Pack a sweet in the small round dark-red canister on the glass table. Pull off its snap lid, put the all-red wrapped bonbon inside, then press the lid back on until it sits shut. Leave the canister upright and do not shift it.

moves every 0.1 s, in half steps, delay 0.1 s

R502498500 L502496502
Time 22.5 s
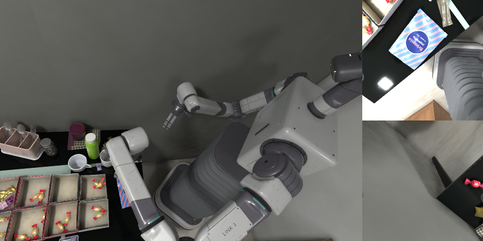C552 R556709395500600500446500416126t500425646i512574647m488574647e645683413 L507703322500600500554500584126t500575645i512426647m488426647e550640239

R495502495497500507500t500506500i500494500m500494500 L494490501500494500500
R481508485494500515500t500512500i500489500m500489500 L482480503502484498500
R466518475490500528500t500511500i500489500m500489500 L466468506501472494500
R450524466488500538500t500509499i500490499m500490499 L455458509501464492500
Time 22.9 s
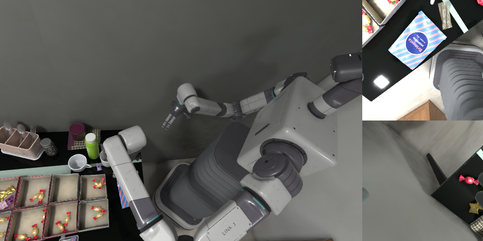C552 R553710393494600497446494416114t500434646i512565647m488565647e645683413 L504700322501600501548499588126t500575645i512426647m488426647e549641239

R441522461488498549500t500507500i500489500m500489500 L441448512502454489500
R439512461491494558500t500506500i500489500m500489500 L431440511502444489500
R446494470498492563500t500506500i500488500m500488500 L425436512502440489500
R456478477505490566500t500506500i500489500m500489500 L423432513504438489500
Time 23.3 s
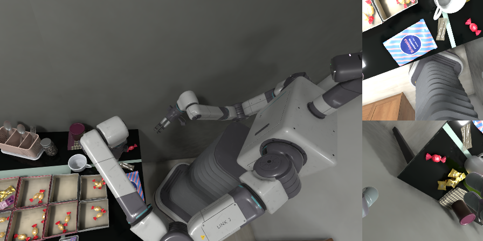C552 R540714385461591490454471416092t500443646i512552647m488552647e652686412 L491690324508600504515495599126t500575645i512426647m488426647e545642247

R467462487511488565500t500507500i500490500m500490500 L423432513504440489500
R477452494516486562500t500508500i500495500m500495500 L427434512505442491500
R484442499520486562500t500509500i500497500m500497500 L425434514507440491500e465470548
R488436504524488561500t500501500i500499500m500499500 L425434512507440493500
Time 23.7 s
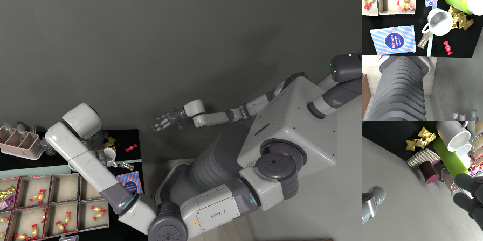C552 R532706383426567491477463410073t500452646i512542647m488542647e663688415 L475677327513598512472492596126t500575645i512426647m488426647e537641258

R493430509526488559500t500506500i500492499m500492499 L423432511509438492500
R496424513530486558500t500500499i500499500m500499500 L425432512509438494500
R499422516529488556500t500504500 L425434510509440494500
R501422516529488556500e538506473 L427434512510440496500
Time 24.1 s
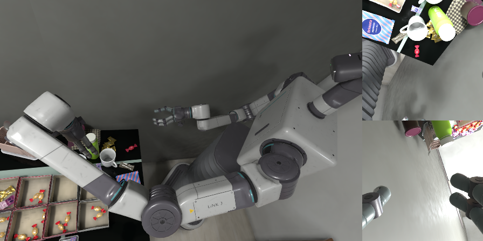C552 R529691385406534493498476403065t500456645i512538647m488538647e672689418 L458664329511596524433490574126t500575645i512426647m488426647e531633268

R503432516528490548500t500503500 L427434512512440496500
R504442513525492541500 L427434512512440498500
R504454512517494532500 L427434510512440498500
R503466508512496524500 L433438511510444498500
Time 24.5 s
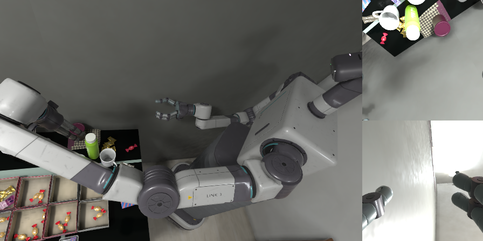C552 R529678387401506490509495401064t500458646i512540647m488540647e678690413 L442651332502594535408488539126t500575645i512426647m488426647e526623278

R503476506509498517500 L441442512510448500500
R503488504 L453454510508458501500
L463464506506468501500
L473470507504476501500
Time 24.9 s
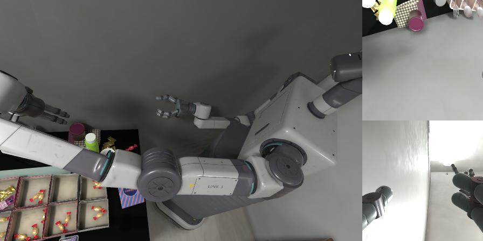C552 R529674388401497489511501401064t500459645i512540647m488540647e680691405 L430641334491591540401488505126t500575645i512426647m488426647e524611285

L485480505502484502500
hold
hold
hold
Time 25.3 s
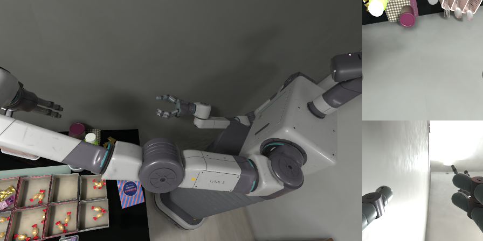C552 R529674388401497489511501401064t500459645i512540647m488540647e680691405 L426638334487591540401488495126t500575645i512426647m488426647e523605289

hold
L506494501
R506496501 L509492503
R506494501 L511492502
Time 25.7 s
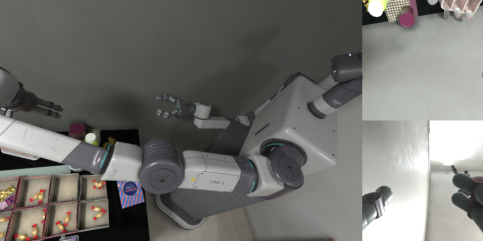C552 R529674388401497489511501401064t500459645i512540647m488540647e680691405 L426638334487591540401488496126t500575645i512426647m488426647e523606288

R506496501
hold
L506496499500498500500
hold
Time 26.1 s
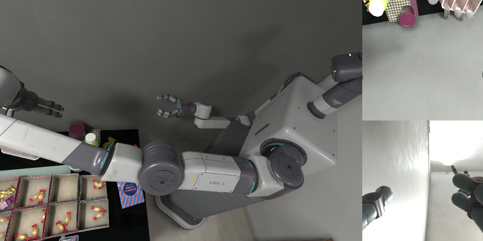C552 R529674388401497489511501401064t500459645i512540647m488540647e680691405 L427638334487591540401488496126t500575645i512426647m488426647e523607288

R502498502 L504498501
R502504502e495506509 L504504501e499502504
R502512502e495516509 L506512501e500510502
R504522501e497526507 L506522499e500520500
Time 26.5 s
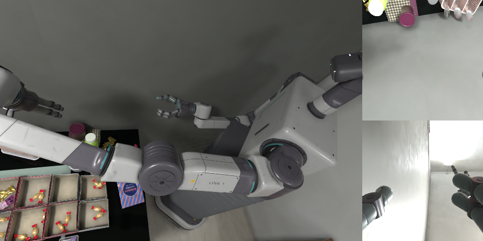C552 R529674388401497489511501401064t500459645i512540647m488540647e680691405 L427639334487591540401488495126t500575645i512426647m488426647e523607288

R504528499e496534503 L504528499e498526502
R504536499e497540505 L504534499e498534502
R502544500e496546501 L506542501e498544500
R502550502e497548494 L506548501e497550496
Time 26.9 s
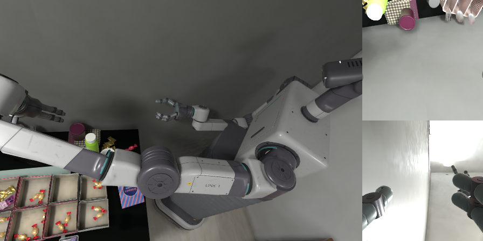C552 R529682388401497489511501401064t500459645i512540647m488540647e680697405 L427646334487591540401488495126t500575645i512426647m488426647e523613287

R502552502e498548490 L504552501e497552496
R504548499e497546496 L504548499e496548499
R504540499e496544503 L504540499e496546499
R504538501e497544505 L506536501e496544499
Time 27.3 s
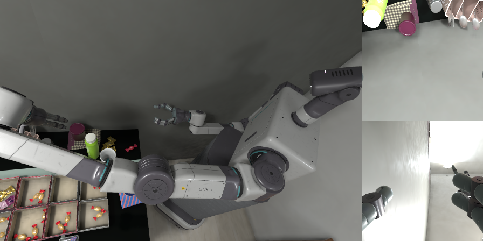C552 R529694388401497489511501401064t500459645i512540647m488540647e681709404 L426658334487591540401488495126t500575645i512426647m488426647e523627285

R504540501e496544503 L506540501e496548499
R502540500e497544505 L504538501e494546499
R502540500e496544503 L504540501e494546499
R502540502e496544503 L504538501500500500500e493546497
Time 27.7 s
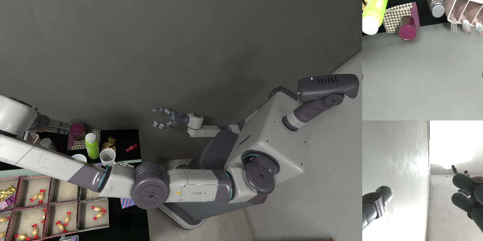C552 R529702388401497489511501401064t500459645i512540647m488540647e681716404 L427666335487591540401488495126t500575645i512426647m488426647e522635284

R502538502e497544505 L504538499e493546497
R502542500e496546503 L504540499e493548497
R504544499500498498500e497546505 L504542501e493552497
R504540501e497546505 L504540501e491550497
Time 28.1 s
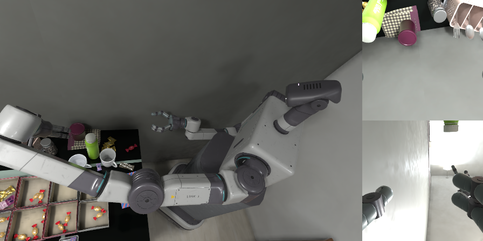C552 R529711388401497489511501401064t500459645i512540647m488540647e680725405 L426676335487591540401488495126t500575645i512426647m488426647e521645283

R502542500500500500500e496546503 L504540501e491550495
R502544502e494546503 L504542499e491552495
R502540502e495546505 L504540501e491552495
R502538502e496544503 L504540499500500500500e491550495
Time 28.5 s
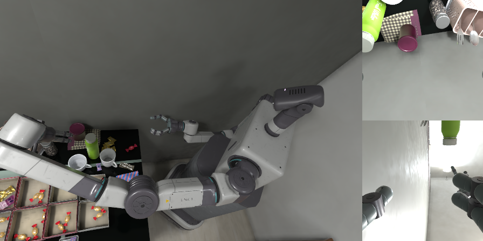C552 R529720388401498489511500401064t500459645i512540647m488540647e680734405 L426685334487591540401488495126t500575645i512426647m488426647e519657280

R504542499e496546501 L504542501e491550495
R504542499e496546501 L504542501e491550495
R502540500e495546505 L504538499e491550495
R502540502e495544505 L504538501e489550496
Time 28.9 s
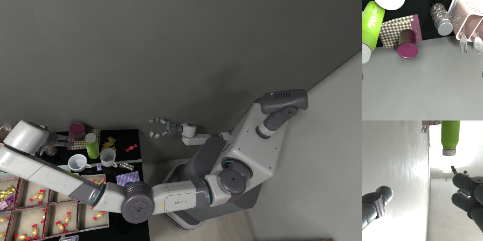C552 R529729388401498489511501401064t500459645i512540647m488540647e680743406 L426694335487591540401488495126t500575645i512426647m488426647e518667278

R502542502e496546503 L504538501e489550496
R504538499e496546503 L504538501e489550496
R504540499e496548503 L504542499e489554496
R502542500e495548505 L504540499e489552494
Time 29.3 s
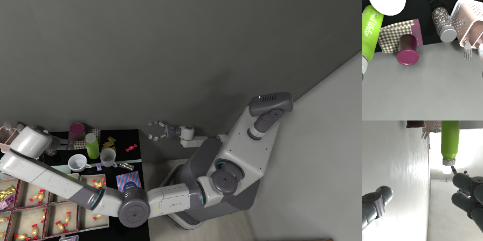C552 R529738388401498489511500401064t500459645i512540647m488540647e680752406 L427703335487591540401488495126t500575645i512426647m488426647e516678276

R502540500e493548507 L504538499e489550496
R502538500e495548507 L504536499e489550496
R504538501e495548507 L504536501e489552496
R502538502e493550509 L504534501e487552496
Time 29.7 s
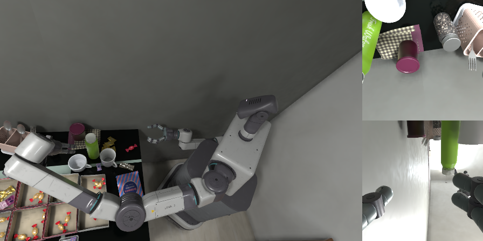C552 R529747388401498489511500401064t500459645i512540647m488540647e680764408 L427712335487591540401488495126t500575645i512426647m488426647e514692273

R502532502e491552518 L504530499e487550496
R502524500e489548522 L504522499e487544496
R504514499e492534515 L506512499e491530497
R504506499500500502500e495518507 L506504499e496516501
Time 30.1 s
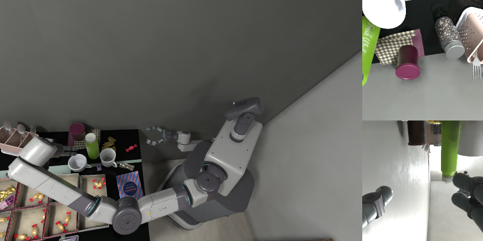C552 R529753388401498489511501401064t500459645i512540647m488540647e679772410 L427718334487591540401488495126t500575645i512426647m488426647e512699271

Re496504501 L506494499
hold
L502502502500500500500
L500504502
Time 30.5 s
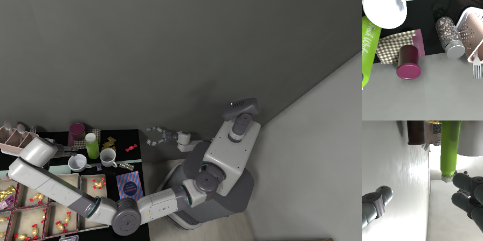C552 R530753388401497489511501401064t500459645i512540647m488540647e679774411 L427717334487591540401488495126t500575645i512426647m488426647e512701271

hold
L501500506t500496500i500504500m500504500
R504498501 L499504520496498499500t500490500i500510500m500510500
R505498503 L492510540493496497500t500488500i500512500m500512500
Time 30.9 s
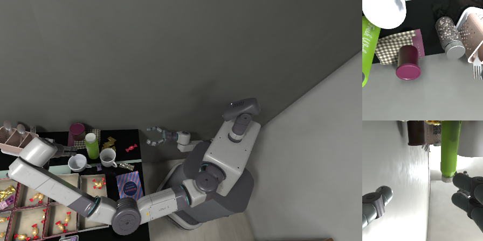C552 R529753388401497489511501401064t500459645i512540647m488540647e679774411 L427718335487591540401488495126t500572646i512429647m488429647e512701271

R503500506 L485514559489494496500t500490500i500511500m500511500
R503500506 L479520572487492494500t500492500i500511500m500511500
R503500506 L478524589485490492500t500494500i500504500m500504500
L480528599482488491500t500495500i500504500m500504500
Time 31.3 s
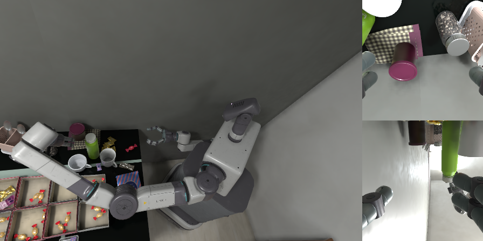C552 R530753389401497489511501401064t500459645i512540647m488540647e679774412 L423722347490594532401492491099t500559646i512444647m488444647e508698283

R503498504 L487530607480488491500t500499500i500501500m500501500
R505498503 L501534605480488491500t500494501i500510500m500510500
R505498503498500500500 L519536594483490493500t500500499i500503500m500503500
R505500503 L533534580485490494500t500499500
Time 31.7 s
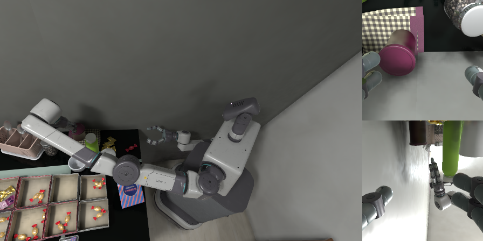C552 R530753390401497489511501401064t500459645i512540647m488540647e679774412 L420729368495598519401498484088t500554646i512449647m488449647e506689311

L540530560489492498500t500487500i500509500m500509500
R502498502 L541524542491496497500t500499500i500499500m500499500
R502498502 L537522526493498497500
L530512523496498499500
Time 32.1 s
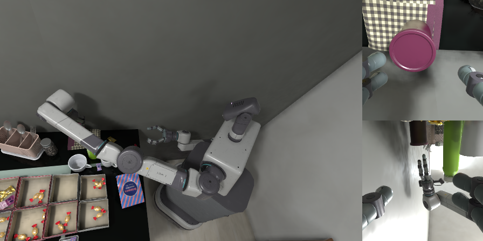C552 R530754390401497489511500401064t500459645i512540647m488540647e679774412 L427735379497599511402500480081t500550646i512452647m488452647e508689322

L520506511t500502499
hold
hold
hold
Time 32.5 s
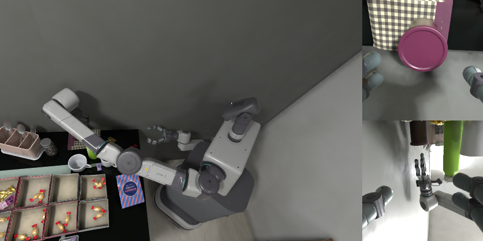C552 R530754390401497489511500401064t500459645i512540647m488540647e680774412 L430737382497599510402499479088t500553645i512448647m488448647e508692321

hold
L504500501
L504516501
L504534501
L504546501
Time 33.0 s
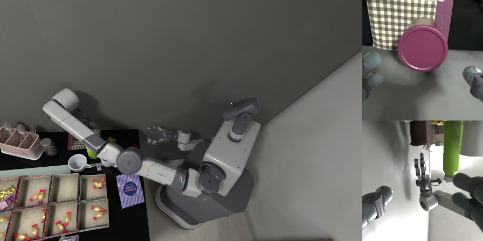C552 R530754390401497489511500401064t500459645i512540647m488540647e680774412 L430738382497599510402500479088t500553645i512448647m488448647e508692322

R502498502 L504544501
L504538501
L504530501
L504522501
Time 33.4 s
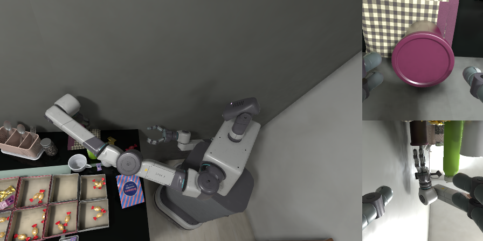C552 R530754391401497489511500401064t500459645i512540647m488540647e680774412 L429748382498599510402500479088t500553645i512448647m488448647e508696322

L504518501
L504508501
hold
hold
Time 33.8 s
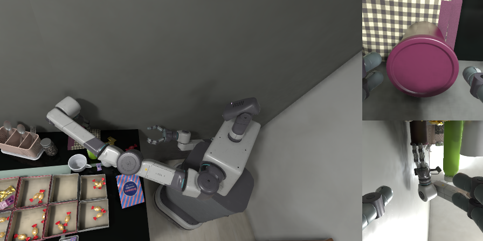C552 R530754391401497489511500401064t500459645i512540647m488540647e680774412 L429752383498599510402500479088t500553645i512448647m488448647e508698322

L506496497
hold
hold
Lt500496501i500502500m500502500
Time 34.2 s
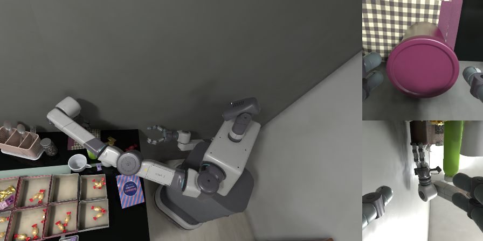C552 R530754391401497489511500401064t500459645i512540647m488540647e680774412 L429752383497599510402500479088t500553645i512448647m488448647e508698322

Lt500493501i500504500m500504500
Lt500494500
Lt500497500i500504500m500504500
Li500504500m500504500
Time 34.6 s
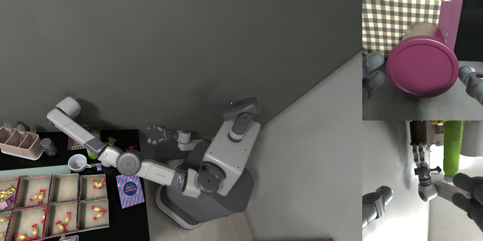C552 R530754391401497489511500401064t500459645i512540647m488540647e680774412 L429752383497599510402500479079t500547646i512452647m488452647e508698322

Li500504500m500504500
Lt500498500i500504500m500504500
Li500504500m500505500
Lt500502500i500500499
Lt500495500i500504500
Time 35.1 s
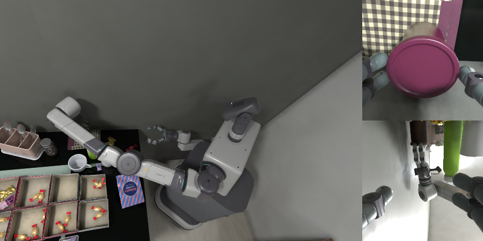C552 R530754391401497489511500401064t500459645i512540647m488540647e680774412 L429752383497599510402500479074t500548646i512456647m488457647e508698322

Lt500480498i500513499m500512499
Lt500467494i500523497m500522497
Lt500466492i500526495m500525495
Lt500465491i500529494m500528494
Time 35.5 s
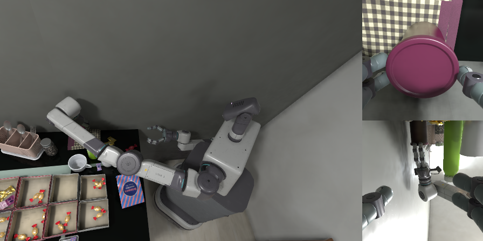C552 R530754391401497489511500401064t500459645i512540647m488540647e680774412 L429752383497599510402500479070t500544646i512457647m488458647e508698322

Li500530494
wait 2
L504482499
L506466497
L506446497
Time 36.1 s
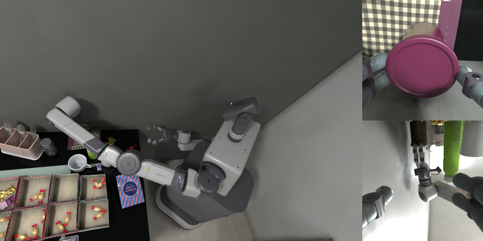C552 R530754391401497489511500401064t500459645i512540647m488540647e680774412 L429750383497599510402500479069t500544645i512457646m488458647e508698322

L511436494
L530422499
L553420501
L582436507
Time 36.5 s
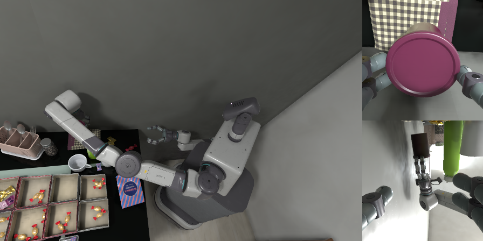C552 R530754391401497489511500401064t500459645i512540647m488540647e680774412 L433737382497599510402499479068t500543645i512457646m488460646e507694319

L605456511e496538448
L618470515
L620474517
L622476516e500508464
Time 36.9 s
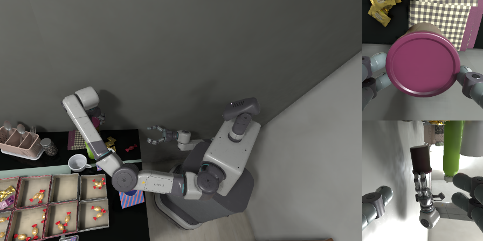C552 R530754391401497489511500401064t500459645i512540647m488540647e680774412 L456728385496599510402499479068t500543645i512457646m488460646e506702305

L620478515e498484462
L620478513e496472464
L624480512502500498500e498480474
L619480511e499480482
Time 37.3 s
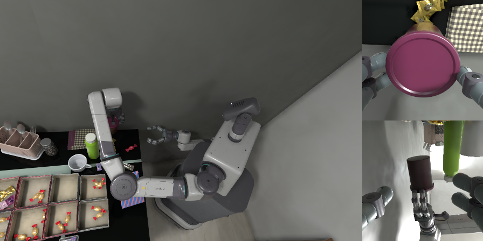C552 R530754391401497489511500401064t500459645i512540647m488540647e679774413 L480725388496599511402499479068t500543645i512457646m488460646e506698296

L621478511e501480492
L619480509e500472498
L623482508e499478506
L619482507500500500500e498484514
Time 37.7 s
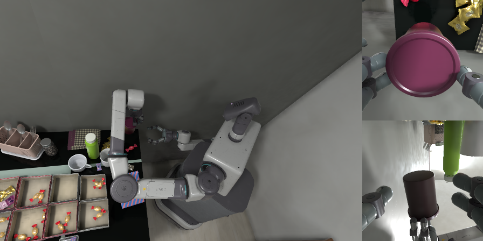C552 R530753391401497489511500401064t500459645i512540647m488540647e680774412 L502722389496599511402499479068t500543645i512457646m488460646e506695295

L619482509e497474521
L621480509e499470529
L619486507e500482536
L607514507e500502536
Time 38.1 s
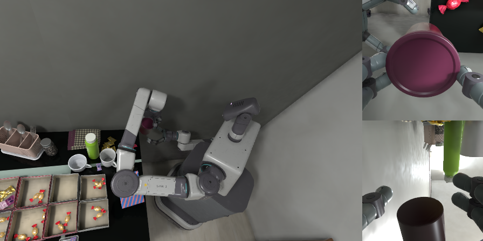C552 R530754391401497489511500401064t500459645i512540647m488540647e679774413 L526719391496599511402498479068t500543645i512457646m488460646e505689298

L588546506
L551564504
L523564502
L508558499
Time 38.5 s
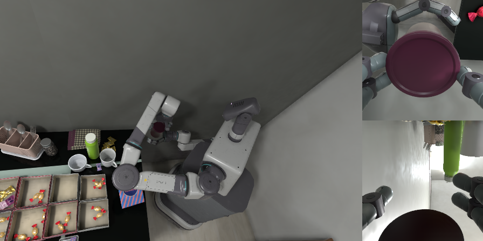C552 R530754391401497489511500401064t500459645i512540647m488540647e679774413 L541730392496599511402499478068t500543645i512457646m488460646e505693303

L506544499
L506532499
L504522501
L502512500
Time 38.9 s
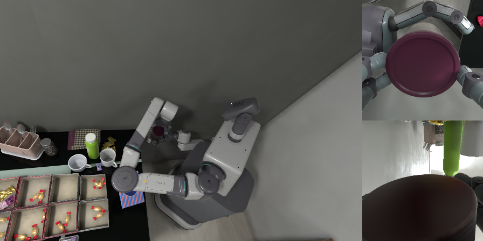C552 R530754391401497489511500401064t500459645i512540647m488540647e679774413 L541737392496599511402499479068t500543645i512457646m488460646e505696302

hold
L502498500
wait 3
L500496500
L498498500
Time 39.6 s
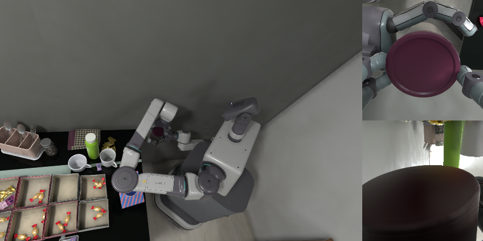C552 R530754391401497489511500401064t500459645i512540647m488540647e679774413 L541739392496599511402499479068t500543645i512457646m488460646e506697302

hold
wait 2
Rt500503500i500497500m500497500
Rt500505500i500495500m500495500
Rt500505500i500495500m500495500
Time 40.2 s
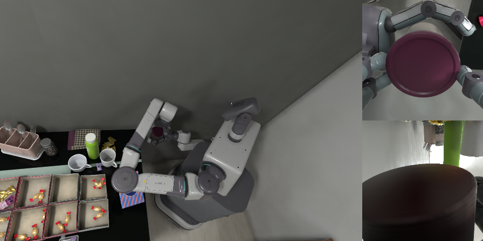C552 R530754391401497489511500401062t500460646i512539647m488539647e679774413 L541739392496599511402499479068t500543645i512457646m488460646e506698302

Rt500505500i500495500m500495500
Rt500505500i500495500m500495500
Rt500505500i500495500m500495500
Rt500505500i500495500m500495500
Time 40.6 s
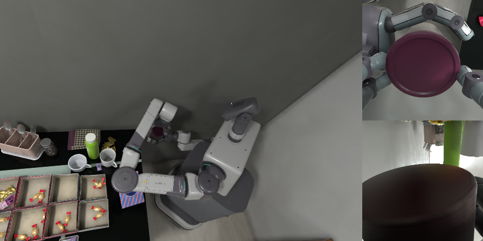C552 R530754391401497489511500401049t500466646i512533647m488533647e679774413 L541739392496599511402499479068t500543645i512457646m488460646e506698302

Rt500505500i500494500m500494500
Rt500505500i500494500m500494500
Rt500505500i500494500m500494500
Rt500505500i500494500m500494500
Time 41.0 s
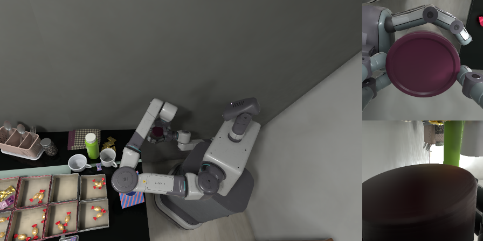C552 R530754391401497489511500401035t500473646i512525647m488525647e679774413 L541739392496599511402499479068t500543645i512457646m488460646e506698302

Rt500505500i500494500m500494500
Rt500501500i500494500m500494500
Rt500499500i500494500m500499500
Ri500494500
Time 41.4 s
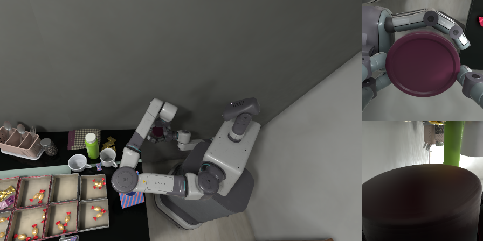C552 R530754391401497489511500401027t500475646i512518647m488520647e679774413 L541739392496599511402499479068t500543645i512457646m488460646e506698302

Ri500494500
Rt500507498i500496498m500494498
Rt500520493i500489495m500485495
Rt500530487i500482491m500478491
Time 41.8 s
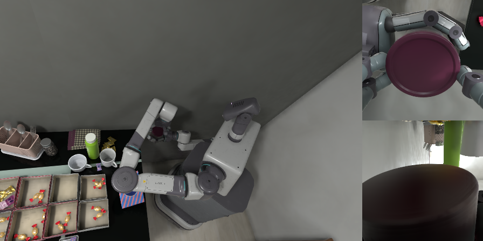C552 R530754391401497489511500401022t500476645i512514646m488518646e679774413 L541739393496599511402499479068t500543645i512457646m488460646e506698302

Rt500529486i500481491m500480492
Ri500484493m500485494
Rt500524489i500486495m500487496
Ri500487496
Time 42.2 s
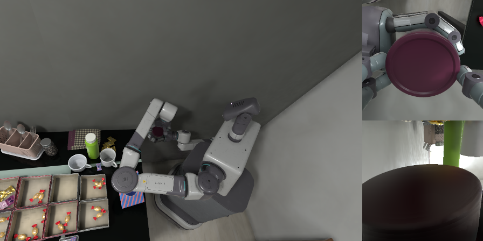C552 R530754391401497489511500401010t500482642i512508642m488511642e679774413 L541739393497599511402499479068t500543645i512457646m488460646e506698302

hold
R504498499500500500500
L502496498
L502492500
L502486500
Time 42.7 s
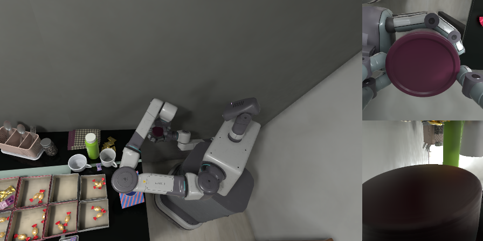C552 R530754391401497488512500401011t500482643i512509643m488511643e679774413 L541739392497599511402499479068t500543645i512457646m488460646e506698302

L502482500
L502478500
L504472499
L502464500
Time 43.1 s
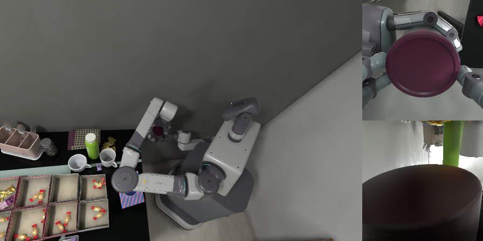C552 R530754391401497488512500401011t500482643i512509643m488511643e679774413 L541736392497599511402499479068t500543645i512457646m488460646e505697302

L492452501500502500500
L476448504498506500500
L442462505498514500500
L411484511498522500500
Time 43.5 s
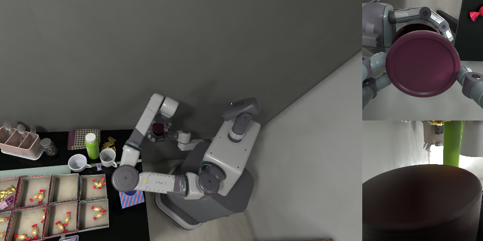C552 R530754391401497488512500401011t500482643i512509643m488511643e679774413 L538728393497599511402499480068t500543645i512457646m488460646e505693303

L386504511496526499500
L381518514496526499500
L392548512496526499500
R502496500 L414576510498524500500
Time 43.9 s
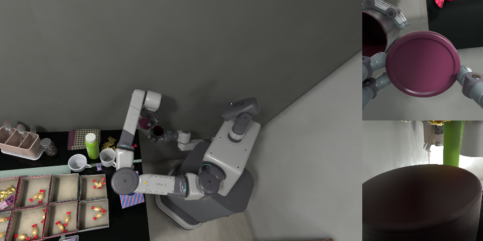C552 R530754391401497489511500401011t500482643i512509643m488511643e679774413 L514729395500600509400500499068t500543645i512457646m488460646e505694300

Rt500525488 L446602505498520500500
L472614503500514502500e505538493
L492614501500510502500
L500598500500506502500
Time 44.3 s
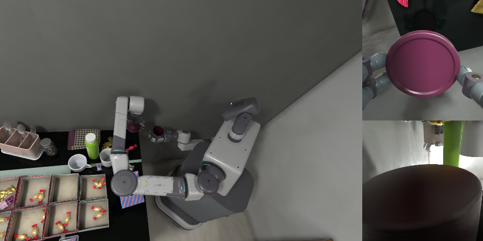C552 R530754391401497488512500401011t500482642i512509643m488511643e679774413 L504747396502600507401501512068t500543645i512457646m488460646e506700299

L504582499500504500500
L502562500500504500500
L502548500
L502536500
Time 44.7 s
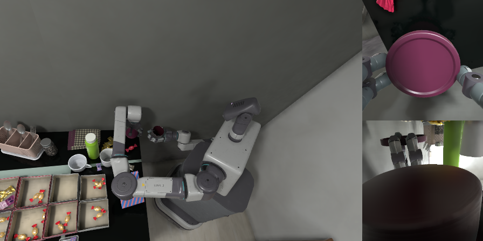C552 R530754391401497489512500401011t500482642i512509643m488511643e680774413 L504765396502600507401501515068t500543645i512457646m488460646e507707298

L502526500500502500500
L502518500
L504510501
hold
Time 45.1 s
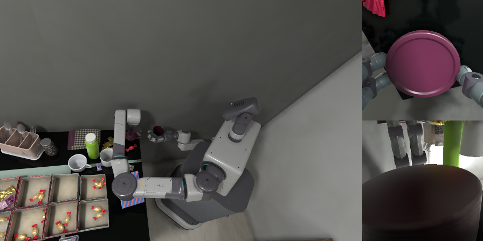C552 R530754391401497488512500401011t500482642i512509643m488511643e680774413 L504772396502600506401501517068t500543645i512457646m488460646e508709299

L502496500
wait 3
Lt500482498i500515499m500513499
Lt500501500i500500501m500501500
Li500499500m500499500
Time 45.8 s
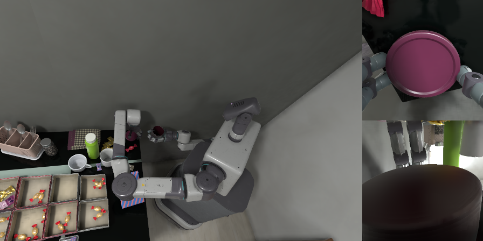C552 R530754391401497488512500401011t500482642i512509643m488511643e680774413 L504773396502600506401501517069t500544645i512457646m488459646e508710299

Lt500501500i500499500m500499500
Lt500501500i500498500m500498500
Lt500502500i500498500m500498500
Lt500508500i500492500m500490500
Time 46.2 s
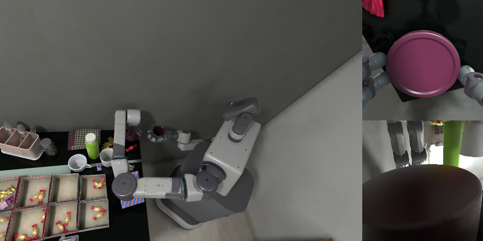C552 R530754391401497488512500401011t500482642i512509643m488511643e680774413 L504773396502600506401501517074t500546645i512454647m488457647e508710299

Lt500513500i500487500m500486500
Lt500513500i500487500m500485500
Ri500488496
hold
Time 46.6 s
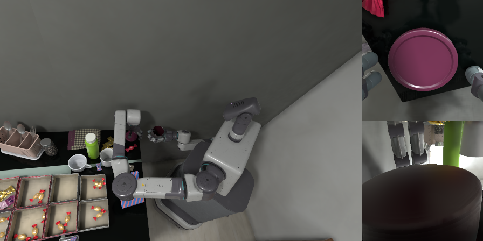C552 R530754391401497488512500401011t500482642i512509643m488511643e680774413 L504773396502600506401501517101t500560646i512441647m488442647e508710298

hold
hold
hold
hold
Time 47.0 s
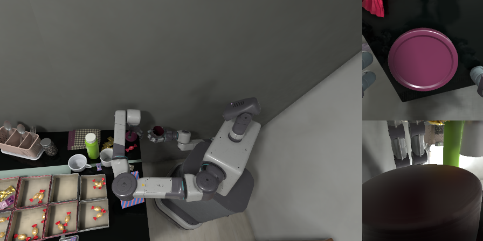C552 R530754391401497488512500401011t500482642i512509643m488511643e680774413 L504773396502600506401501517105t500562646i512439647m488440647e508710298

hold
L502492500
L502486500
L502472500
L502454502
L502452502
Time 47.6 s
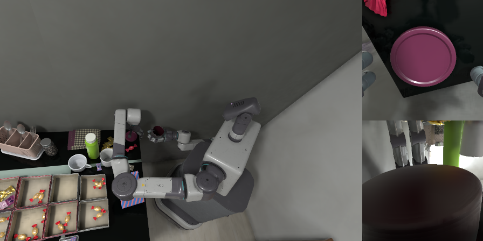C552 R530754391401497488512500401011t500482642i512509643m488511643e680774413 L504768396502600507401501517105t500562646i512439647m488440647e507708298

hold
hold
hold
hold
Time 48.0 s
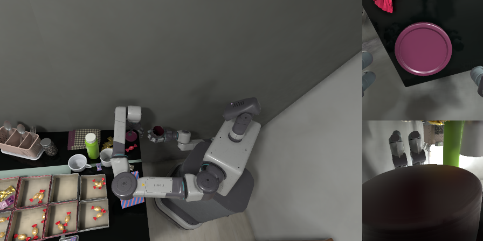C552 R530754391401497488512500401011t500482642i512509643m488511643e680774412 L504765396502600507401501517105t500562646i512439647m488440647e507707299

Lt500501500m500499500
L504496499t500504500i500496500m500496500
Lt500509500i500491500m500491500
Lt500511500i500489500m500489500
Lt500506501i500491500m500491500
Lt500505500
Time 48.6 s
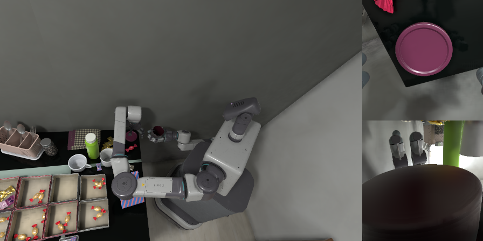C552 R530754391401497488512500401011t500482642i512509643m488511643e680774413 L504765396502600506401501517126t500572646i512429647m488429647e507707299

Lt500502500i500499500
hold
Rt500525488m500488497
L502486500t500494500i500505500m500506500
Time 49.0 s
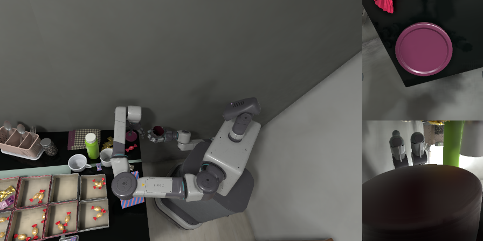C552 R530754391401497488512500401011t500482642i512509643m488511643e680774413 L504765396502600506401501517126t500575646i512426647m488426647e507707299

L502468500t500489500i500511500m500511500
L502452488500508502500t500489499i500511499m500511499
L501446467498522502500t500491499i500510499m500510499
L500454441496540503500t500493500i500510500m500511500
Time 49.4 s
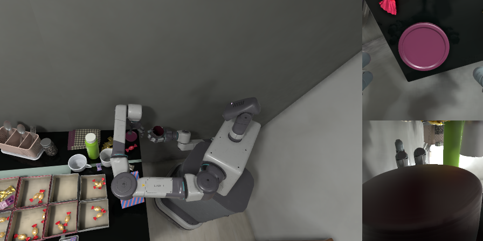C552 R530754391401497488512500401011t500482642i512509643m488512643e680774413 L504759394502600506402500520109t500563646i512438647m488438647e507705298

L499478419494554503500t500494500i500512500m500512500
L500496411492558503500t500494500i500512500m500512500
L500506423494550503500t500494500i500511498m500512497
L500506441494542503500t500493500i500512493m500512492
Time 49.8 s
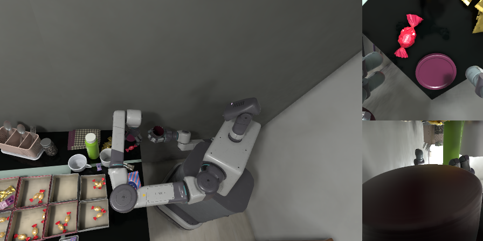C552 R530754390401497488512500401011t500482642i512509643m488512643e680774412 L503755379501600502416500554087t500555646i512452647m488452646e508702285

L500506453496532503500t500492500i500513487m500513486
L501502469496522501500t500491498i500512486m500512487
L502498486498510500500t500491494i500510491m500509492
Rt500525487i500489497m500486495 Lt500491491i500503496m500503497
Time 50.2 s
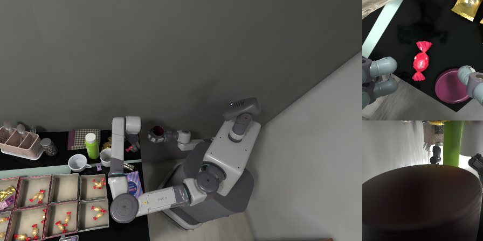C552 R530754391401497488512500401011t500482642i512509643m488512643e680774413 L503756370500600500429500570060t500545645i512469633m488469632e510701277

Lt500490487i500503499m500503499
Lt500489490
Lt500492496i500501500m500501500
Ri500487496m500488497 L504502501t500498503i500506498m500505498
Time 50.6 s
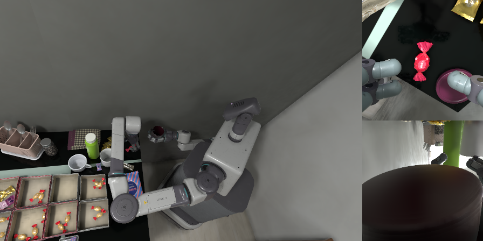C552 R530754391401497488512500401010t500483642i512509643m488511642e679774413 L503756370500600500429500570043t500532631i512472631m488472631e510701277

L511518506t500505503i500501500m500501500
L516538512500498500500t500500497m500499500
L519554517t500497496m500498501e497516517
L519558515500498500500
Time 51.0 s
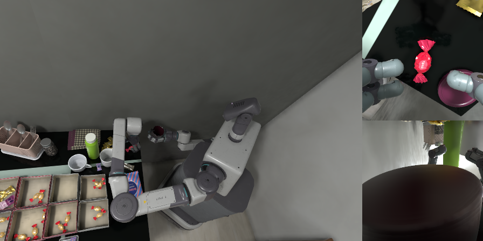C552 R530754391401497489511500401011t500483642i512510643m488512643e679774413 L505762372500600500428500569041t500532632i512474631m488474630e510703278

L516554512500498500500t500498499i500499500
L511546506t500498499
L507536503
L504528501t500499500
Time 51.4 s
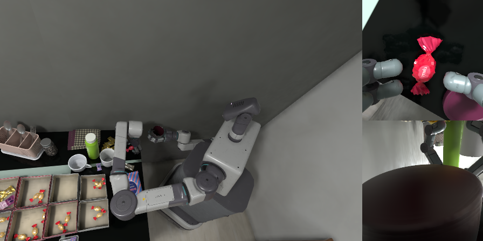C552 R530754391401497488512500401011t500483642i512510643m488512643e679774413 L507773374500600500427501569039t500529629i512473631m488473631e509706280

L502520502
L502514500
L502506500
hold
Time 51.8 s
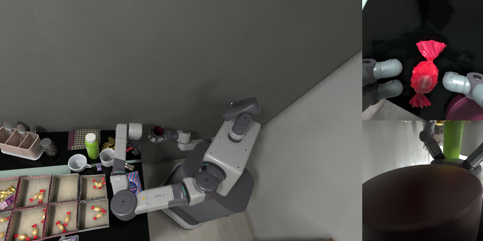C552 R530754391401497488512500401011t500483642i512510643m488512643e679774413 L507778374500600500427500569038t500528630i512473631m488473630e510708281

hold
Lt500496500i500504500m500504500
Lt500495500i500505500m500505500
Li500505500m500505500
Lt500497500i500505500m500505500
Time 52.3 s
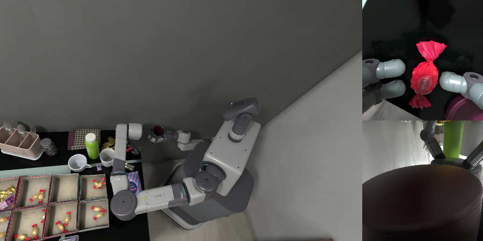C552 R530754391401497488512500401011t500483642i512510643m488512643e679774413 L507778374500600500427500569031t500524630i512476630m488477630e510708281

Rt500524489m500486496 Li500505500m500505500
Lt500498500i500505500m500505500
Lt500497500i500505500m500505500
Lt500496500i500505500m500505500
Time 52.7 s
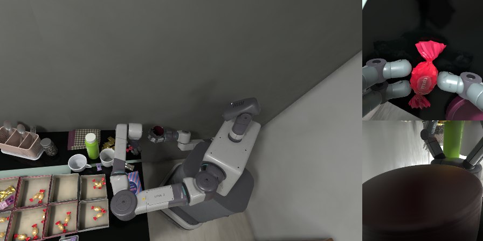C552 R530754391401497488512500401011t500482642i512510643m488512643e679774413 L507778374500600500427500569023t500522630i512482630m488482630e510708281

Lt500496500i500505500m500505500
Lt500500499i500501500m500501500
Lt500498498i500501498m500501498
Lt500496497i500503498m500503498
Lt500495498i500504498m500504498
Lt500494498i500505498m500505498
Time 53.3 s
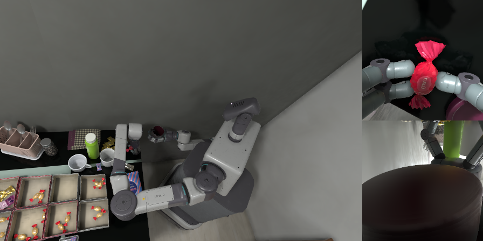C552 R530754391401497488512500401011t500482642i512509643m488512643e679774413 L507778374500600500427500569018t500520629i512485630m488485630e510709281

hold
Lt500494498
hold
L502494502
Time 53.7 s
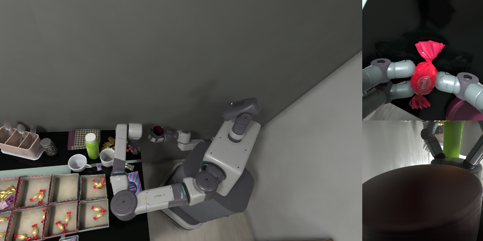C552 R530754391401497488512500401011t500482642i512509643m488512643e679774413 L507778374500600500427500569017t500519629i512485630m488486630e510709281

L502480502502498500500
L502464500
L502448500504498499500
L502432500506498497500
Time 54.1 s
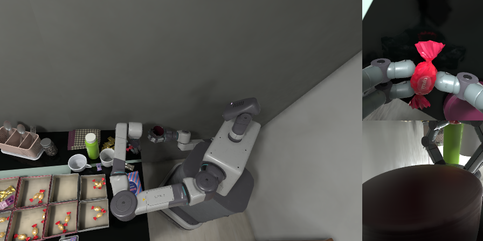C552 R530754391401497488512500401011t500482642i512509643m488512643e679774413 L507773374501600501427500568017t500519629i512485630m488486630e510708280

L502410500505498495500
L502392500507498495500
L502374500509496494500e498460488
L509368503513494492500e498460490
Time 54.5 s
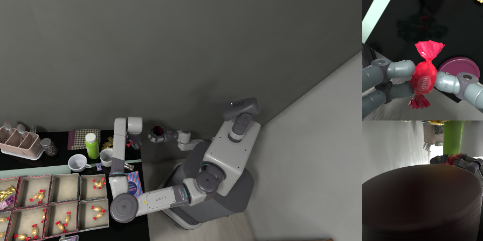C552 R530754391401497488512500401011t500482642i512509643m488512643e679774413 L507755374503600506426499567017t500519629i512485630m488486630e510703277

L524372510520492487500e502470488
L542390520529488479500e506486477
L564418530540484473500
L579454538545482468500
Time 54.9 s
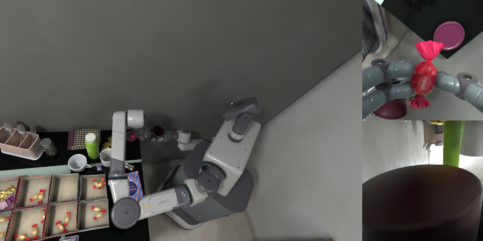C552 R530754391401497488512500401011t500482642i512509643m488512643e680774412 L513730377513596524421496561017t500519629i512485630m488486630e510696273

L586476543549480466500
L588488544551478465500
L588496542551480467500
L581504539546482470500
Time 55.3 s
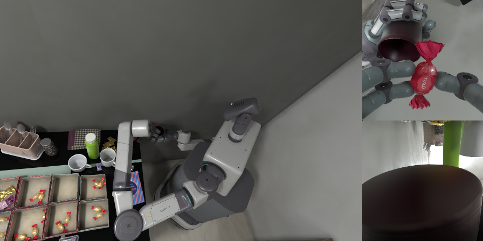C552 R530754391401497488512500401011t500482642i512509643m488512643e679774413 L530725386527578557412496547017t500519629i512485630m488486630e515701264

L564522530537486476500
L544538523526490484500
L524544512513494492500
L513542506506498497500
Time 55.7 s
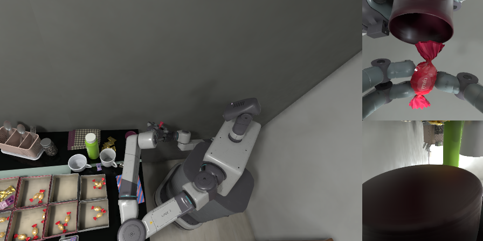C552 R530754391401497488512500401011t500482642i512509643m488512643e679774413 L541730392531559575408500539017t500519629i512485630m488486630e520707256

L506532501
L504524499
hold
hold
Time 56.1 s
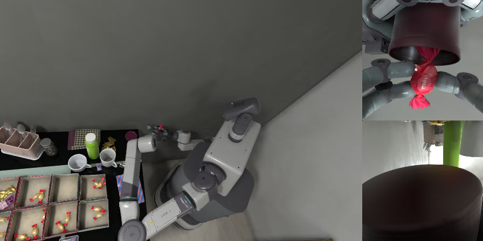C552 R530754391401497488512500401011t500482642i512509643m488512643e679774413 L542737393531558576408500539017t500519629i512485630m488486630e521709255

hold
L502498502t500496498i500503499m500503499
Lt500499500i500501500m500501500
Lt500501500i500499500m500499500
Lt500501500i500498500m500498500
Lt500502500i500498500m500498500
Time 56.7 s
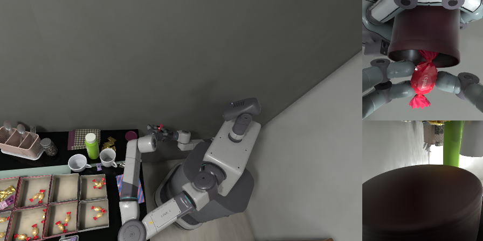C552 R530754391401497488512500401011t500482642i512509643m488512643e679774413 L542737393531558575408500538019t500521630i512484630m488485630e521709255

Lt500502500i500497500m500497500
Lt500507500i500493500m500492500
Lt500511500i500488500m500487500
Lt500513504i500484505m500484505
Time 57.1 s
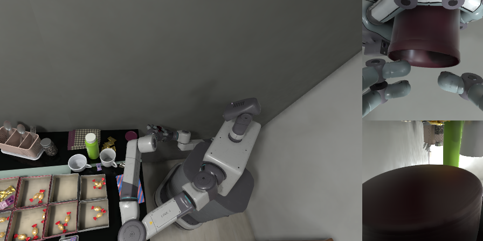C552 R530754391401497488512500401011t500482642i512509643m488512643e679774413 L542737393531558575408500538034t500527630i512477630m488477630e521709255

Lt500514510i500486510m500486510
Ri500486495m500485495 Lt500516515i500485514m500486514
Lt500516511i500481511m500483511
Lt500516505i500474507m500482506
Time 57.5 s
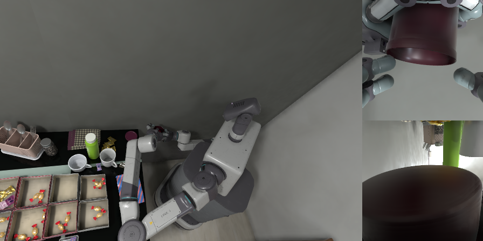C552 R530754391401497488512500401011t500482642i512510643m488511643e680774412 L542736393531557576408500538067t500544643i512462642m488459643e521709255

Lt500515501i500476502m500483502
Li500489500
Li500498500
Li500502500
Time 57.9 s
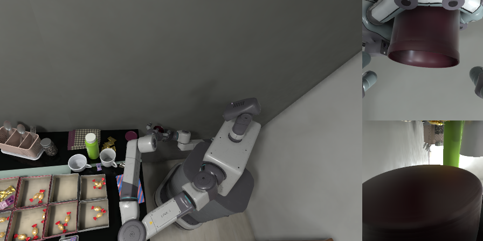C552 R530754391401497489511500401010t500482642i512509643m488511643e679774412 L542737393531558575408500538105t500561645i512437647m488441647e521709255

hold
L502496500
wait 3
L502496502
hold
L504492501
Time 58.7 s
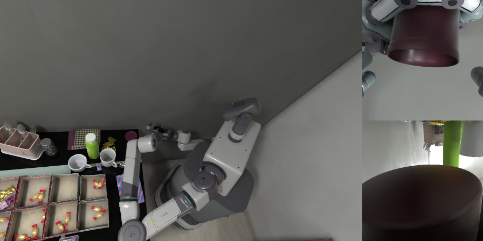C552 R530754391401497488512500401010t500482642i512509643m488511643e679774413 L542736393531558575408500538106t500562645i512439647m488440647e521709255

L504482501496500503500
L502468502489502506500
L494456501481502509500
L478450504474504512500e465470548
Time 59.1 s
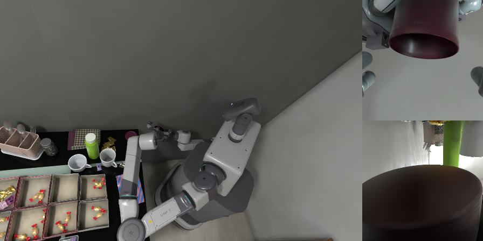C552 R530754391401497488512500401010t500482642i512509643m488511643e679774413 L542733393531562572408500539106t500562645i512439647m488440647e520708257

L448460504464504518500
L420474505453506524500
L397492505447506525500
L388506506445508525500
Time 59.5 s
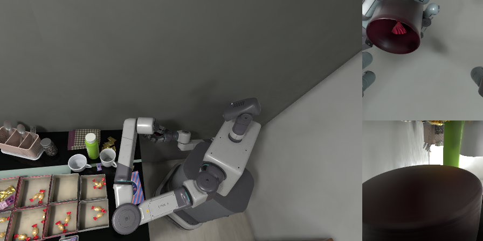C552 R530754391401497489511500401010t500482642i512509643m488511643e679774413 L529727393523582552409499543106t500562645i512439647m488440647e512702269

L388528506444508527500
L400548506446506527500
L428572504455506524500
L456588503465504520500
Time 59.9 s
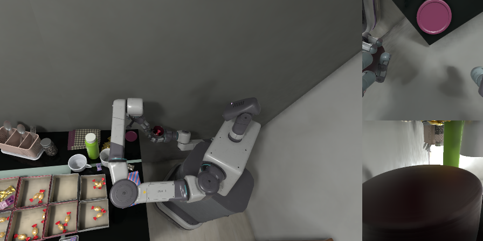C552 R530754391401497489511500401010t500482642i512509643m488511643e679774412 L505736393508599514412501548106t500562645i512439647m488440647e506695293

L480588501476504514500
L496570501485502509500
L502554500493500505500
L504538501495500505500e500506512
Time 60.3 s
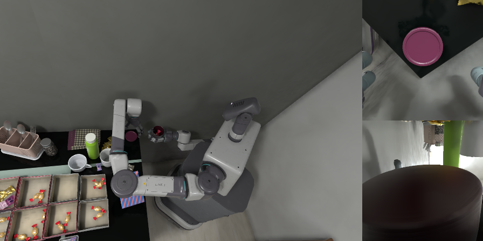C552 R530754391401497489511500401010t500482642i512509643m488511643e680774413 L502751393502600501413501549106t500562645i512439647m488440647e506698298

L502520500
hold
hold
hold
hold
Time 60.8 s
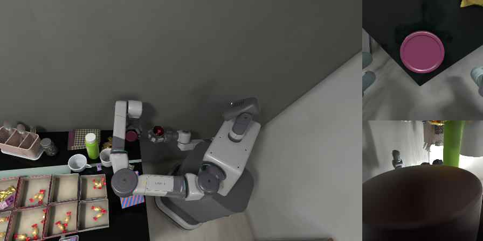C552 R530754391401497488512500401010t500482642i512509643m488511643e679774413 L502755393500600500413501549106t500562645i512439647m488440647e506698299

Lt500503501i500497500m500497500
Lt500507501i500493500m500492500
Lt500508501i500489500m500489500
Lt500507500i500490500m500490500
Lt500507499
hold
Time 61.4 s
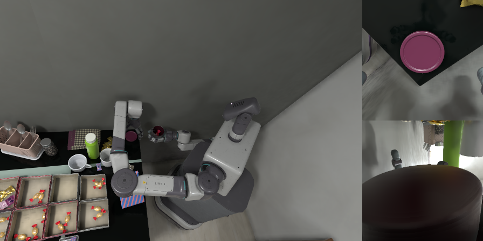C552 R530754391401497488512500401010t500482642i512509643m488511643e679774413 L502755393500600500413501549126t500571646i512428647m488428647e506698299

hold
hold
L505516503t500495500i500504500m500504500
L507534505t500489500i500510500m500510500
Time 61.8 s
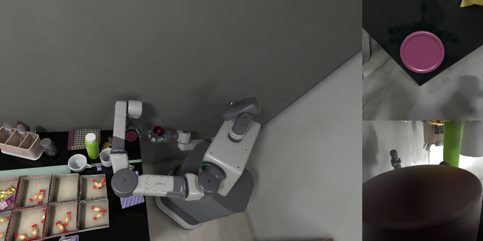C552 R530754391401497488512500401010t500482642i512509643m488511643e679774413 L502755393500600500413500549126t500575645i512426647m488426647e506698299

L509550507t500488500i500511500m500511500
L507550507500502500500t500489500i500510499m500511499
L507548505t500492500i500510499m500510499
L504542501t500494500i500511500m500510500
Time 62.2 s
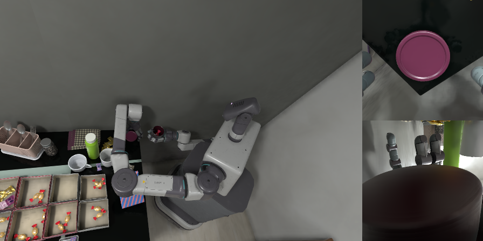C552 R530754391401497488512500401010t500482642i512509643m488511643e679774413 L504767394501600499413501550101t500559646i512441647m488442647e506703301

L502530502t500496500i500505500m500505500
L504522499t500495500i500504500m500504500
L504516501t500501500i500504500m500504500
L502512500t500489501i500513500m500513500
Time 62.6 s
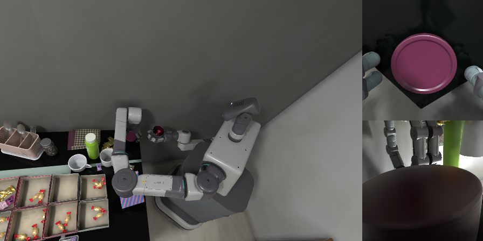C552 R530754391401497488512500401010t500482642i512509643m488511643e679774413 L504772395501600499413501550090t500555646i512448647m488448646e507705301

Lt500499500i500501500m500501500
Lt500494500i500503500m500503500
Lt500502499i500495500m500494500
L502498500t500501499m500496500
hold
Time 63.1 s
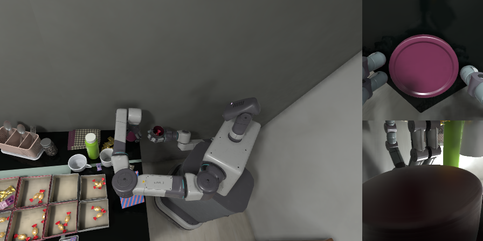C552 R530754391401497488512500401010t500482642i512509643m488511643e679774413 L504773395501600500413501550082t500551646i512452647m488452647e507706301

Li500498500
L502500500
hold
L502496500i500499500
hold
Li500499500
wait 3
Lt500499500i500501500m500501500
Lt500495500i500505500m500505500
hold
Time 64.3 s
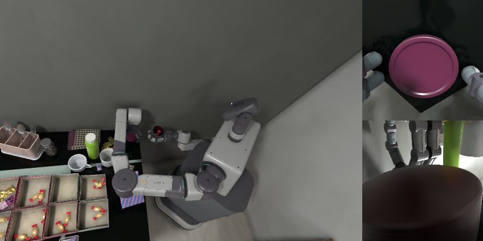C552 R530754391401497488512500401010t500482642i512509643m488511643e679774413 L504773395501600500413501550083t500550645i512450647m488451647e507706301

Li500505500m500505500
Lt500498500i500505500m500505500
Li500505500m500505500
Lt500498500i500505500m500505500
Lt500500501i500501500m500501500
Lt500496500i500502500m500502500
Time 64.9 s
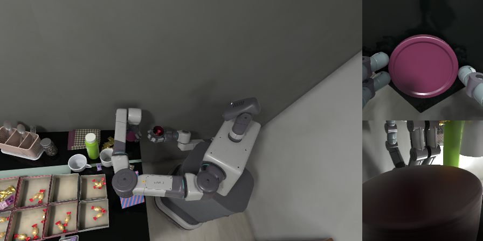C552 R530754391401497488512500401010t500482642i512509643m488511643e679774413 L504773395501600500413501550074t500548645i512457647m488457647e507706301

Lt500492500i500504500m500504500
L502498500t500491500i500505500m500505500
Lt500491500i500507500m500507500
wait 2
L502488500500498500500
L502476500
L502462500500496500500
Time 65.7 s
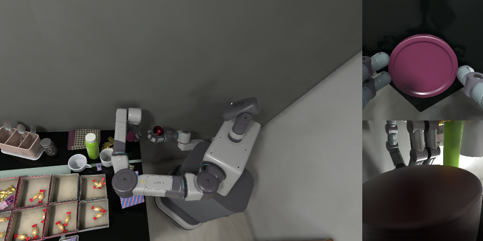C552 R530754391401497488512500401010t500482642i512509643m488511643e679774413 L504772395501600500413501549072t500546646i512457647m488458647e507706301

L502454502500494500500
L502438502500492500500
L504420499500490500500
L502396500500488502500
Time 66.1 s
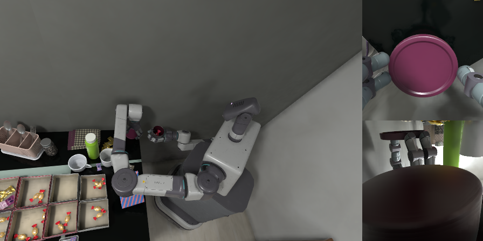C552 R530754391401497488512500401010t500482642i512509643m488511643e679774413 L504762395501600500411501545072t500546646i512457647m488458647e506703301

L504378499500486502500
L510368500500482502500
L524370498500476500500
L556388497500464500500
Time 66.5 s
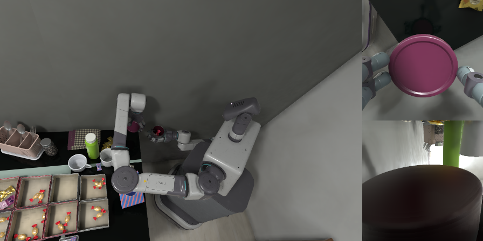C552 R530754391401497488512500401010t500482642i512509643m488511643e680774413 L505738394500600500406500535072t500546646i512457647m488458647e505694301

L588418496500456502500e500464514
L611456496501452504500
L617482495500452502500e503474520
L605500495500458500500e503474518
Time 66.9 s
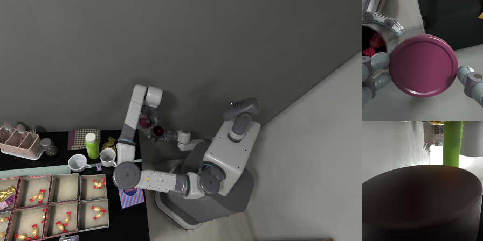C552 R530754391401497488512500401010t500482642i512509643m488511643e679774413 L523724394498600501400498504072t500546646i512457647m488458647e505687303

L586502494500466500500e503478518
L566504495500474500500
L550500498500482500500
L528500499500490500500
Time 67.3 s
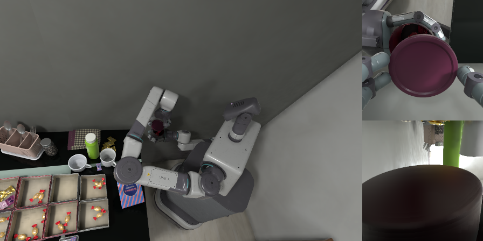C552 R530754391401497488512500401010t500482642i512509643m488511643e679774413 L540725393497600500402497480072t500546646i512457647m488458647e506682308

L512498498
hold
hold
L504510499499500504500
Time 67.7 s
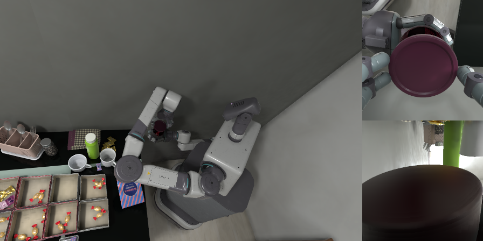C552 R530754391401497488512500401010t500482642i512509643m488511643e679774413 L541725393497600500402497479072t500546646i512457647m488458647e506682308

L508522497497500509500
L510528496495500509500
L508528497497500509500
L506528497499500506500
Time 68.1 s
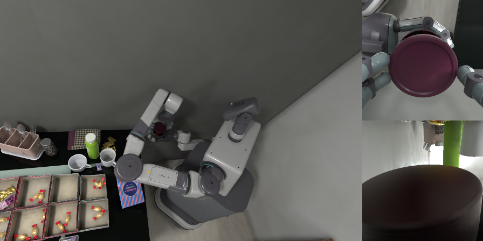C552 R530754391401497488512500401010t500482642i512509643m488511643e679774413 L542729392492600498403492479072t500546646i512457647m488458647e506683310

L504524497
L502516500
L502512500
Rt500523490m500486495 L502508500
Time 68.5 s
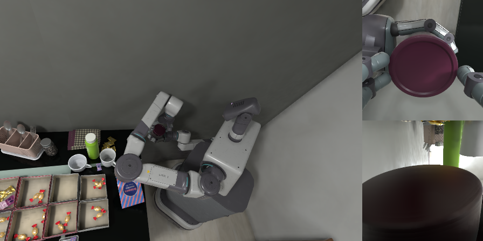C552 R530754391401497488512500401010t500482642i512509643m488511643e679774413 L543734392490599498403490479072t500546646i512457647m488458647e506685310

L502506500
L500504498
L498502498
L498500498
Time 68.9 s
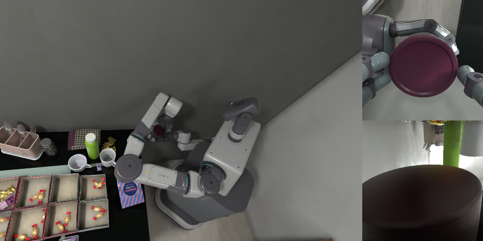C552 R530754391401497488512500401011t500482642i512509643m488511642e679774413 L542736392490599498403490479072t500546646i512457647m488458647e506685310

L498500498500500498500
L498500498501500492500
L500500500502500488500
L500500500
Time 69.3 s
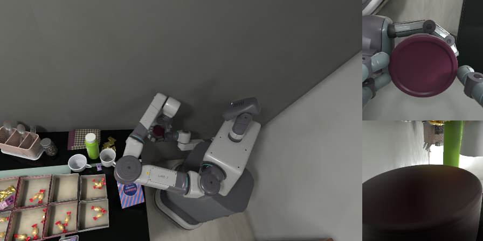C552 R530754391401497489511500401011t500482642i512509643m488511642e679774413 L542737392494600498403494479072t500546646i512457647m488458647e506686309

L502500500
hold
hold
hold
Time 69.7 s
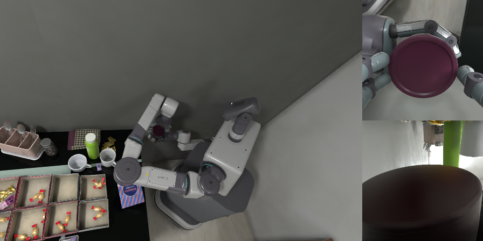C552 R530754391401497488512500401011t500482642i512509643m488510642e679774413 L542737392496600499402496479072t500546646i512457647m488458647e506688307

L502502500t500489499i500510499m500509499
L502504500t500478497i500518498m500518498
L502504500t500466492i500527495m500526495
Rt500524489m500488496 L502502500t500465492i500527495m500527495
L502502500t500465491i500529494m500528494
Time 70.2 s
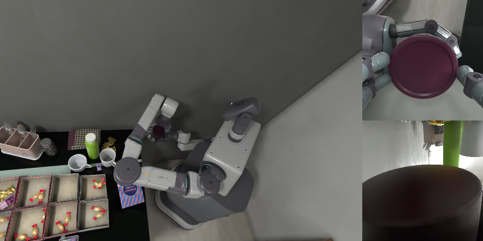C552 R530754391401497488512500401011t500482642i512509643m488510642e680774412 L542738392496600499402496479070t500545645i512458647m488458647e506688308

L502504500
L502506500
L502508500
L502510498
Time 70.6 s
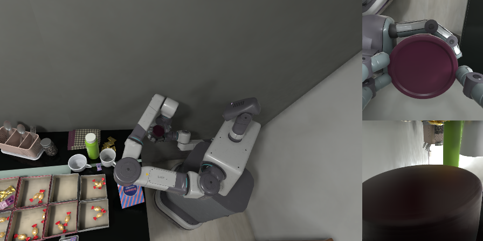C552 R530754391401497488512500401010t500482642i512509643m488510642e680774412 L542738392496600499402496479069t500544645i512458647m488459646e506688308

L502512498
hold
hold
hold
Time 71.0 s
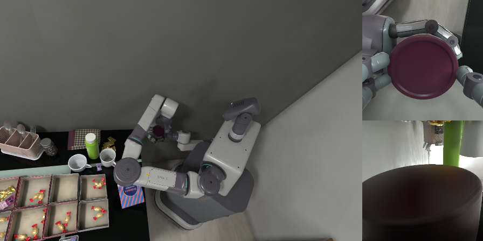C552 R530754391401496488512500401010t500482642i512509643m488510642e680774410 L542739392496600499402496479069t500544645i512458647m488459646e506688307

L502512500
L500516500
hold
hold
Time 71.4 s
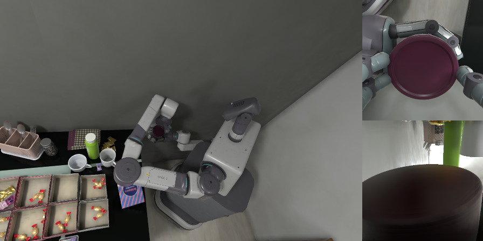C552 R530754391401496488512500401010t500482642i512509643m488510642e680774410 L542739392496600499402496479069t500544645i512458646m488459646e506689308

L502512498
Ri500485493m500486495
hold
hold
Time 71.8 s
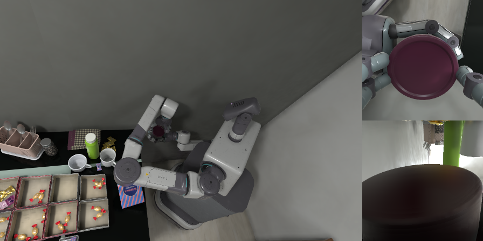C552 R530754391401495488512500401010t500482642i512509643m488510642e680774409 L542739392496600499402496479069t500544645i512458646m488459646e506689308

L500504498
L500498498
L502492498
L502488498
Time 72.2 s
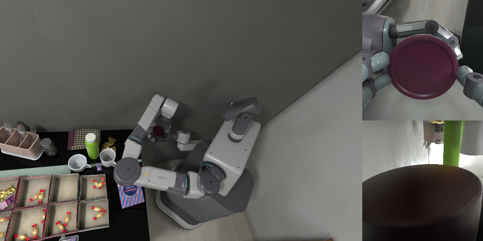C552 R530754391401495488512500401010t500482642i512508642m488510642e680774410 L542738392496600499402496479069t500544645i512458646m488459646e506688308

L502488500
L502490500
L502492500
hold
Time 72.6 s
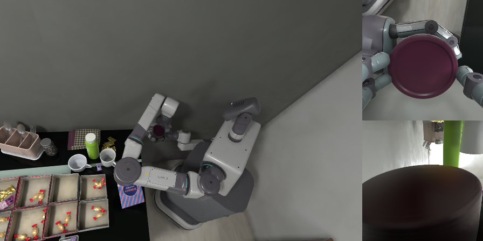C552 R530753391401496488512500401009t500482642i512508641m488510642e679774412 L542737392496600499402496479069t500544645i512458647m488459646e506688308

Ri500488496 Lt500472491i500528493m500527493
Ri500489497m500484494 Lt500485496i500525494m500524494
Li500522494
Lt500506505i500507499m500505500
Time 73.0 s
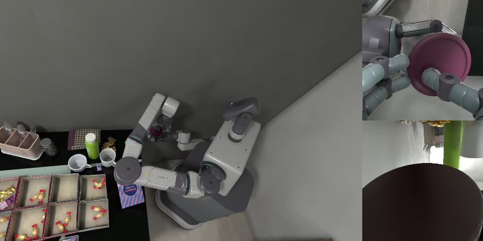C552 R529754390401499489511500401010t500482642i512506641m488512643e678774415 L543736392497600499402496479006t500505635i512481644m488483643e506687308

Lt500531510i500484503m500482504
Lt500543510i500470503m500467503
Lt500538506i500469501m500468501
Lt500534499i500478499m500478499
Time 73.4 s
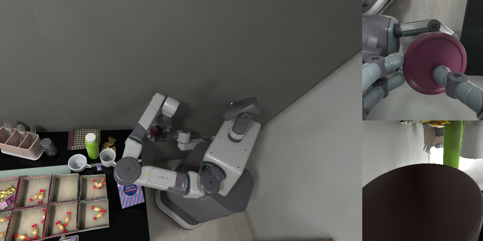C552 R530754391401498488512500401009t500482642i512507642m488511642e679774415 L542736392496600499402496479044t500528644i512467647m488467647e506687308

Lt500519499i500491499m500491499
Lt500505500i500499500m500499500
Lt500496501i500501500m500501500
hold
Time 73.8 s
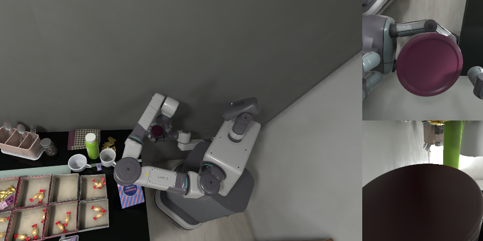C552 R530754391401497489511500401009t500482642i512507642m488511642e679774413 L542736392496600499402496479094t500558645i512447647m488447647e506687308

Lt500497500
hold
hold
L497498496505500493500
L491500495510500486500
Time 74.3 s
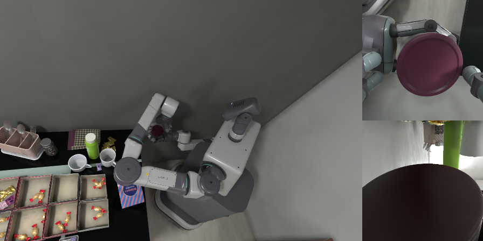C552 R530754391401497489512500401009t500482642i512507642m488511642e679774413 L542736392497600500402498479088t500553645i512448647m488448647e506688306

L487502492513500482500
L489502492513500482500
L493504495510500484500
L498506498508500487500
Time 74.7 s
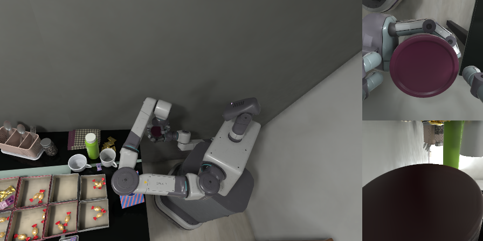C552 R530754391401497488512500401009t500482642i512507642m488511642e679774413 L539737390509599508403510479088t500553645i512448647m488448647e505692299

hold
L502500500
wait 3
Lt500498500i500503500m500503500
Rt500523490m500483493 Lt500496500i500505500m500505500
Li500505500m500505500
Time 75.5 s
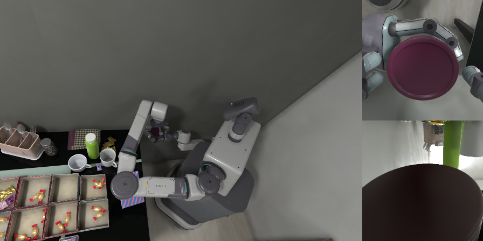C552 R530754391401497488512500401009t500482642i512507642m488511642e679774413 L539738391513599510403515479087t500552645i512449647m488449647e506694296

Lt500497500i500505500m500505500
Lt500498500i500505500m500505500
Lt500498500i500505500m500505500
Lt500497500i500505500m500505500
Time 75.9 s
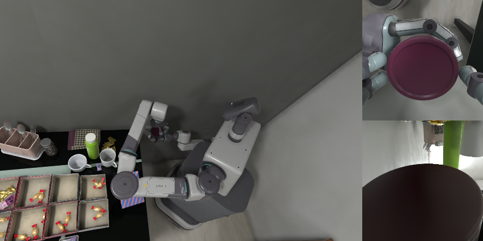C552 R530754391401497488512500401009t500482642i512507642m488511642e679774413 L539738391513599510403515479077t500548645i512455647m488455647e506694296

Lt500497500i500499500m500505500
Lt500495500i500504500
Lt500482499i500514499m500514499
Lt500470494i500525496m500523496
Lt500466493i500527495m500526495
Lt500465491i500529494m500528494
Lt500465492
hold
Lm500529494
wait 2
L502494500
hold
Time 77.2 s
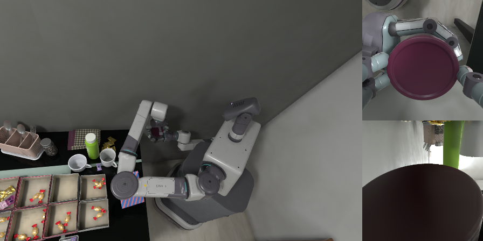C552 R530754391401497488512500401009t500482642i512507642m488511642e679774413 L539738391513599510403515479069t500544645i512458647m488459646e506694296

L502492500
L502492500
L502492500
Rm500484495
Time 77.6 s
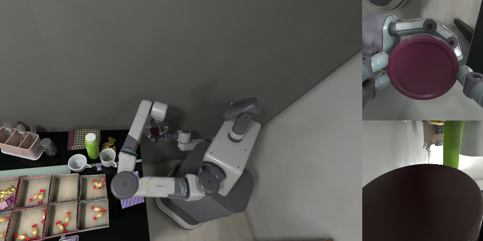C552 R530753390401497488512500401009t500482642i512507642m488511642e679774413 L539738391513599510403515479069t500544645i512458647m488459646e506694296

hold
hold
R502498500
hold
hold
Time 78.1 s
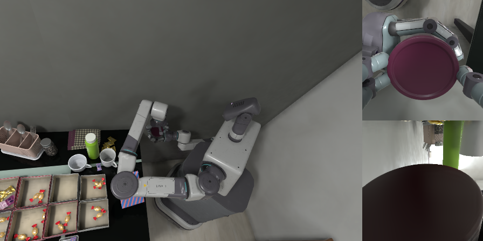C552 R530753390401497488512500401009t500482642i512507642m488511643e679774414 L539737391513599510403515479069t500544645i512458647m488459646e506694296

hold
Rt500521491i500490497m500485494 L504498499
Rt500510497i500495499m500493498 L504500499
Rt500499500i500500499m500500501
Ri500501500m500501500
Rt500500499i500501500m500501500 L507498503497500505500
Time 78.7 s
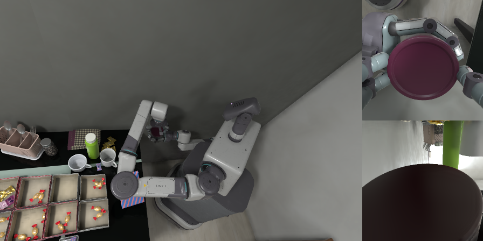C552 R530753390401497488512500401014t500479643i512508642m488513643e679774413 L539738391513599510403515479069t500544645i512458647m488459646e506694296

Rt500500499i500502500m500501499 L509498505494500511500
Rt500499500i500503500m500503500 L511496508490500514500
Rt500489502i500519503m500516502 L513496508488500516500
Rt500479503i500531504m500526503 L511496506488498516500
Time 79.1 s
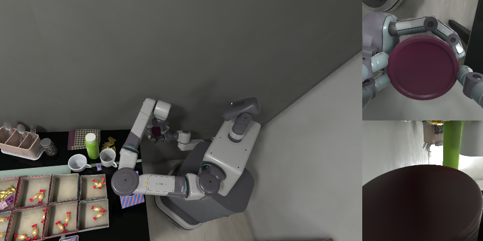C552 R530753390401497488512500401018t500477642i512510642m488514643e679774413 L540738391507600507403508479069t500544645i512458646m488459646e505692300

Rt500479502i500528503m500520503 L511496504490498514500
Rt500491501i500513501m500510501 L507496503493500509500
Rt500501500i500502500
Rt500504500
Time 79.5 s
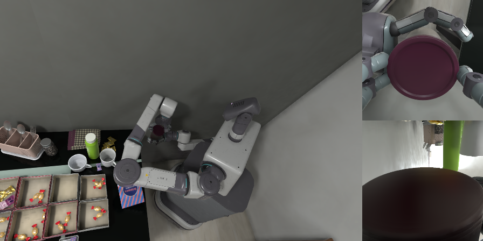C552 R530753391401497488512500401064t500457645i512539646m488537646e679774413 L542738392498600500402498478069t500544645i512458646m488459646e506689307

hold
hold
hold
Rt500495500i500506500m500507500 L502486500
Rt500489500i500511500m500512500 L502474500
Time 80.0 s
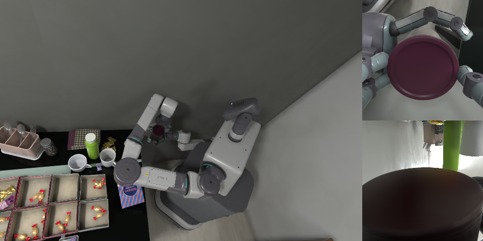C552 R530753390401497488512500401060t500461645i512538646m488537646e679774413 L542738392498600499402498479069t500544645i512458646m488459646e506689308

Rt500488500i500512500m500513500 L500460498
Rm500508500 L498450498
Ri500504500 L494434499
L488424498
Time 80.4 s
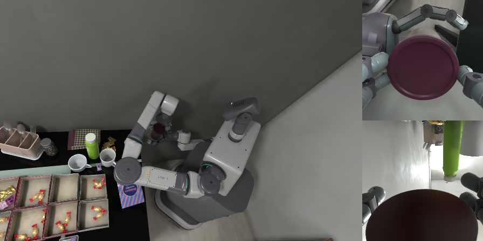C552 R530753391401497488512500401083t500449645i512549646m488550646e679774413 L541731392498600500402498479069t500544645i512458646m488459646e506686308

L457430497e502468486
L424450494e503460467
L403480492500500498500e501476459
L391498491502500500500
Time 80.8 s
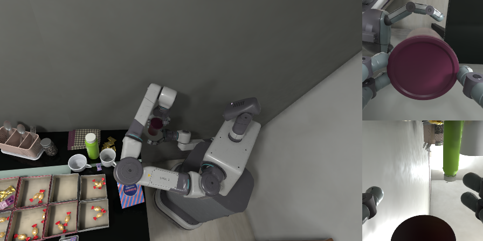C552 R530753391401497488512500401085t500448645i512551646m488550646e679774413 L533718392498600499402498479069t500544645i512458646m488459646e506679305

L391510491502500500500
L389512492
L391512491
L392512493502500502500
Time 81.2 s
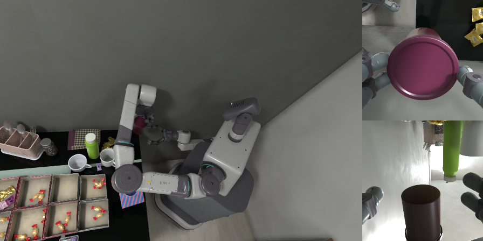C552 R530753390401497489511500401085t500448645i512551646m488550646e679774413 L510720390499600500402499479069t500544645i512458646m488459646e506680298

L391512491
L393512491
L393512491502500500500
L391514490
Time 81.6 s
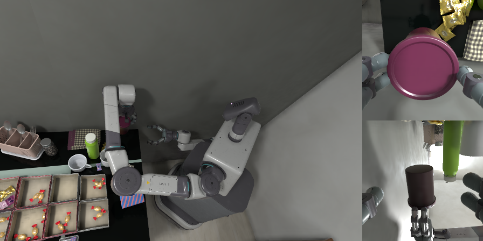C552 R530753390401497488512500401085t500448645i512551646m488550646e679774413 L487723388499600501402499479069t500544645i512458646m488459646e506682297

L393514487502500502500
L394514487505500503500
L394516487
L394518483504498501500
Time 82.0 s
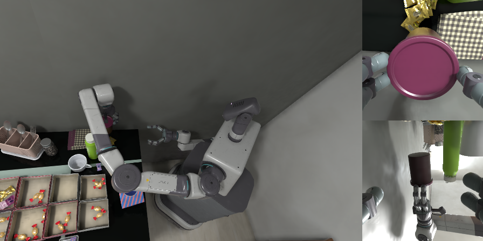C552 R530753390401497489511500401085t500448645i512551646m488550646e679774413 L464726385500600503402500479069t500544645i512458646m488459646e506683300

L396518485
L396520485504500501500
L409532489
L422546493
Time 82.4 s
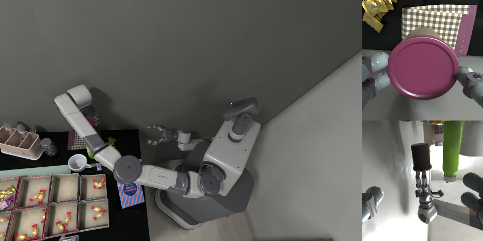C552 R530753390401497489511500401085t500448645i512551646m488550646e679774413 L442731382500600505402502478069t500544645i512458646m488459646e506684310

L453556500
L478558504498500502500
L495550505496500503500
L503540506
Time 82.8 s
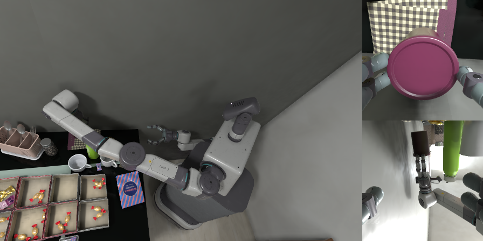C552 R530753390401497489511500401085t500448645i512551646m488550646e679774413 L429744381500600506402502478069t500544645i512458646m488459646e510689328

L505528505
L506522501
L508516501498500500500
L508512501
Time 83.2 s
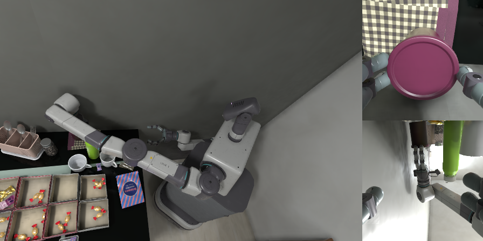C552 R530753390401497488512500401085t500448645i512551646m488550646e679774413 L429750382500600504402501478069t500544645i512458646m488459646e510691330

hold
hold
hold
hold
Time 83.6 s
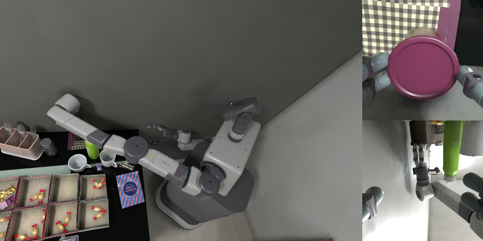C552 R530753390401497488512500401085t500448645i512551646m488550646e679774413 L429752382500600504402501479069t500544645i512458646m488459646e512692333

hold
L508498497t500480497i500517498m500516498
Lt500498500i500502500m500502500
Lt500501500i500499500m500499500
Lt500501500i500498500m500499500
Lt500501500i500498500m500498500
Lt500502500i500498500m500498500
Lt500507500i500493500m500491500
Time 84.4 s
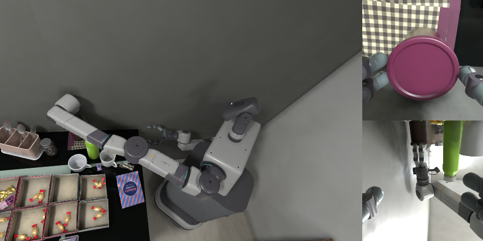C552 R530753390401497488512500401085t500448645i512551646m488550646e679774413 L429752382500600504402501479075t500547645i512455646m488456646e512692334

Lt500512500i500488500m500486500
Lt500509500m500489500
hold
hold
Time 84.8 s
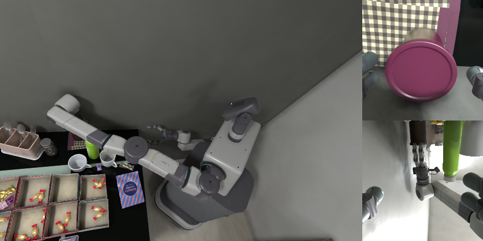C552 R530753390401497488512500401085t500448645i512551646m488550646e679774413 L429752382500600504402501479097t500558645i512444647m488443647e512692334

hold
hold
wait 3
L508490497
L508480497
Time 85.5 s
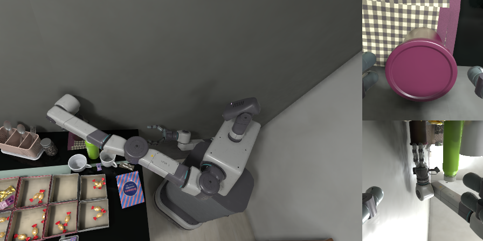C552 R530753390401497488512500401085t500448645i512551646m488550646e679774413 L429752382500600504402501479099t500558645i512443647m488443647e512692334

L509468494502500502500
L511456490504500501500
L507446483506500501500
L507432479511500502500
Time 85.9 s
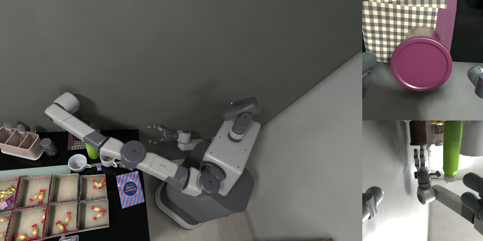C552 R530753390401497488512500401085t500448645i512551646m488550646e679774413 L429746381499600505402500479099t500558645i512443647m488443647e509690327

L507426470512498502500
L506430463517500503500
L502440463517500503500
L501454467514500502500
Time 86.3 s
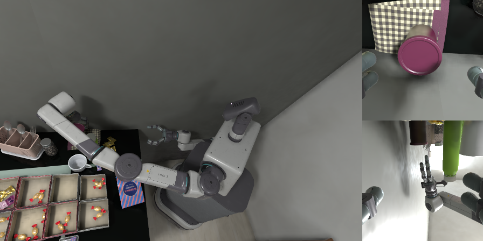C552 R530753390401497488512500401085t500448645i512551646m488550646e679774413 L430732375497599515402500478099t500558645i512443647m488443647e506686311

L503468479510500500500
L504484489
hold
L504496499
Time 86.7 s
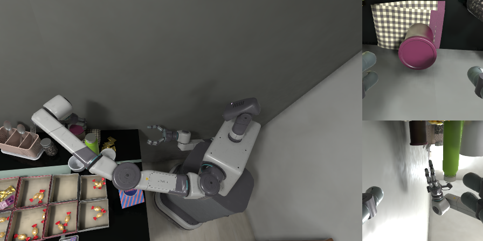C552 R530753390401497488512500401085t500448645i512551646m488550646e679774413 L429727371496598521402501478099t500558645i512443647m488443647e506685302

hold
hold
hold
hold
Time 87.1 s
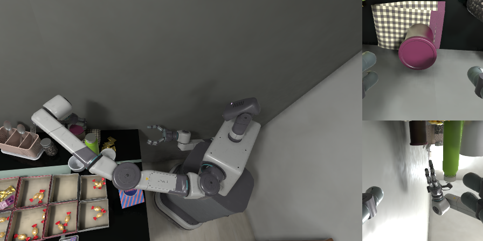C552 R530753390401497488512500401085t500448645i512551646m488550646e679774413 L429727371496598521402501478099t500558645i512443647m488443647e506685302

hold
hold
hold
hold
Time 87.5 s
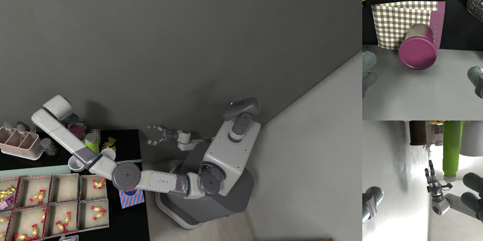C552 R530753390401497488512500401085t500448645i512551646m488550646e679774413 L429727371496598521402501478099t500558645i512443647m488443647e506685302

done
